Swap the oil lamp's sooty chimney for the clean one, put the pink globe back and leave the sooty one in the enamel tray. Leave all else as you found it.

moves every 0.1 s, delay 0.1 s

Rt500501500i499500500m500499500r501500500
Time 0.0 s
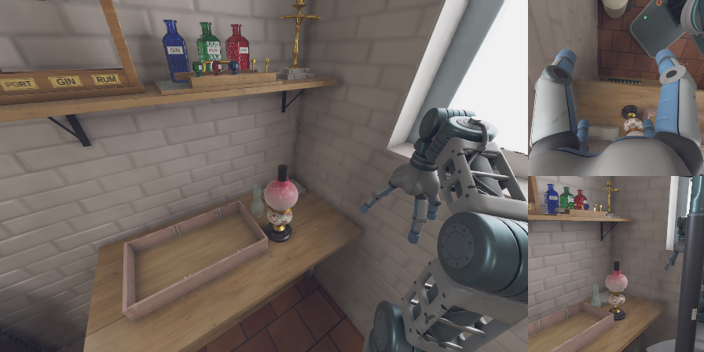C533 R601597352500600500401500513160t500407658i593500658m500593658r407500658e578552287

R501501504502498499500t500512500i488500500m500488500r512500500
R502503511504495498500
R504505519506491498500t500511499i489500499m500489499r511500499
R505507526509489497500t500510499i490500499m500490499r510500499
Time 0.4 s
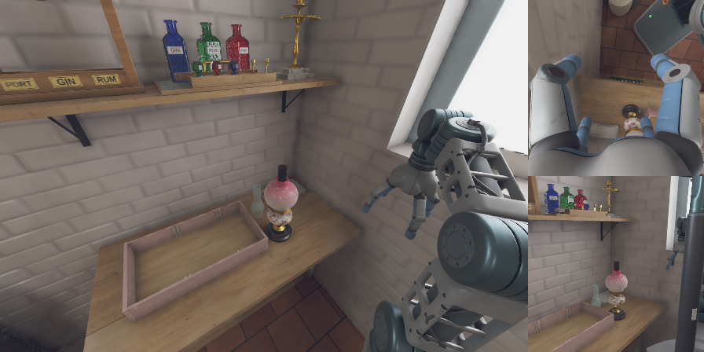C533 R602598357502600505400501506143t500419658i582500658m500582658r419500658e579552288

R505508530511487496500t500511500i489500500m500489500r511500500e518502497
R502508534513484495500t500513500i488500500m500488500r512500500e524503494
R498508539516481495500t500513500i488500500m500488500r512500500e518502495
R490507542518479495500t500502500i498500500m500498500r502500500
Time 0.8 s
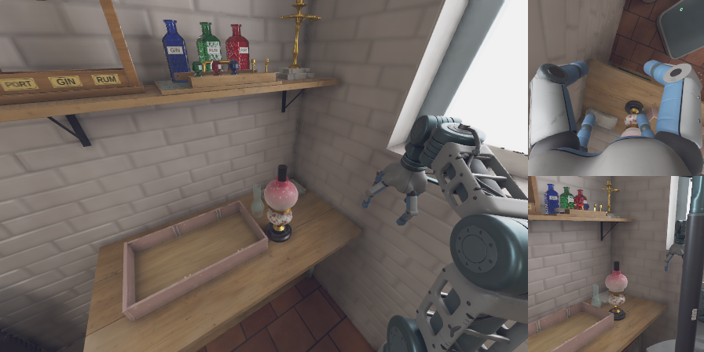C533 R602602372505597524402509483115t500434657i568500658m500568658r432500658e585553287

R483506541519479495500t500510500i484500500m500484500r516500500
R478504537520479496500t500501500i499500500m500499500r501500500
R472502534520479496500t500512499i483500499m500483499r517500499
R465500531520479496500t500499500i501500500m500501500r499500500
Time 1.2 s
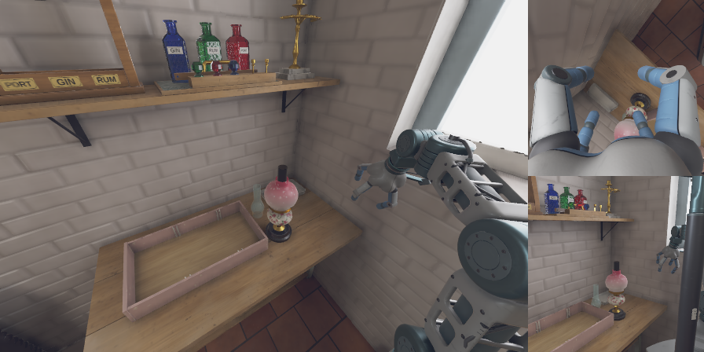C533 R593604389499587550412523458101t500440657i560500658m500560658r440500658e586553285

R458499528520480497500
R452498523521480498500
R447497519521480498500
R441496513521481498500
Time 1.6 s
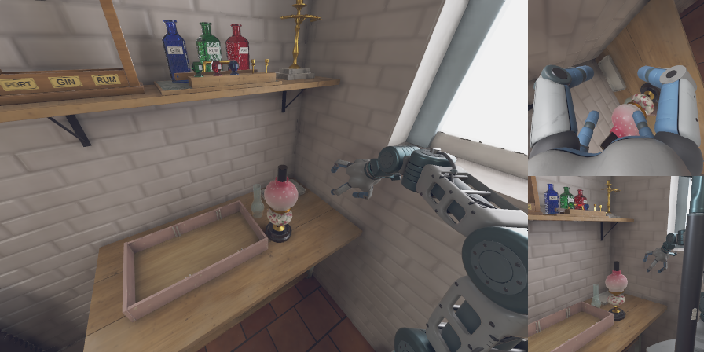C533 R573603400484569570428541444103t500439657i561500658m500561658r439500658e585553282

R436495509521482499500
R435495503521483500500
R435495499520484501500
R440495496518487501500
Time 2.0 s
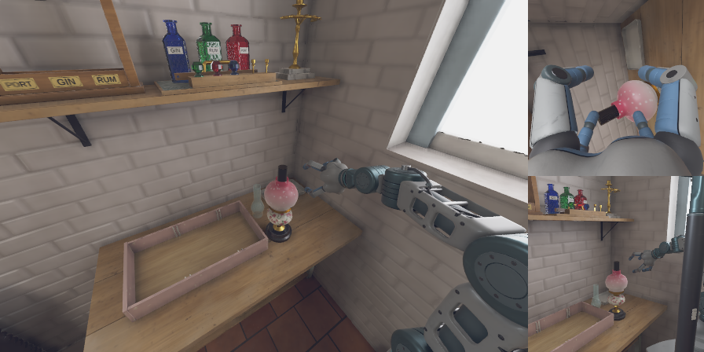C533 R546600402466546582442558443103t500439657i561500658m500561658r439500658e583552280

R448496494515489501500
R462497494511492501500
R475498496507495501500
R487499498504497501500
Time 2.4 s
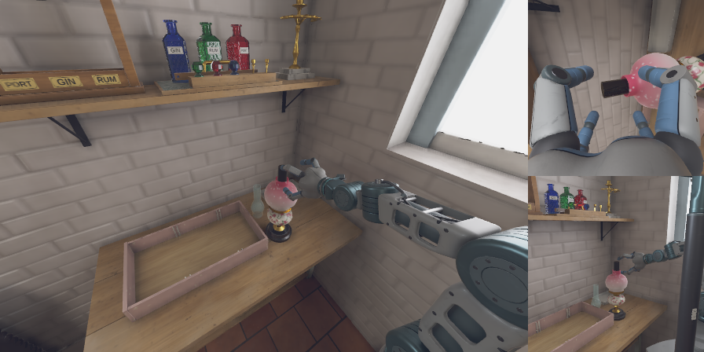C533 R528598399455532584448567447103t500439657i561500658m500561658r439500658e581552282

hold
R500499500
R500499500
hold
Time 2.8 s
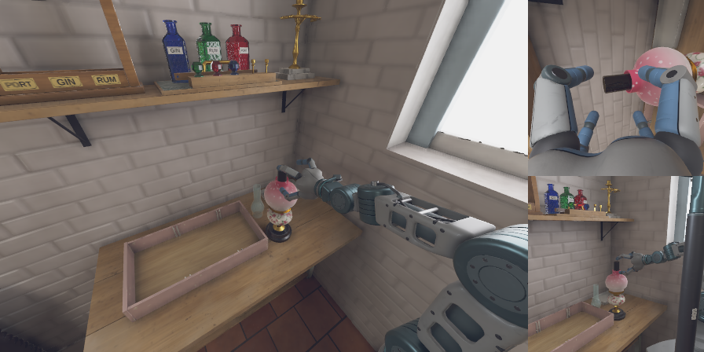C533 R527598399454530583448567447103t500439657i561500658m500561658r439500658e581552282

hold
hold
R498502505
R494505511
R489509519
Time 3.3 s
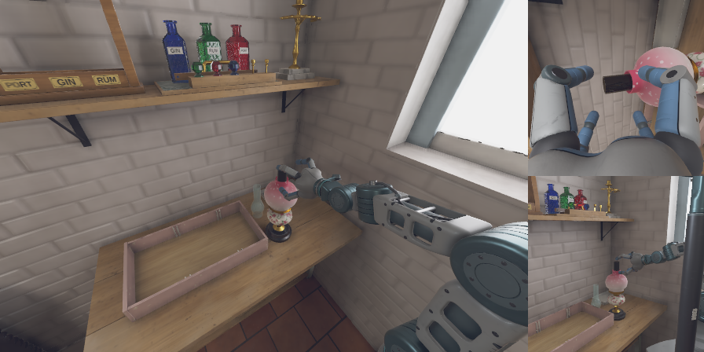C533 R526599401454530583449567447103t500439657i561500658m500561658r439500658e579552285

R487511524
R487511523
R490509520
R492506514
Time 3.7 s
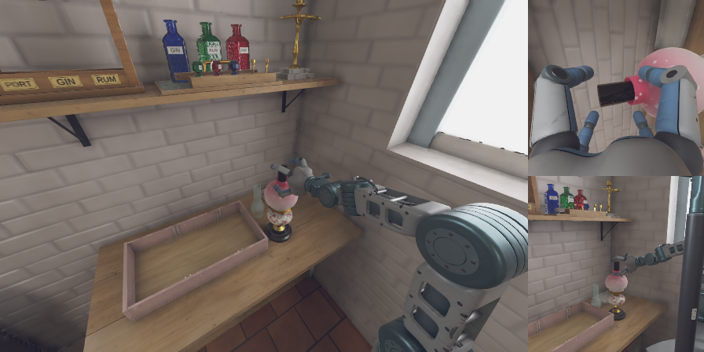C533 R521603411454531583449567447103t500439657i561500658m500561658r439500658e575554295

R494504510
R497502505
hold
hold
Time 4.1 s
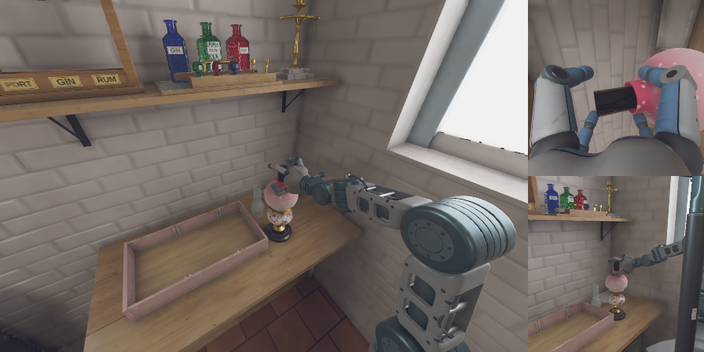C533 R519605413454530583448567447103t500439657i561500658m500561658r439500658e573555298

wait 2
Ri487500500m500487500
Ri490500501m500490501
Ri490500501m500490501
Ri491500501m500491501
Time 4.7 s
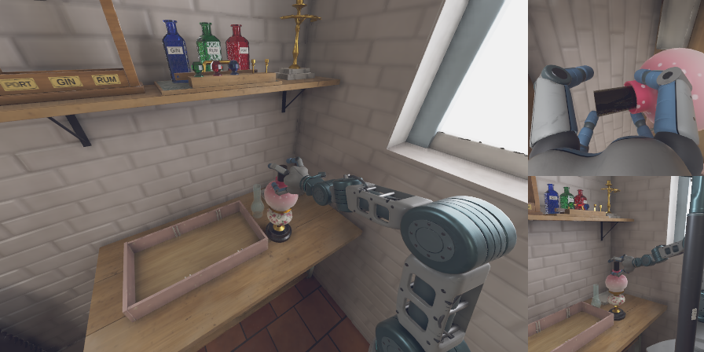C533 R519605413454531583448567447094t500439657i553500659m500551659r439500658e573555298

Ri492500501m500491501
Ri491500501m500490501
Ri490500500m500489500
Rm500489499
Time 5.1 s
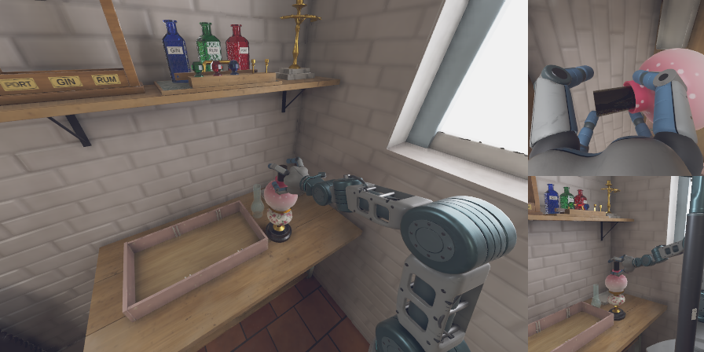C533 R519605413454531583449567447091t500439657i550500661m500548661r439500658e573555298

hold
hold
R500492500
R500483500
R500471500
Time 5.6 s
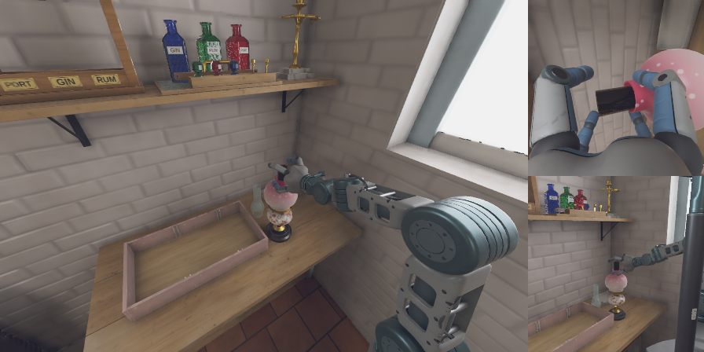C533 R519602413454531583448567447090t500439657i551500661m500548661r439500658e573554297

R500461500
R500452500
R501447499
R500445499
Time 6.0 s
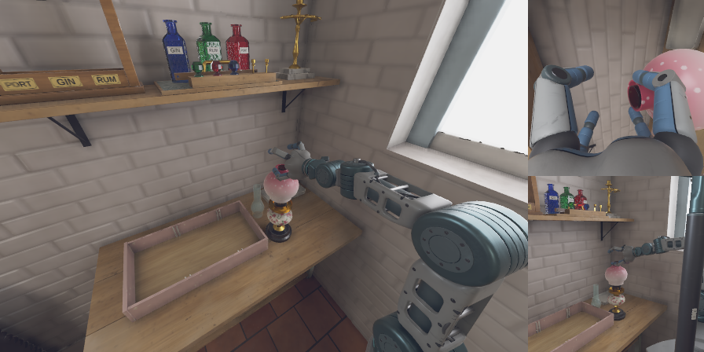C533 R519583413454531583448567447090t500439657i551500661m500548661r439500658e574553292

R500445500e501501498
R501445501e500501503
R505447501500501500500
R512453503501503500500
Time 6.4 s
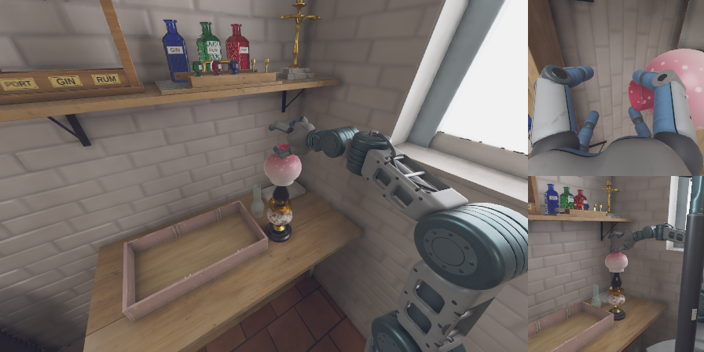C533 R520560414455531583448567447090t500439657i551500661m500548661r439500658e574553293

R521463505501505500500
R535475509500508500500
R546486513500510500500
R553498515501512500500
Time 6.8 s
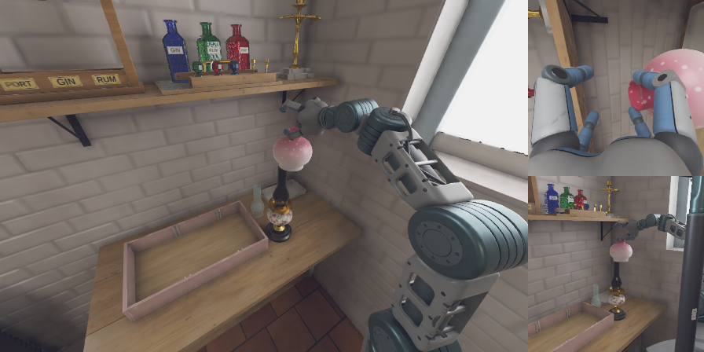C533 R533549418464531588443567452090t500439657i551500661m500548661r439500658e574553295

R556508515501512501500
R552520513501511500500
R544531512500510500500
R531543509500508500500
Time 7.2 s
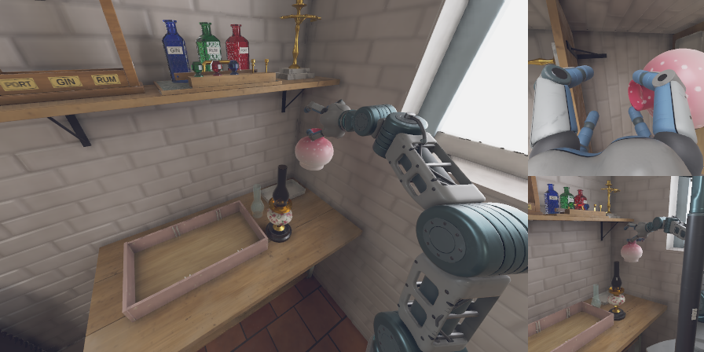C533 R557559425480531593435567464090t500439657i551500661m500548661r439500658e578553294

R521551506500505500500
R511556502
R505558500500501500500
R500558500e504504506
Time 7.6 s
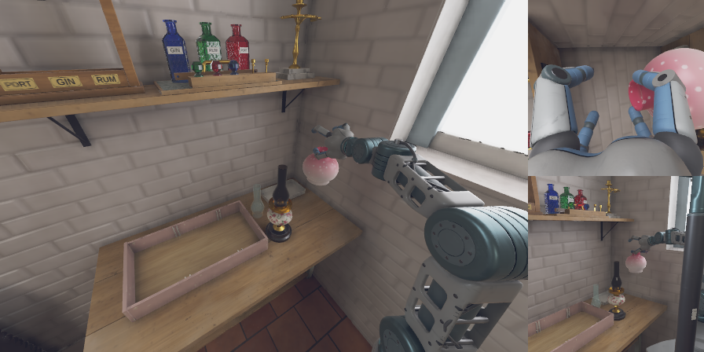C533 R562580426483530594434567466090t500439657i551500661m500548661r439500658e579554293

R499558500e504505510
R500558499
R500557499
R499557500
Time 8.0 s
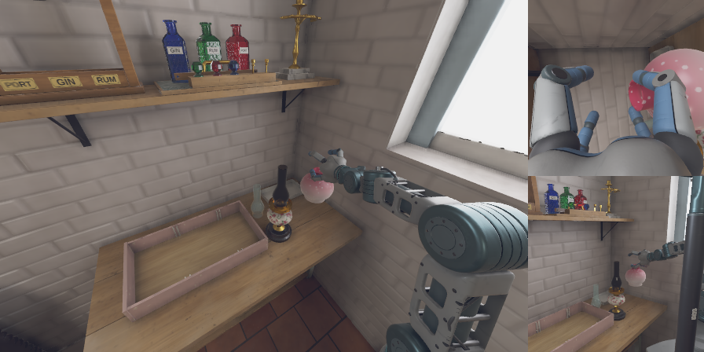C533 R561605426483530594434567466090t500439657i551500661m500548661r439500658e580556299

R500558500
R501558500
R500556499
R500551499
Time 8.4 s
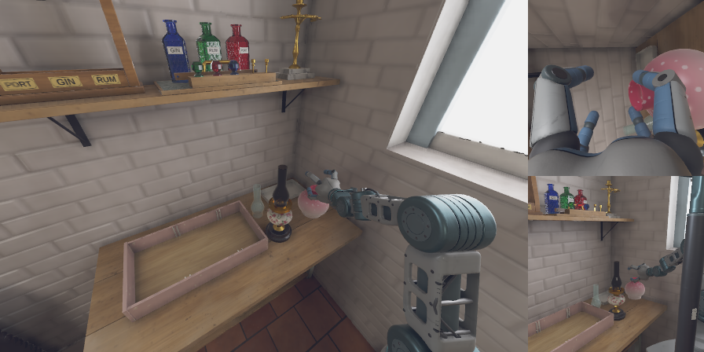C533 R561633426483530594434567466090t500439657i551500661m500548661r439500658e579563312

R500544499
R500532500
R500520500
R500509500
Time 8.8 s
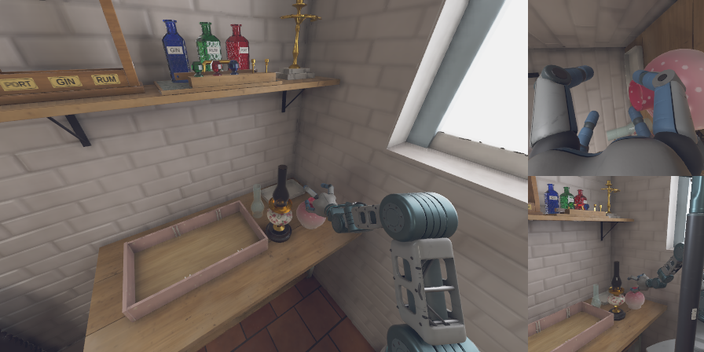C533 R561645426483530594434567466090t500439657i551500661m500548661r439500658e579569320

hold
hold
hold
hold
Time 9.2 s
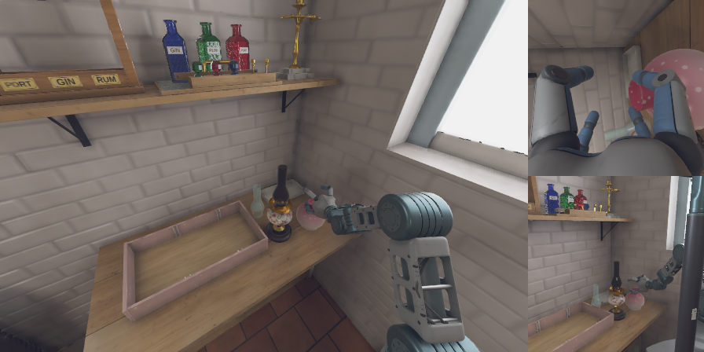C533 R561646426483530594434567466090t500439657i551500661m500548661r439500658e579570321

R500503500500500499500
R500506500500500498500
R500507500
R500505500
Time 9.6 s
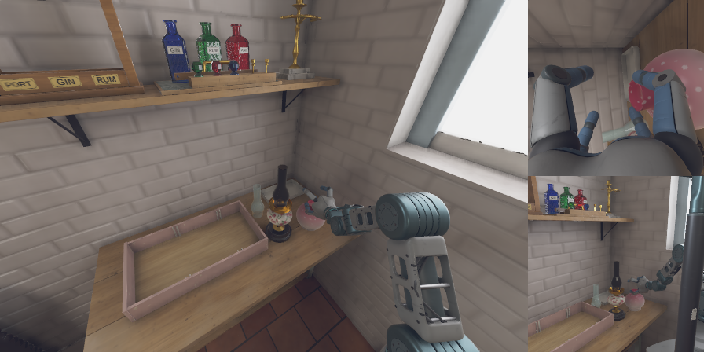C533 R562648426483531594436569466090t500439657i551500661m500548661r439500658e578571322

hold
hold
R500501500i512500500m500513500
Ri516500500m500516500
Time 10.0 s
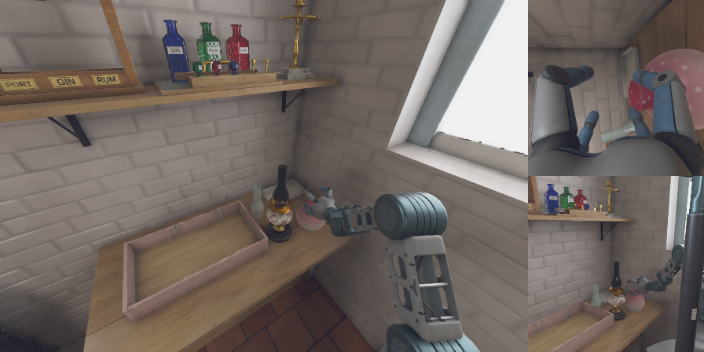C533 R562649426483531594436569466091t500439657i552500661m500549661r439500658e578571323

Ri516500500m500516500
Ri510500498m500511498
Ri502500498m500503498
Ri500500498
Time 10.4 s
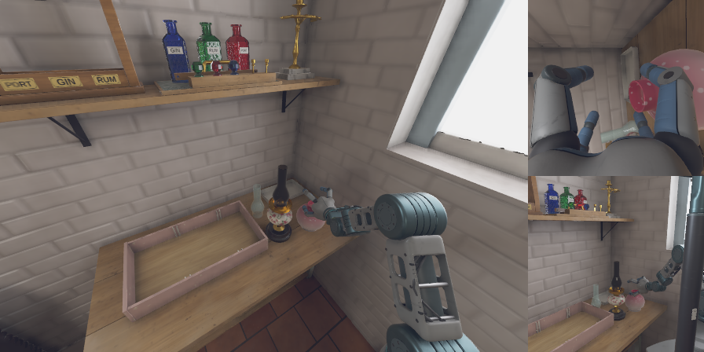C533 R562649426483531594436568466107t500439657i567500660m500564660r439500658e578571323

Ri498500498m500498498
Ri497500499
Ri497500499m500499499
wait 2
R501498492i501500500
R502494483i499500500m500499500
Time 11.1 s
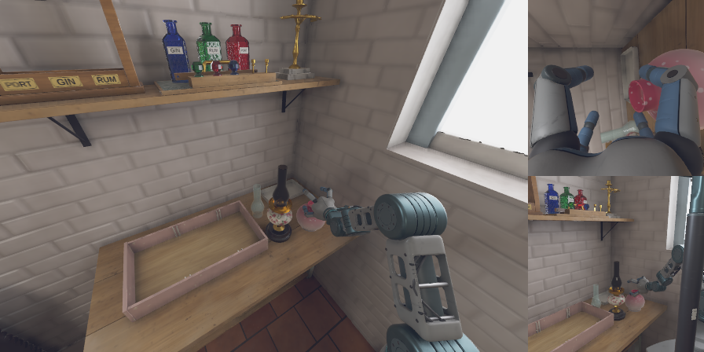C533 R562649426483531594436568466104t500439657i563500658m500562658r439500658e579571322

R504489471
R502484464500499500500
R497477468500497500500
R490469476499494500500
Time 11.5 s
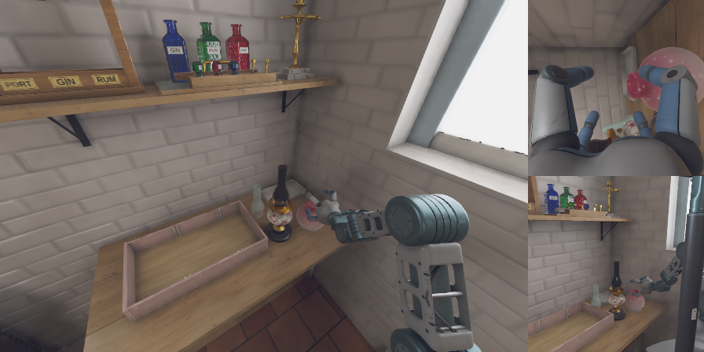C533 R563644413483531594436569466104t500439657i562500658m500562658r439500658e581563310

R481460483498490500500
R474451486498487501500
R468445488499485501500
R465443490499485500500
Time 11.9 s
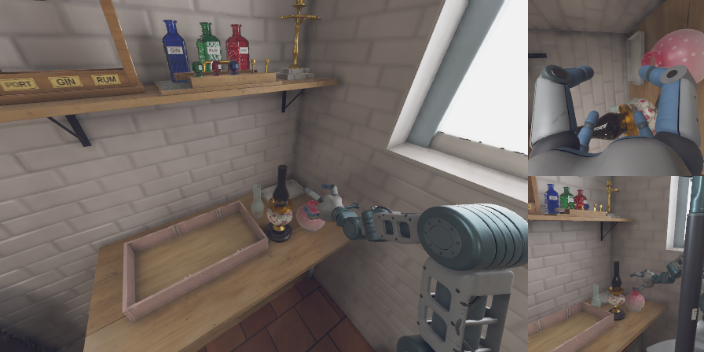C533 R552623405467532588442567454104t500439657i562500658m500562658r439500658e584556294

R463444492498484500500
R463445493498484500500
R466451495499485499500
R470458496499487499500
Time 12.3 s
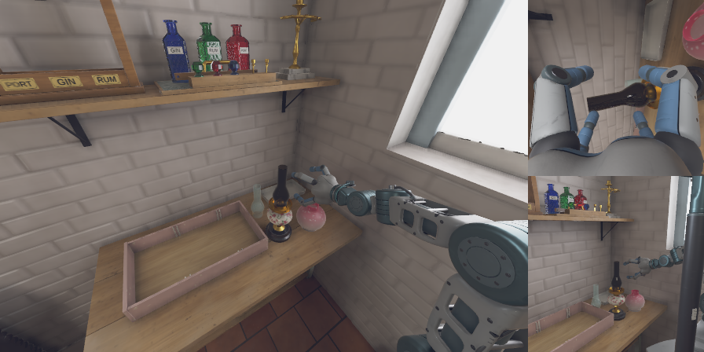C533 R538602402450535580453567442104t500439657i562500658m500562658r439500658e584553285

R477470498499491500500
R486481499500494501500
R493491500
R498497501
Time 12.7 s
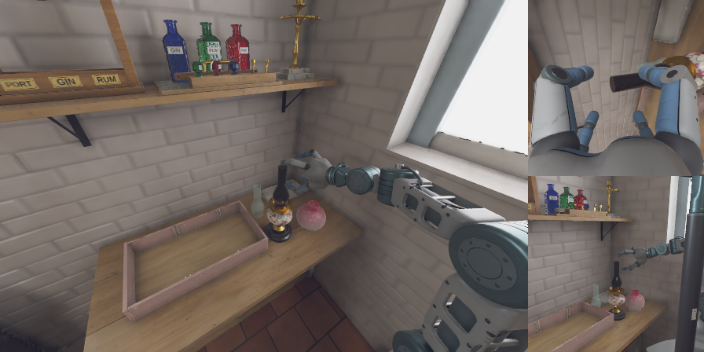C533 R529591400441535572461566436104t500439657i562500658m500562658r439500658e583553286

R500500500500500500500
R500500500
hold
hold
R497502504t500505500i496500500m500496500r504500500
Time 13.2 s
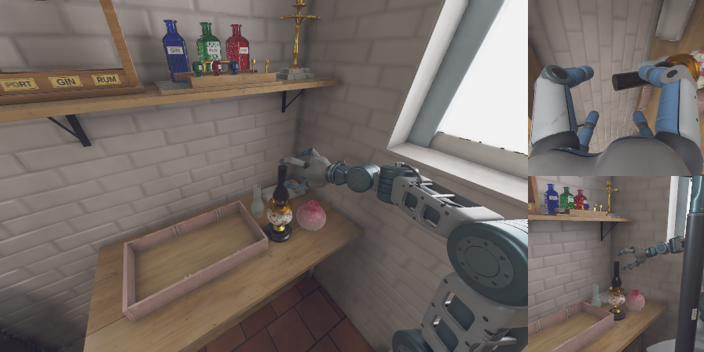C533 R529591401441536572461566436104t500439657i562500658m500562658r439500658e583553287

R493504509
R487508517t500505500i496500500m500495500r505500500
R484510521t500503500i495500500m500495500r504500500
R484510521t500503499i496500499r504500499
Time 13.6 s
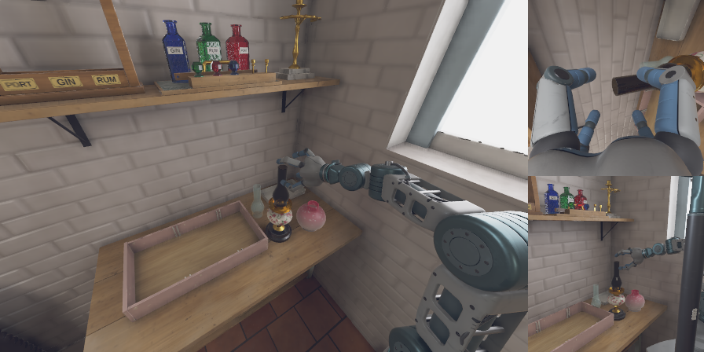C533 R523595408441536572461566436092t500445657i557500658m500556658r444500658e581554293

R487508517t500509499i487500498m500487498r513500498
R490506512t500503500i496500499m500496499r504500499
R493504509t500498501i501500501m500502500r498500501
R496502504i505500501r494500501
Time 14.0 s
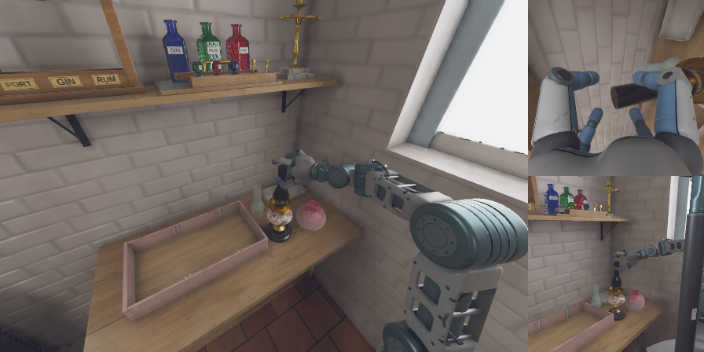C533 R520597413441536572461566436083t500448657i551500657m500551657r450500657e578556300

R499501501
hold
hold
hold
Ri493500501m500493501
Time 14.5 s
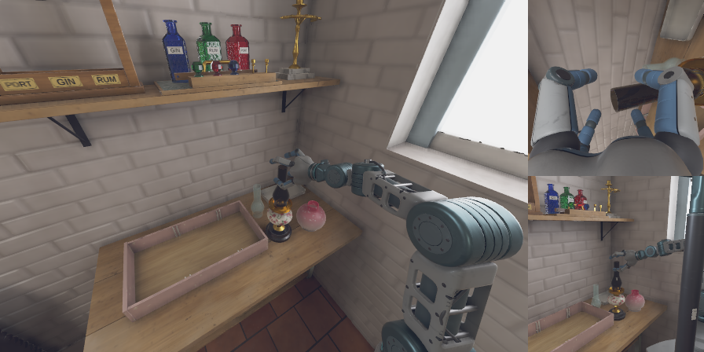C533 R519597413441536572461566436090t500446658i554500658m500555658r446500658e577556300

Ri496500502m500496502
Ri496500502m500496502
Ri495500502m500495502
hold
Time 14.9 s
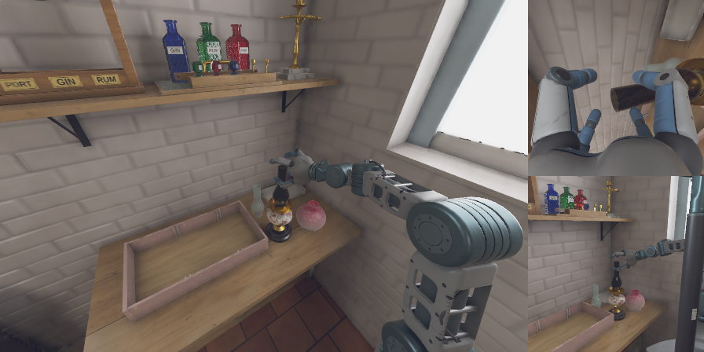C533 R519597413441535572461566436084t500446658i548500660m500548660r446500658e577556300

Ri494500501m500494501
Ri493500501m500493501
Ri492500500m500492500
Ri491500500m500491500
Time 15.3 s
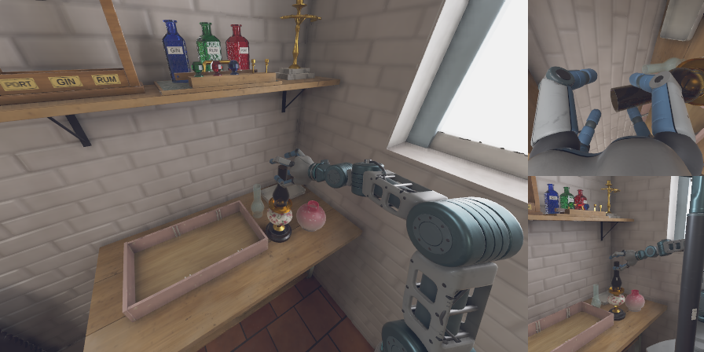C533 R519597413441535572461566436077t500446658i541500661m500542661r446500658e577556300

Ri491500499m500491499
Ri490500499m500491499
Ri490500498m500490498
hold
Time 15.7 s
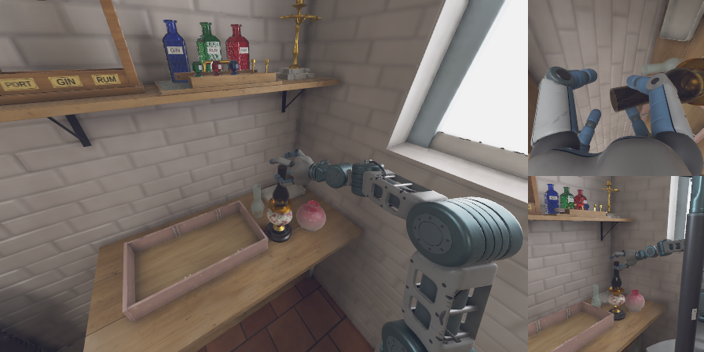C533 R519597413441536572461566436073t500446658i538500661m500538661r446500658e577556300

hold
hold
R500498500
hold
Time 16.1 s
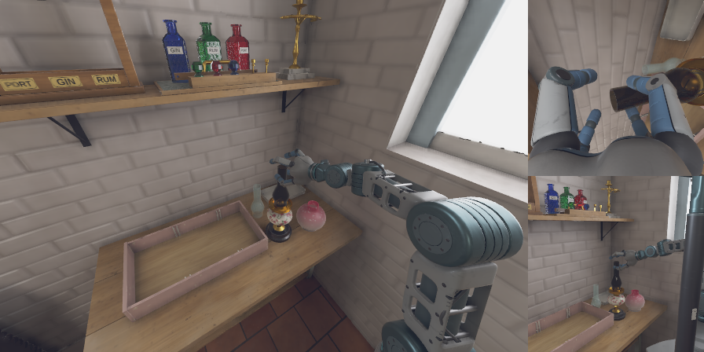C533 R519597413441536572461566436073t500446658i538500661m500538661r446500658e577556300

hold
hold
R500493500
R500485500
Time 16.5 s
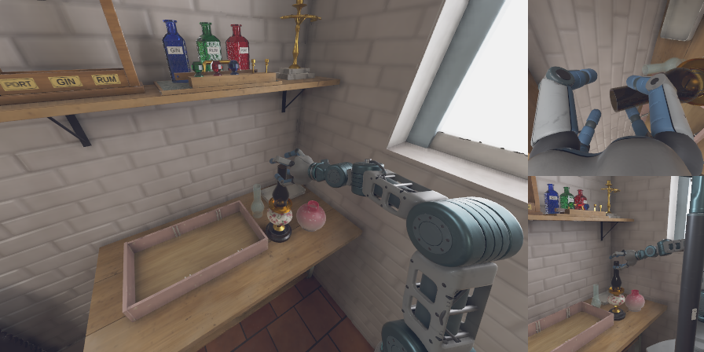C533 R519596413441536572461566436073t500446658i538500661m500538661r446500658e577556300

R501474500
R501468502500501500500
R500471508500502500500
R500480515500503500500
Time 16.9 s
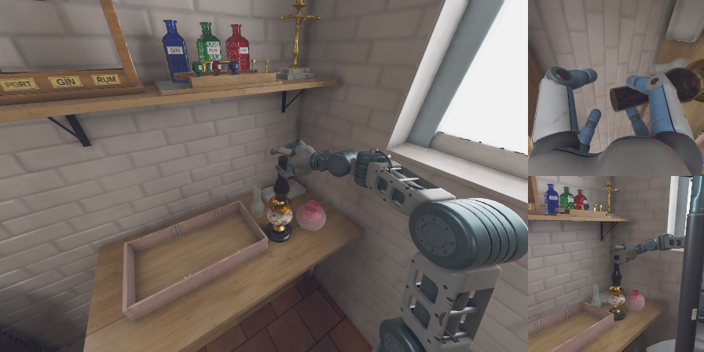C533 R520583415442536574460566436073t500446658i538500661m500538661r445500658e577555299

R501493525500504500500
R502503534500506500500
R502511545501508500500e489513533
R502518553501510500500e486517540
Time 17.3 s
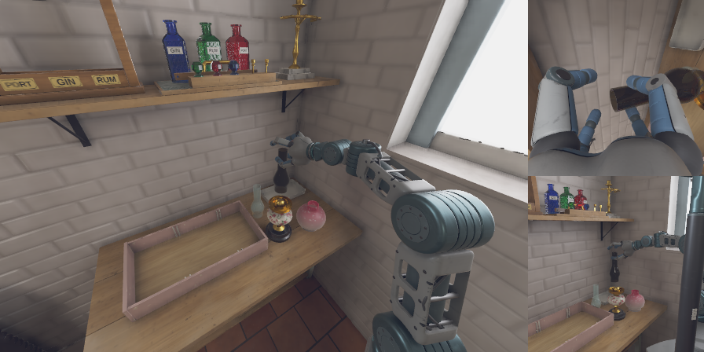C533 R520584429448536578455566440073t500446658i538500661m500538661r445500658e573558310

R502525557501511500500
R501529558501511500500
R500534557501511500500
R501537555501510500500
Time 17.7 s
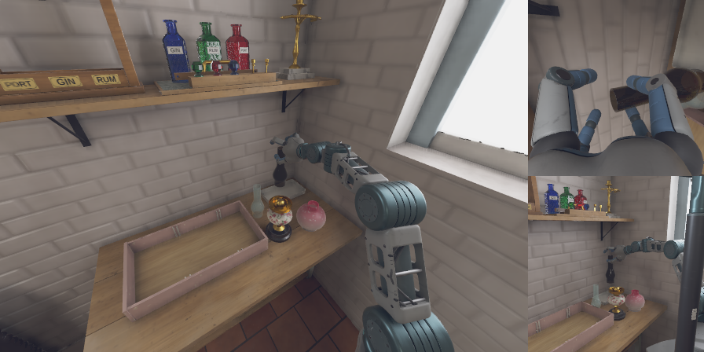C533 R520597453460536585447566447073t500446658i538500661m500538661r445500658e564568329

R500540553501509500500
R500542550501509500500
R499545543501508500500
R499546534501507500500
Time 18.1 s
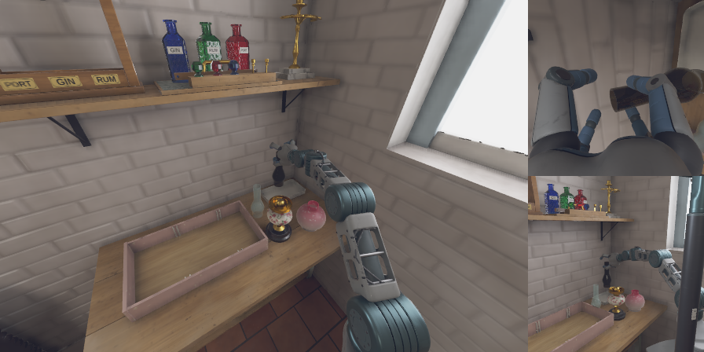C533 R520615474471536589441566454073t500446658i538500661m500538661r445500658e554584346

R500544522
R500540511501502500500
R501531504
R500521501500501500500
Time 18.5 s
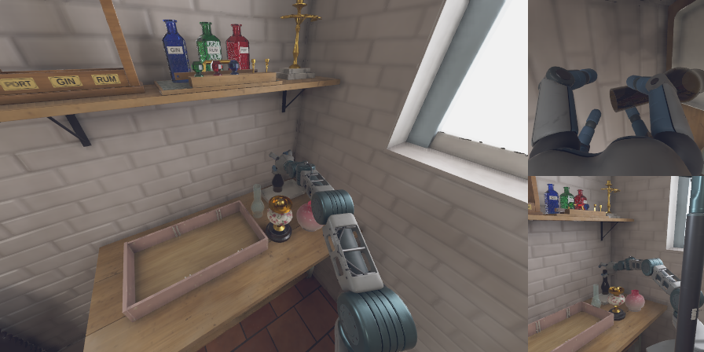C533 R520632481474535590439566456073t500446658i538500661m500538661r445500658e551595353

R500510500
R500503499
hold
hold
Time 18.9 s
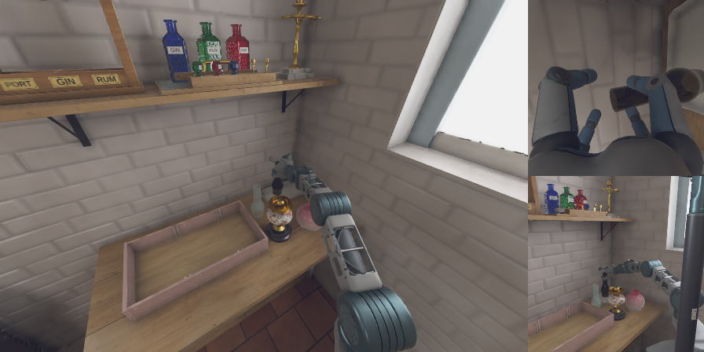C533 R520634481475536590439566457073t500446658i538500661m500538661r445500658e550596353

hold
R500507500
R501515500
R501519500
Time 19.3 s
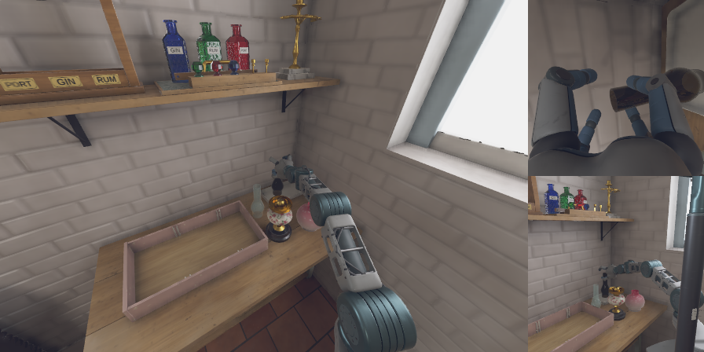C533 R520637481475536590439566456073t500446658i538500661m500538661r445500658e550597354

R502517500500500501500
R501513499
R501509500
hold
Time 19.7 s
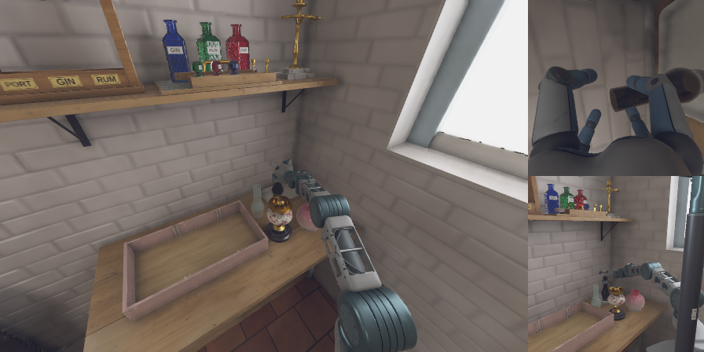C533 R520644481474536590439566456073t500446658i538500661m500538661r445500658e551600355

hold
hold
Ri509500500m500509500
Ri510500501m500510501
Ri512500501m500511501
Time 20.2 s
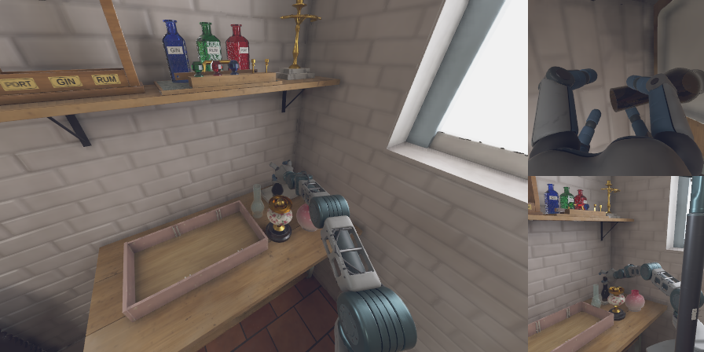C533 R520644481474535590439566456078t500446658i543500661m500543661r445500658e551600355

R500501500i508500500m500508500
Ri505500498m500505498
Ri505500498m500505498
Ri505500498m500505498
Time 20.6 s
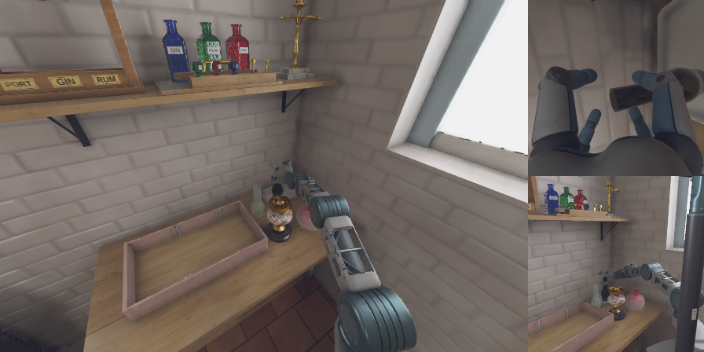C533 R520644481474536590439566456086t500446658i550500661m500550661r445500658e551600355

Ri505500498m500505498
Ri504500498m500504498
Ri502500498m500502498
hold
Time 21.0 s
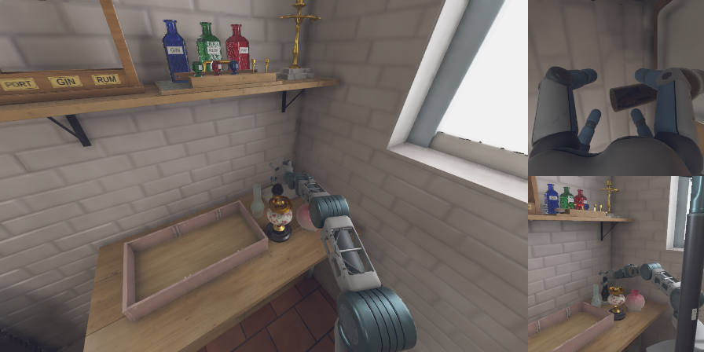C533 R520644481474536590439566456091t500446658i556500658m500556658r445500658e551600355

Ri500500499
R500499499i499500500m500499500
R502497493
R504494485i499500500
R507490475e512476482
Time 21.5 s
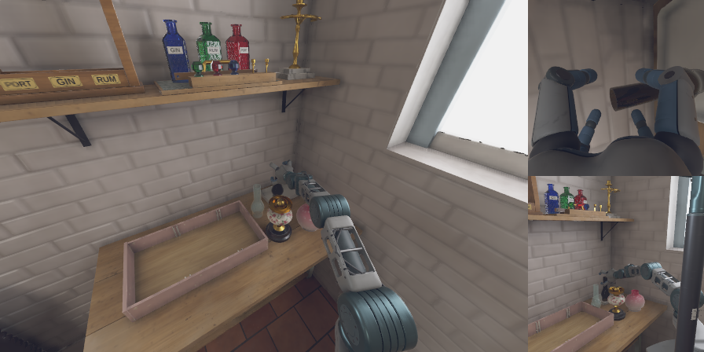C533 R521643479474535590439566456091t500446658i555500658m500555658r445500658e552596352

R507486466500499500500
R502482463498496499500
R495480465496493498500
R484479465493489497500
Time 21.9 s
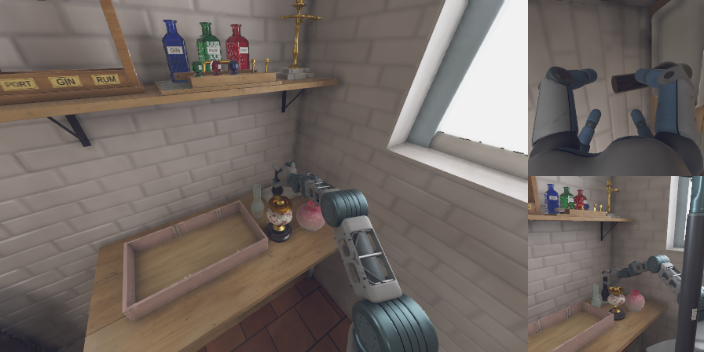C533 R523637465472537589441566454090t500446658i555500658m500555658r445500658e558583342

R476479463491486496500
R470483457490482495500
R466489454489480494500
R469497457490481494500
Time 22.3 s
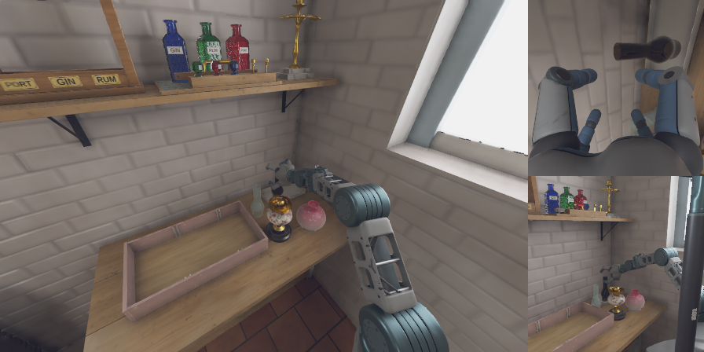C533 R510629445455551573460562432090t500446658i555500658m500555658r445500658e561573333

R473503464491484495500
R480506474493488496500
R487505483495491497500
R493503491
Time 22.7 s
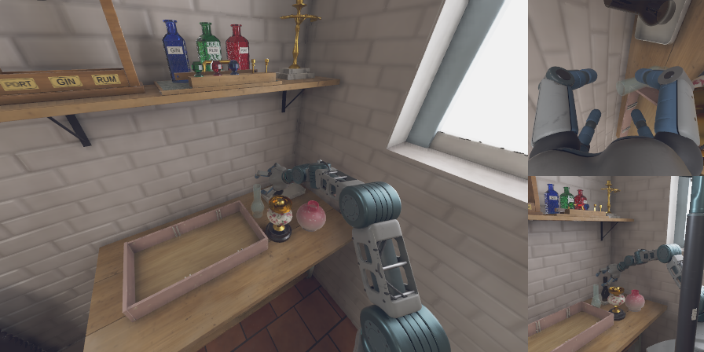C533 R502631433447561559477557421090t500446658i555500658m500555658r445500658e561571331

hold
hold
hold
hold
hold
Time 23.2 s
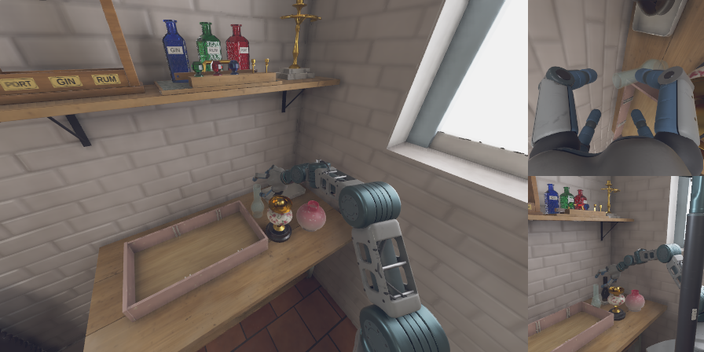C533 R501631432446561558478556420090t500446658i555500658m500555658r445500658e561571331

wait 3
R496505504
R491511510
R484518517
R480522521
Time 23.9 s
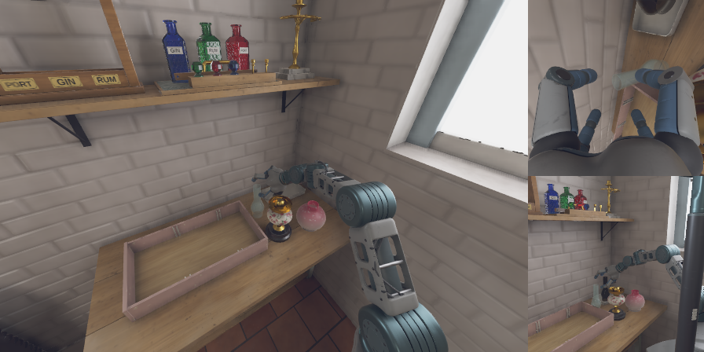C533 R499634435446561558478556420090t500446658i555500658m500555658r445500658e558574335

R480522521
R483520519
R488514514
R492509510
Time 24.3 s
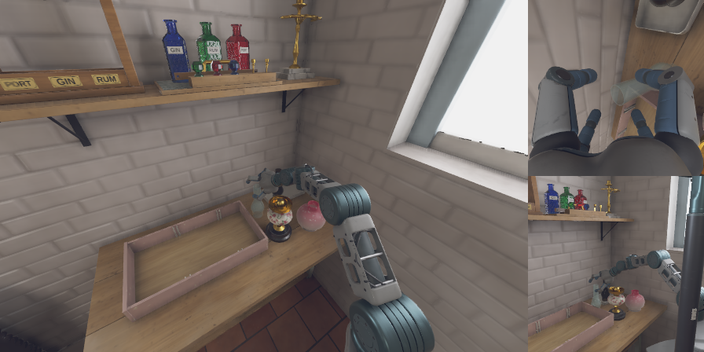C533 R490644444446561557478556420090t500446658i555500658m500555658r445500658e551582343

R496504505
hold
hold
hold
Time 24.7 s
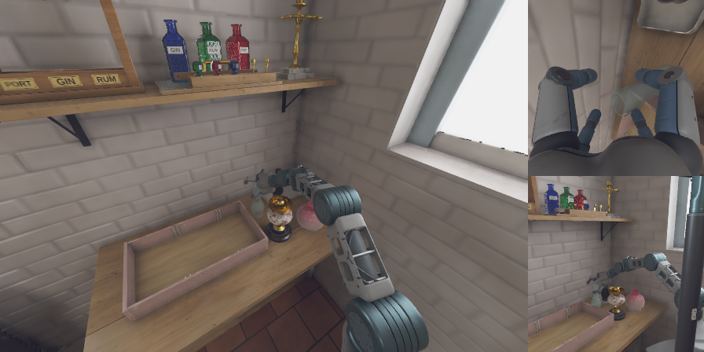C533 R489645445446561558478556420090t500446658i555500658m500555658r445500658e550584344

hold
Ri490500500m500490500
Ri496500502m500496502
Ri496500502m500495502
Ri495500502m500495502
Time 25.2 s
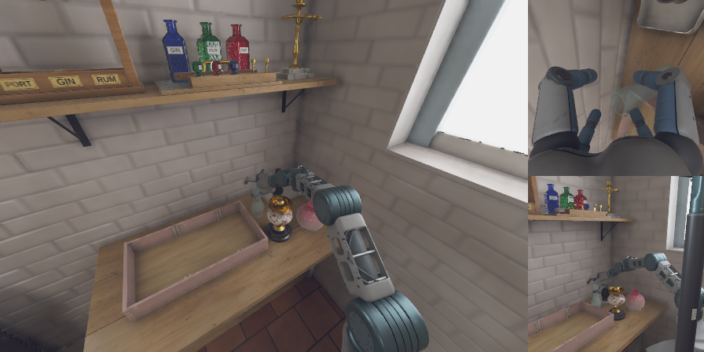C533 R489645445446561558478556420085t500446658i550500659m500550659r445500658e550584344

hold
Ri494500501m500494501
Ri493500501m500493501
Ri493500500m500492500
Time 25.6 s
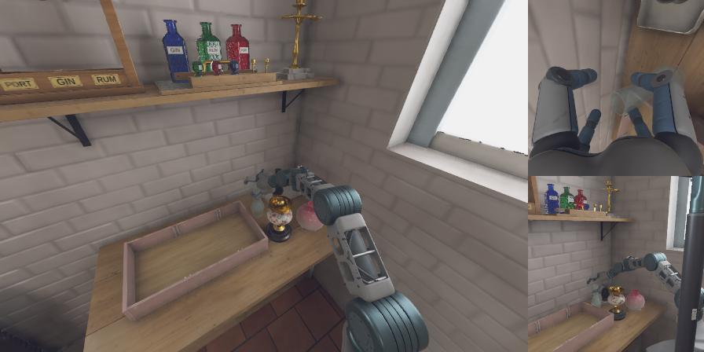C533 R489645445446561558478556420080t500446658i544500660m500544660r445500658e550584344

Ri492500500m500492500
Ri491500499m500491499
Ri491500499m500491499
Rm500491498
R500498500
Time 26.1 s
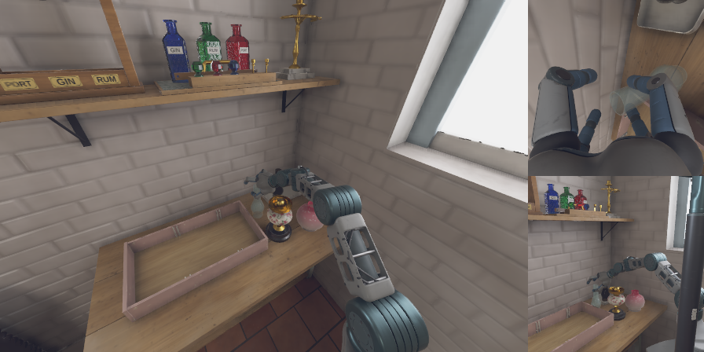C533 R489645445446561558478556420073t500446658i538500661m500537661r445500658e550584344

R500492500
R500483500
R501472499i492500498
R501464499
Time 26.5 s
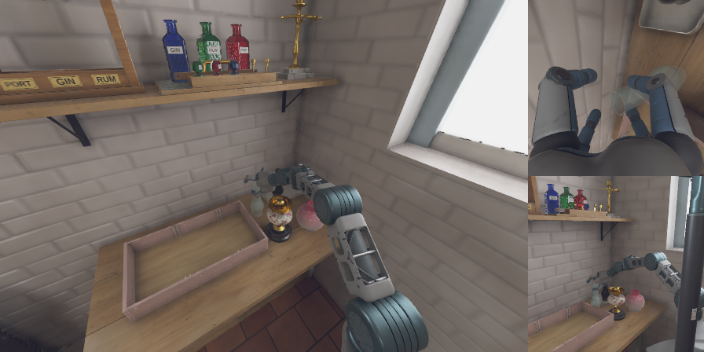C533 R489640445446561558478556420072t500446658i538500661m500537661r445500658e550581343

R501462499
R501462499
R502460497
R504456496500501500500
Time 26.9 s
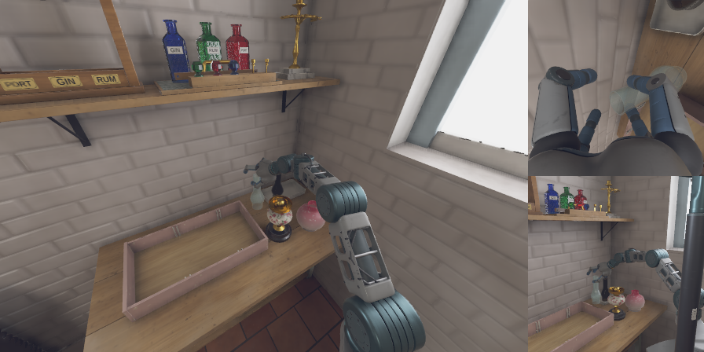C533 R489624444446561558478556420072t500446658i538500661m500537661r445500658e551577341

R506452493
R508450490500501500500
R513448486500502500500
R516449483500503500500
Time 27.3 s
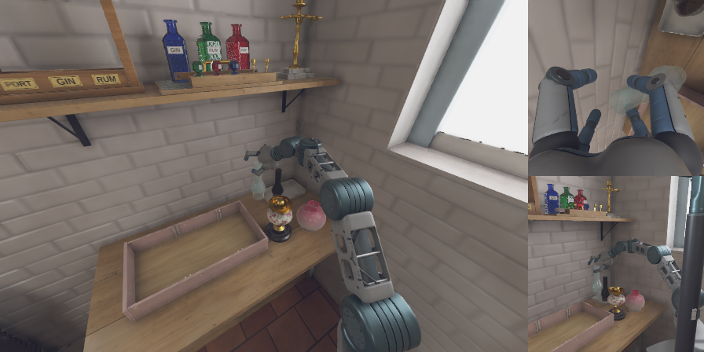C533 R493604441447561559476556421072t500446658i538500661m500537661r445500658e552571336

R519456479500503500500
R522466475500504500500
R525479472500504500500
R526490470500504500500e521483464
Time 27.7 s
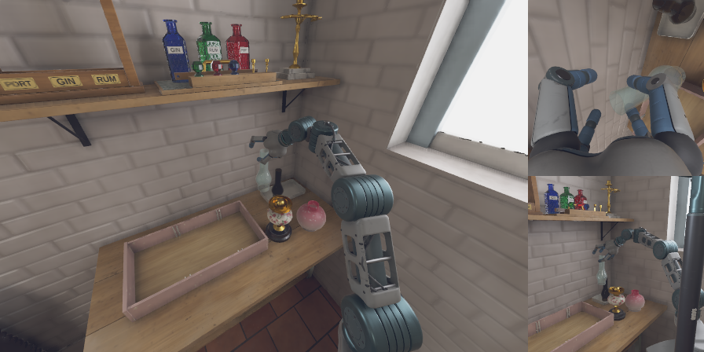C533 R503586430451561562471556423072t500446658i538500661m500537661r445500658e558562325

R526497471499504500500
R525499472499504500500
R521499476
R517499480500502499500
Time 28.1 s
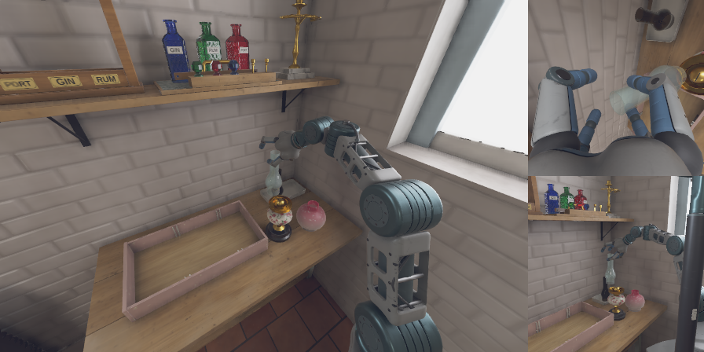C533 R512585420454561565467556424072t500446658i538500661m500537661r445500658e566557311

R513500486500502499500
R508500490
R505500494499501500500
R503500497
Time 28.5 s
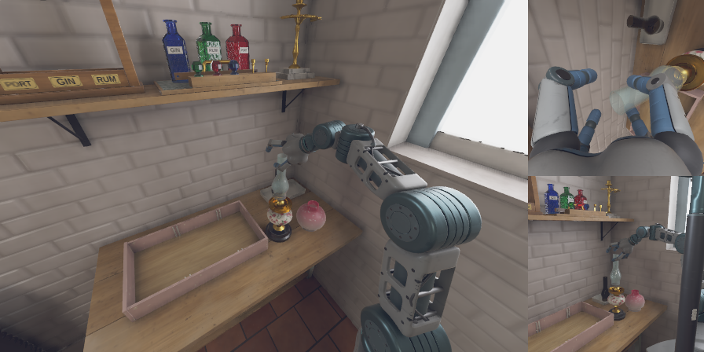C533 R518585415456561566466557425072t500446658i538500661m500537661r445500658e569555305

hold
hold
hold
hold
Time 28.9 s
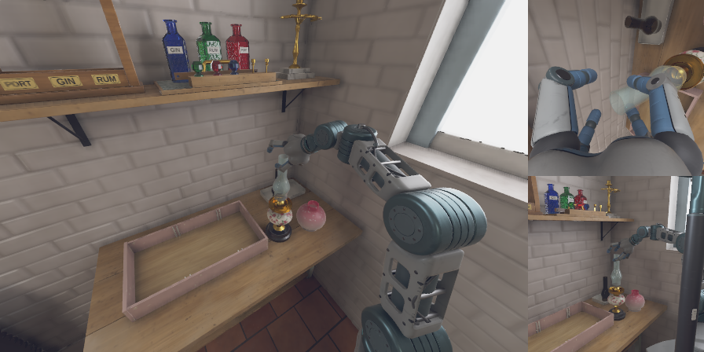C533 R518585414456561566466556425072t500446658i538500661m500537661r445500658e569555304

hold
R500505500
R500511500501500499500
R500514500
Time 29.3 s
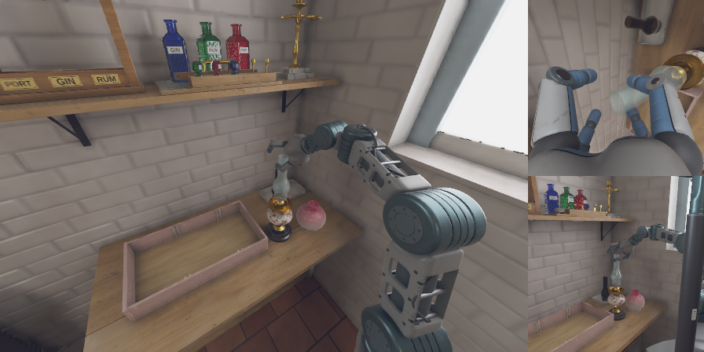C533 R518587414456561566466556425072t500446658i538500661m500537661r445500658e569555304

R500513500
R500513499
R500512499
R500510500
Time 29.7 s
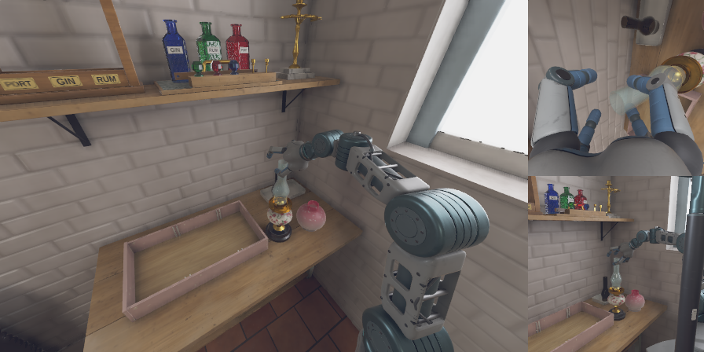C533 R518593414456561566466557425072t500446658i538500661m500537661r445500658e569555303

R500509500
R500509500
R500508499
hold
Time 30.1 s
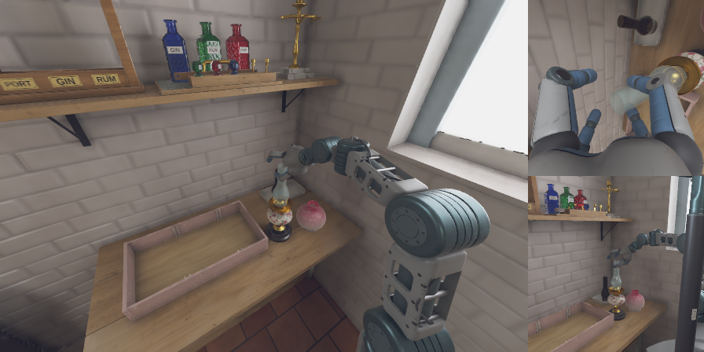C533 R518597415456561566466557425072t500446658i538500661m500537661r445500658e570555304

hold
hold
Ri510500501m500510501
Ri511500501
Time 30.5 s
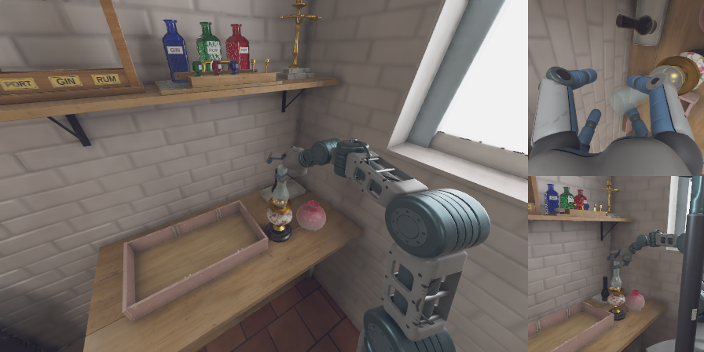C533 R518597414456561566466557425073t500446658i539500661m500538661r445500658e570555303

Ri512500501m500511501
R500501500i507500499m500507499
Ri505500498m500505498
Ri505500498m500505498
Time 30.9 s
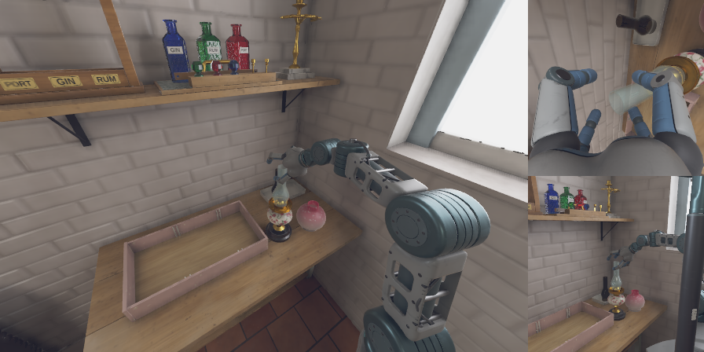C533 R518598414456561566466557425084t500446658i551500661m500549661r445500658e570555304

Ri505500498m500505498
Ri504500498m500505498
Ri503500498m500504498
Ri501500498
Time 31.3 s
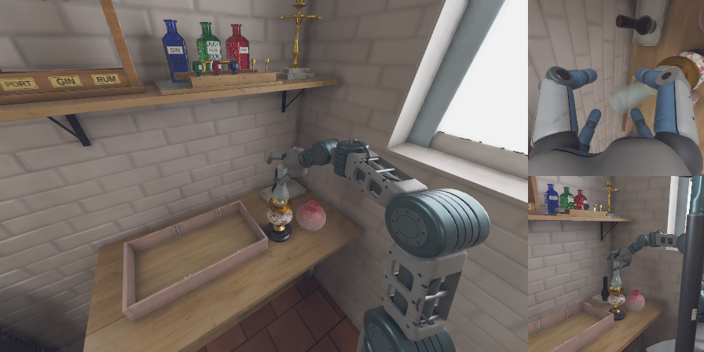C533 R518598414456561566466557425090t500446658i555500659m500554658r445500658e570555304

hold
hold
R503495495t500493500i506500500m500506500r493500500
R508489488
R514482479
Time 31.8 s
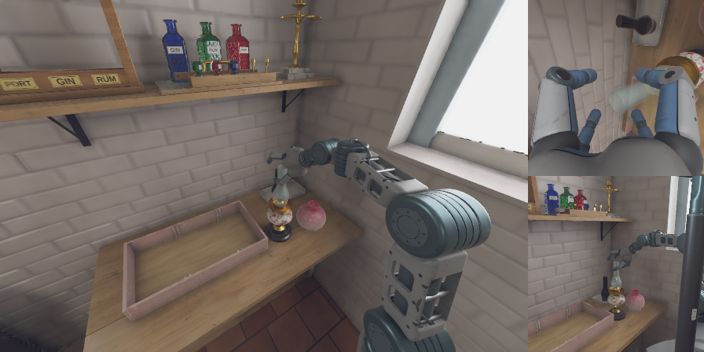C533 R519596413456561566466557425097t500442658i558500658m500558658r443500658e571554301

R519479475500501501500
R523486478502503501500
R526497485504504502500
R531512492505507503500
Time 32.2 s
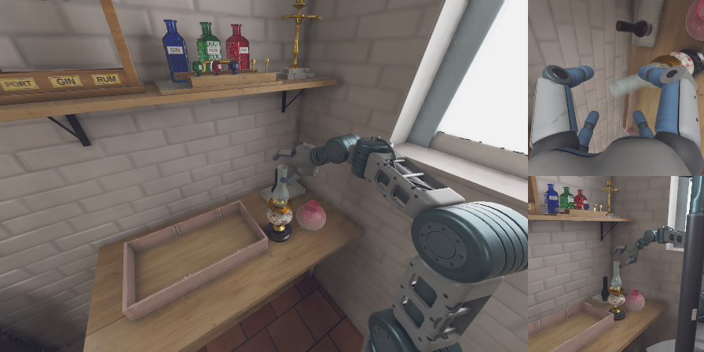C533 R528590404458559569463558428103t500439658i561500658m500561658r439500658e576552289

R537525497507510504500
R540539500508511504500
R540549502509512504500
R537556505509511504500
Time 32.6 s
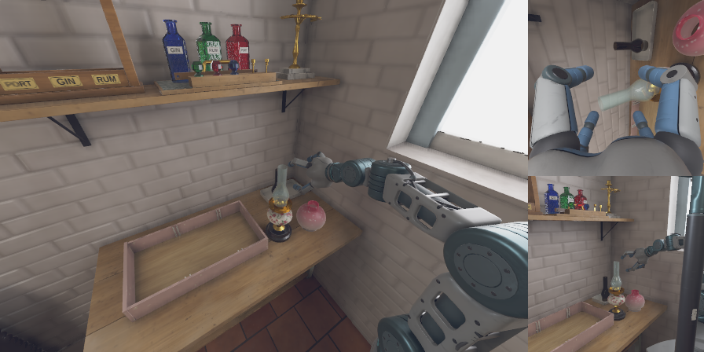C533 R544602404465549580450563440103t500439658i561500658m500561658r439500658e580552284

R532558507508510503500
R529560509507510502500
R525560510507509502500
R520555509506507502500
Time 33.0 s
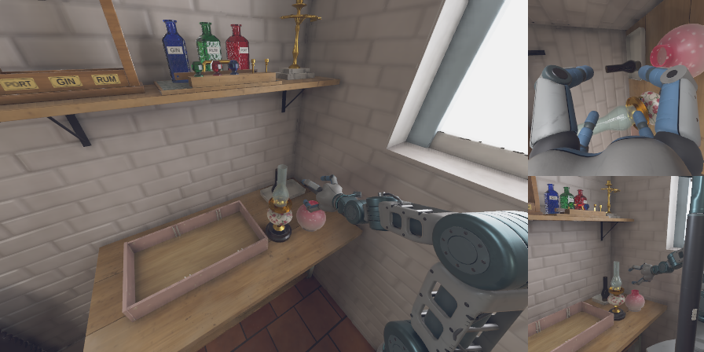C533 R557627407476538589439566456103t500439658i561500658m500561658r439500658e580556299

R517547508505506501500
R512534505504505501500
R508522504
R504510502501502500500
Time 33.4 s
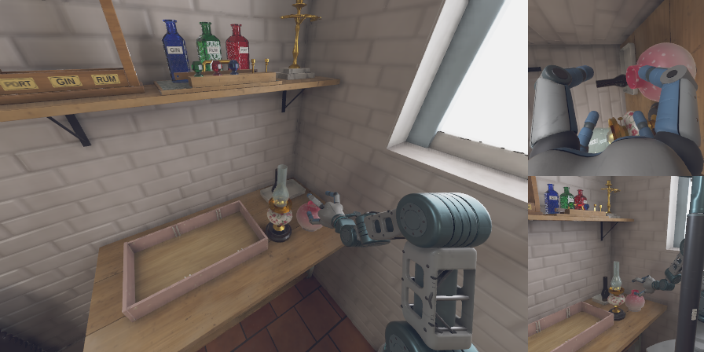C533 R564646410482531593435567465103t500439658i561500658m500561658r439500658e581563314

hold
R498500500500500500500
hold
hold
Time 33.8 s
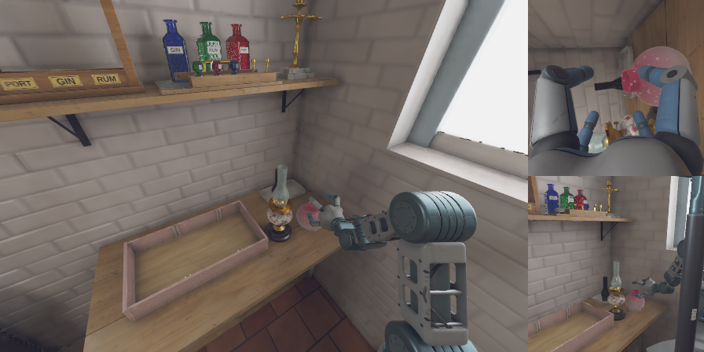C533 R564647411483531594434567466103t500439658i561500658m500561658r439500658e581564315

hold
R499501506
R499503512
R497507521
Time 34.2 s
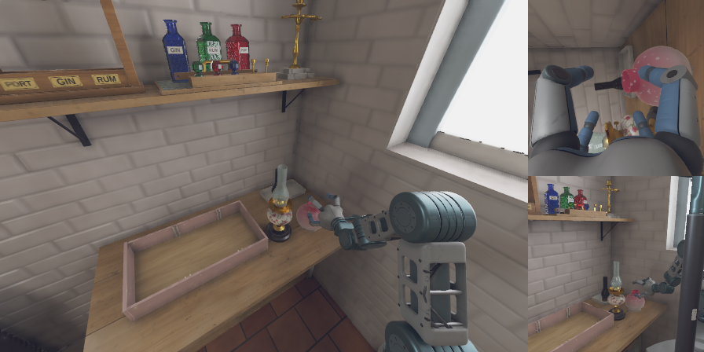C533 R564647412483531594434567466103t500439658i561500658m500561658r439500658e580565317

R496509527
R496509526
R497507522
R497505516
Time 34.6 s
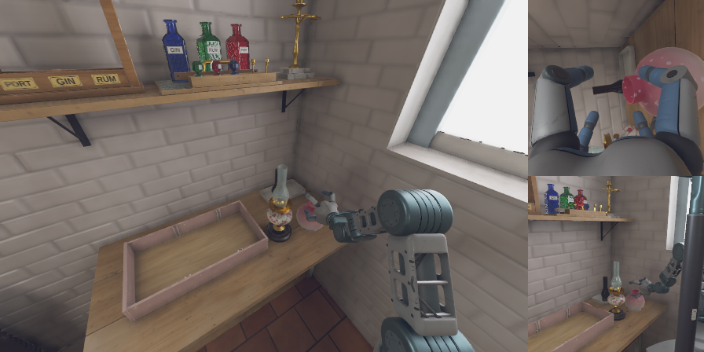C533 R562651423483531594434567466103t500439658i561500658m500561658r439500658e579570325

R498503511
R499501505
hold
R500500500
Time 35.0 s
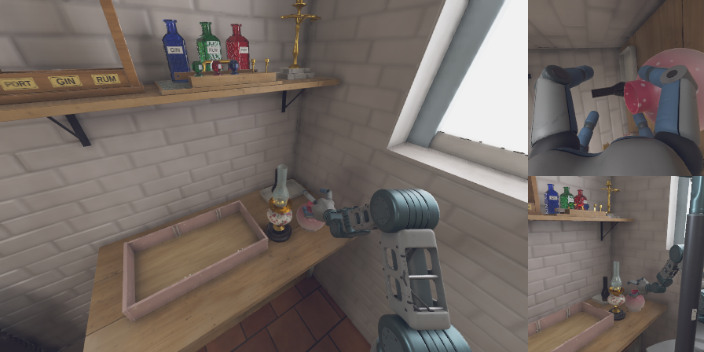C533 R562652427483531594434567466103t500439658i561500658m500561658r439500658e578571327

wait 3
Ri487500500m500487500
Ri490500501m500490501
Ri490500501m500490501
Ri491500501m500491501
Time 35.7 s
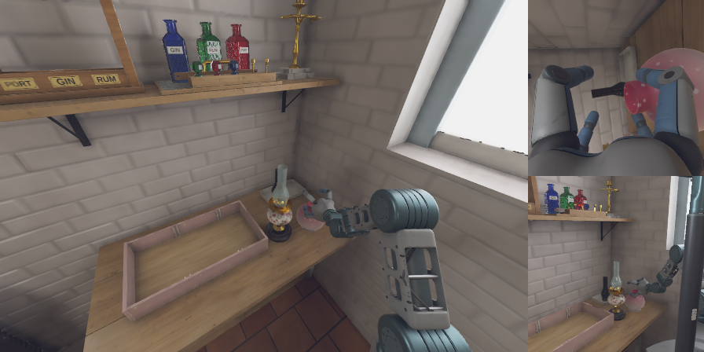C533 R562652427483531594434567466094t500439658i553500659m500551659r439500658e578571327

Ri492500501m500491501
Ri492500501m500490500
Ri490500501m500489500
Ri490500500m500489499
hold
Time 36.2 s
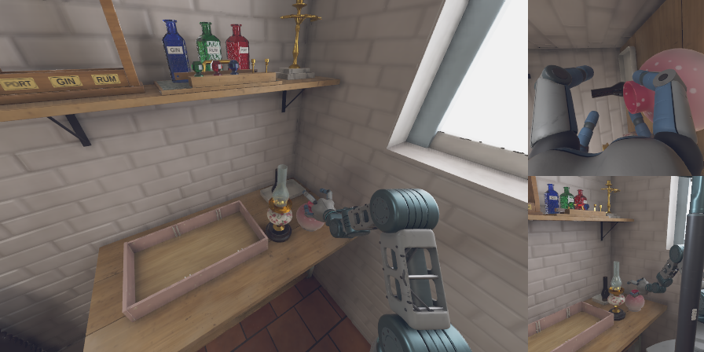C533 R562652427483531594434567466090t500439658i550500661m500548660r439500658e578571327

hold
R500492500
R500482500
R500470500
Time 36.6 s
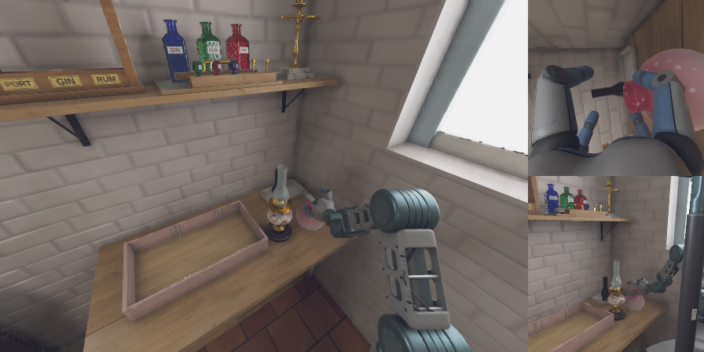C533 R562650427483531594434567466090t500439658i550500661m500548661r439500658e578569325

R500461500
R500459500
R500460499
R500458500
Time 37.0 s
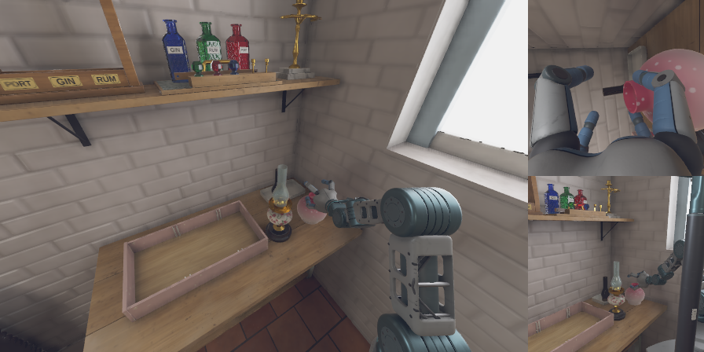C533 R562635427483531594434567466090t500439658i550500661m500548661r439500658e578562315

R500454500
R500449500
R500445500
R500440500
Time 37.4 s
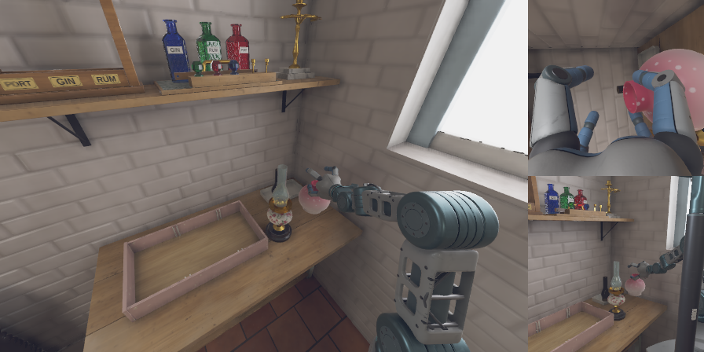C533 R562611427483531594434567466090t500439658i550500661m500548661r439500658e578556303

R500438500e503493476
R500436499
R500436499
R498436500
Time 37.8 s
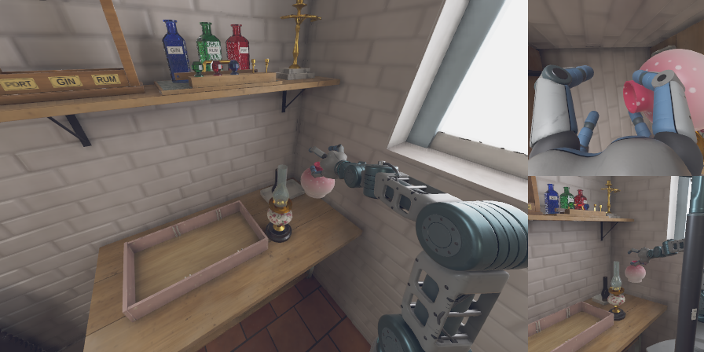C533 R561585427483531594434567466090t500439658i550500661m500548661r439500658e578554295

R496437500
R495439498501499500500
R491443496501497500500
R484452495501496500500
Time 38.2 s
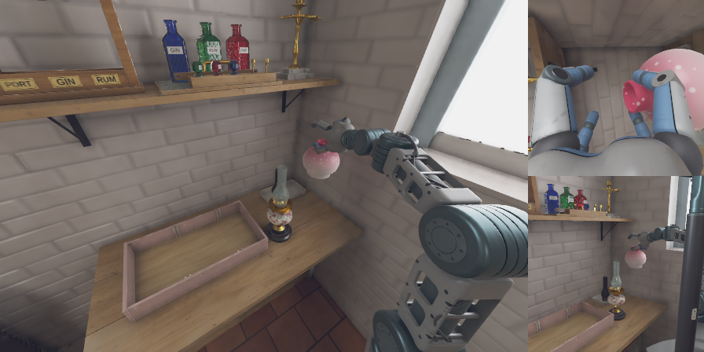C533 R560562426482531593435567465090t500439658i550500661m500548661r439500658e577553295

R478460494501495500500
R471472492500494500500
R465483490500493500500
R461492488501491500500
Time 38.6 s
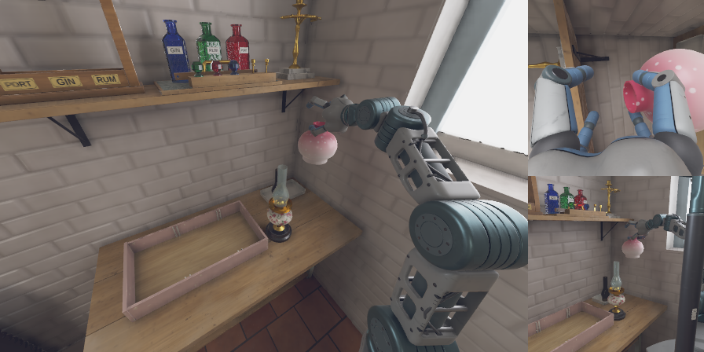C533 R549547423475531592438567460090t500439658i550500661m500548661r439500658e574553296

R458496487501490500500
R459499487500491500500
R460500487500491500500
R466500489500492500500
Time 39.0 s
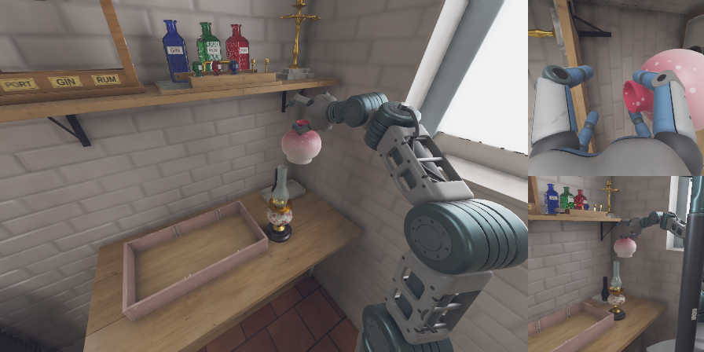C533 R531546417463531588444568452090t500439658i550500661m500548661r439500658e571553295

R473499491500494500500
R481499494500495500500
R486499496
R493499497500498500500
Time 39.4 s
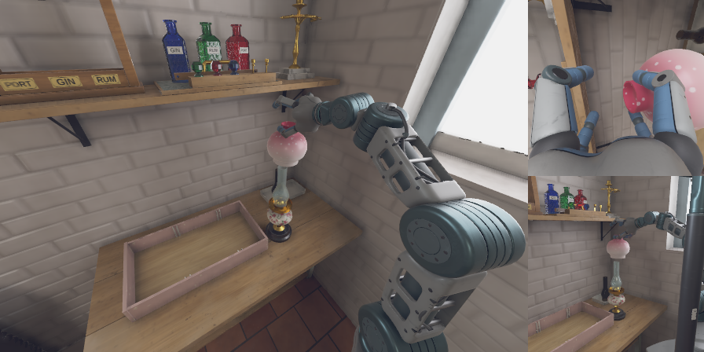C533 R520546413455531584448568448090t500439658i550500661m500548661r439500658e570553295

R496500498
hold
hold
hold
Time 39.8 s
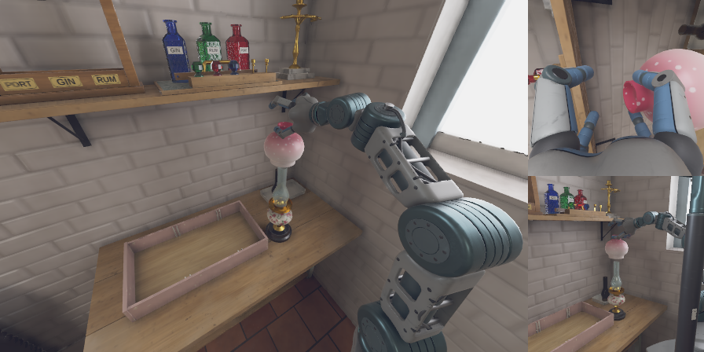C533 R519546413454531583449568447090t500439658i550500661m500548661r439500658e570553295

hold
hold
R500505499
R500514499
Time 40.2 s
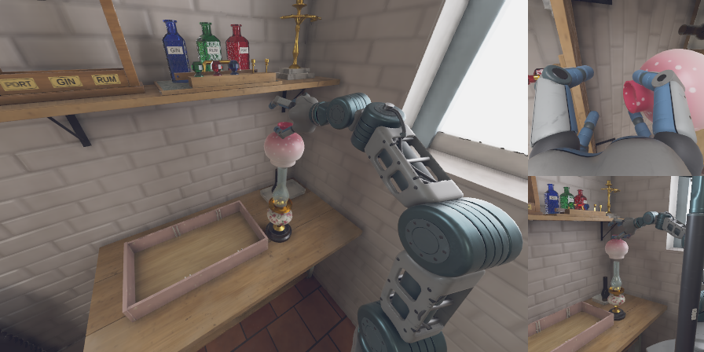C533 R519547413454531583449568447090t500439658i550500661m500548661r439500658e570553295

R500524500
R500534500
R500543500e508500492
R501548499e508501495
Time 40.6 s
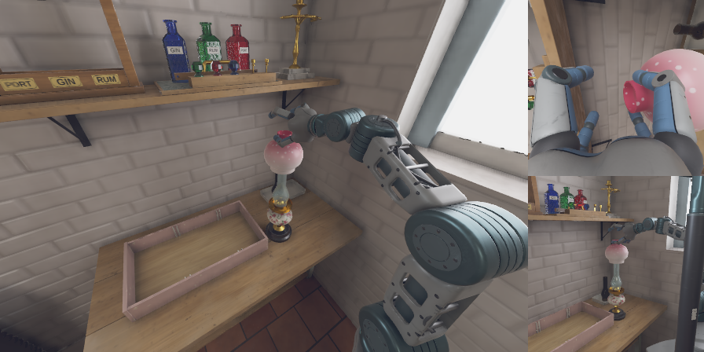C533 R519559413454530584449568447090t500439658i550500661m500548661r439500658e572552291

R501549499
R500548499
R499545499
R500542500
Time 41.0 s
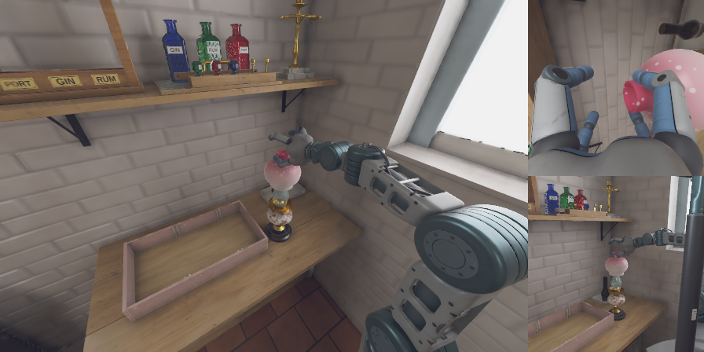C533 R519580413454530584449568447090t500439658i551500661m500548661r439500658e573553291

R501539500
R500536500
R500528499
R500518499
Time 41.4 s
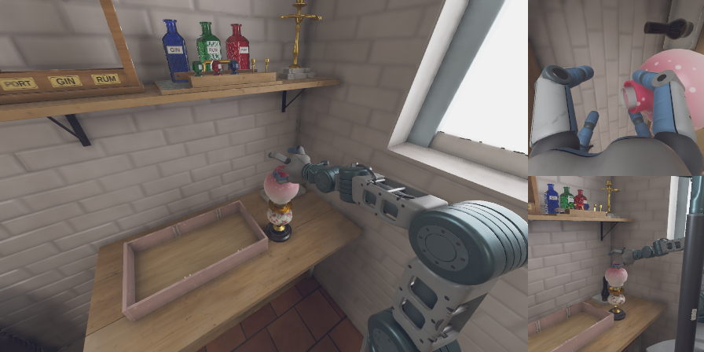C533 R519596413454530584449568447090t500439658i551500661m500548661r439500658e573553295

R500509499
hold
hold
hold
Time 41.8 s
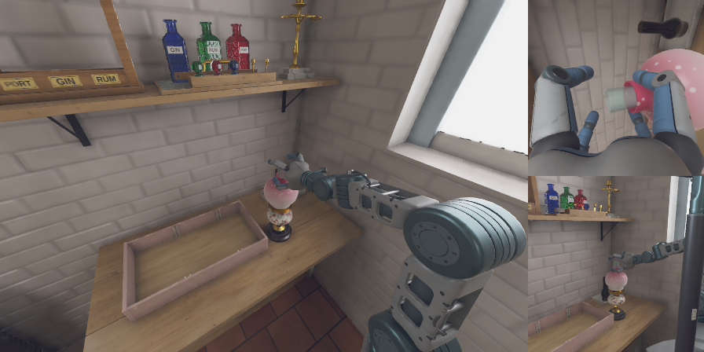C533 R519600413454531584449568447090t500439658i551500661m500548661r439500658e572553296

hold
R500502500500500499500
R500506500
R500506500
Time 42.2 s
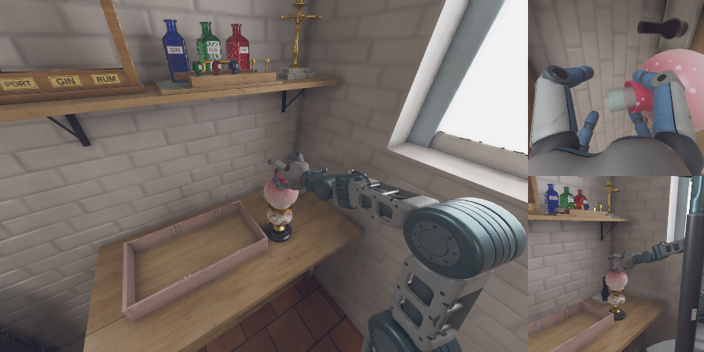C533 R519600413455531584449568447090t500439658i550500661m500548661r439500658e572553296

R500504500
R501505500
R501508499
hold
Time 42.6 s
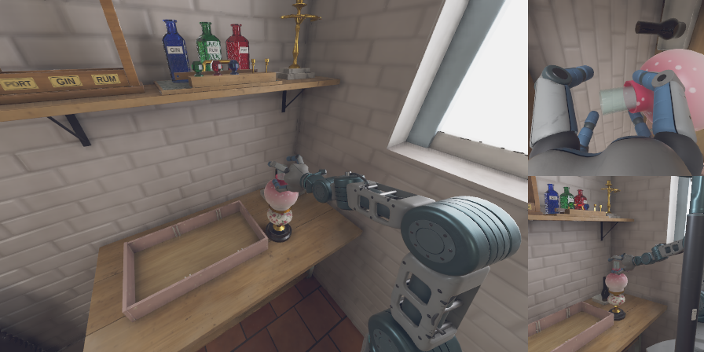C533 R519603413455531584449568447090t500439658i551500661m500548661r439500658e572554297

R500501500
hold
hold
Ri512500500m500513500
Ri516500500m500516500
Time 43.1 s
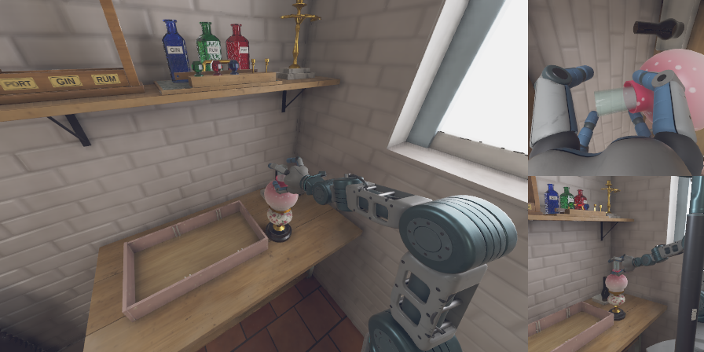C533 R519604413455531584449568447090t500439658i551500661m500548661r439500658e572554297

R500500499i516500500m500516500
Ri510500498m500511498
R500501500i503500498m500503498
Ri501500498
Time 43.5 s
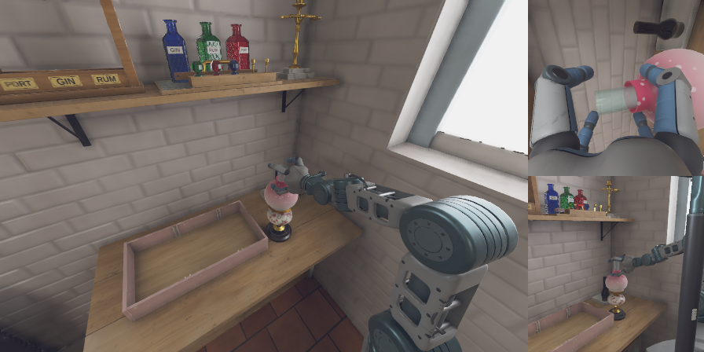C533 R519604413455531584449568447107t500439658i567500661m500564660r439500658e572554297

Ri498500498m500498498
Ri497500499m500498499
Ri497500499
Ri497500499
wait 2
R503498494t500493500i506500500m500506500r493500500
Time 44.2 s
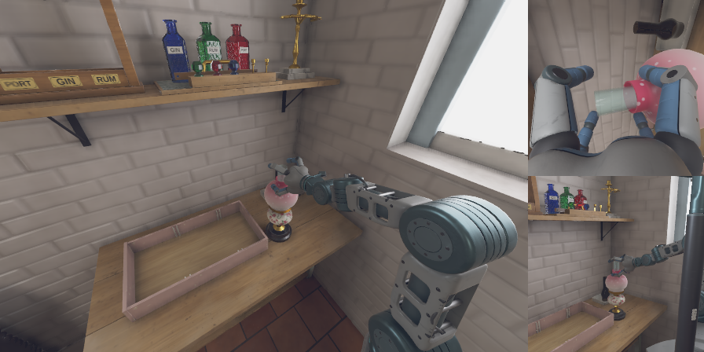C533 R519604413455531584449568447105t500439658i562500658m500562658r439500658e572554297

R506495488t500481500i518500500m500518500r481500500
R511491478t500472500i529500500m500529500r470500500
R515487471t500477500i521500501m500521501r479500501
R517478467t500487499i516500499m500516499r484500499
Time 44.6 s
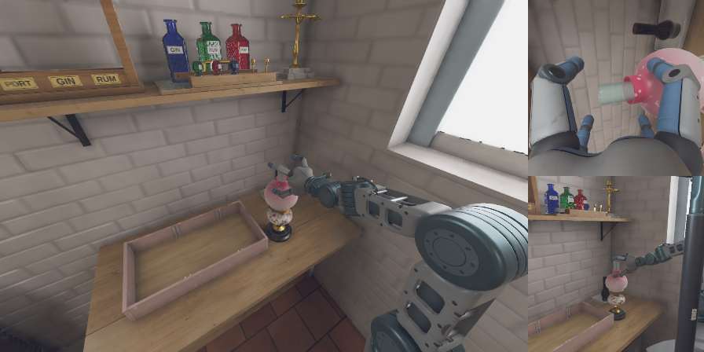C533 R524601405455531584449568447156t500412658i587500659m500587659r413500658e576552288

R518470467t500495499
R515468470
R512471475
R508478482
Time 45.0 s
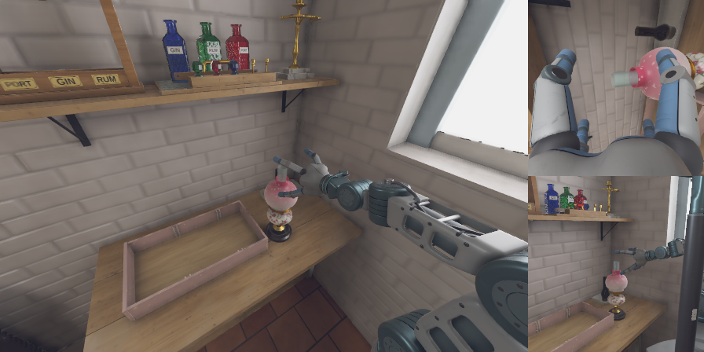C533 R530588392455531584449568447160t500407657i594500658m500594658r406500657e582553271

R506485489
R503492495
hold
hold
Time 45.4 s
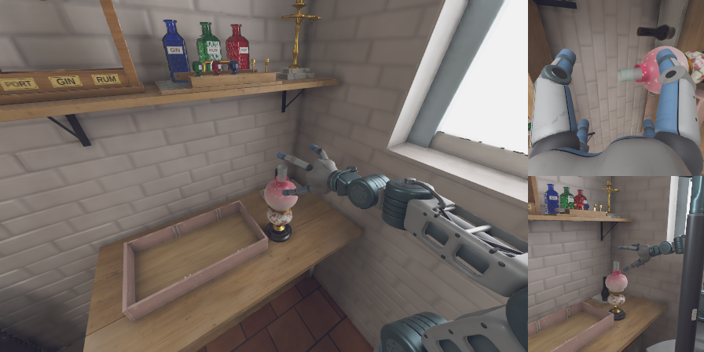C533 R532584389455531584449568447160t500407657i594500658m500594658r406500657e584553267

hold
hold
hold
hold
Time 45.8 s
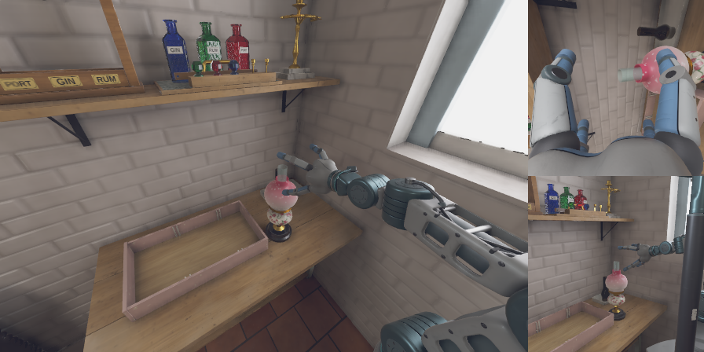C533 R532584389455531584449568447160t500407657i594500658m500594658r406500657e584553267

hold
hold
hold
hold
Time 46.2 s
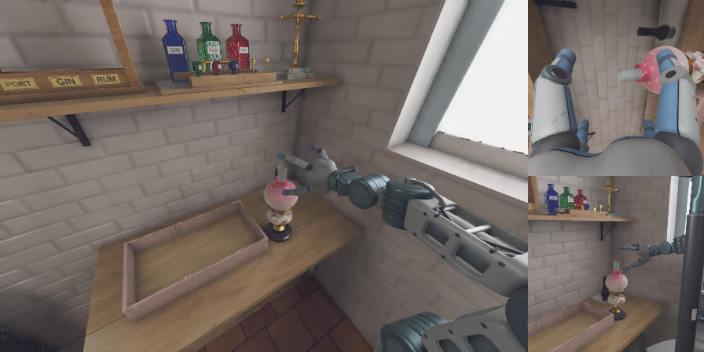C533 R532584389455531584449568447160t500407657i594500658m500594658r406500657e584553267

done
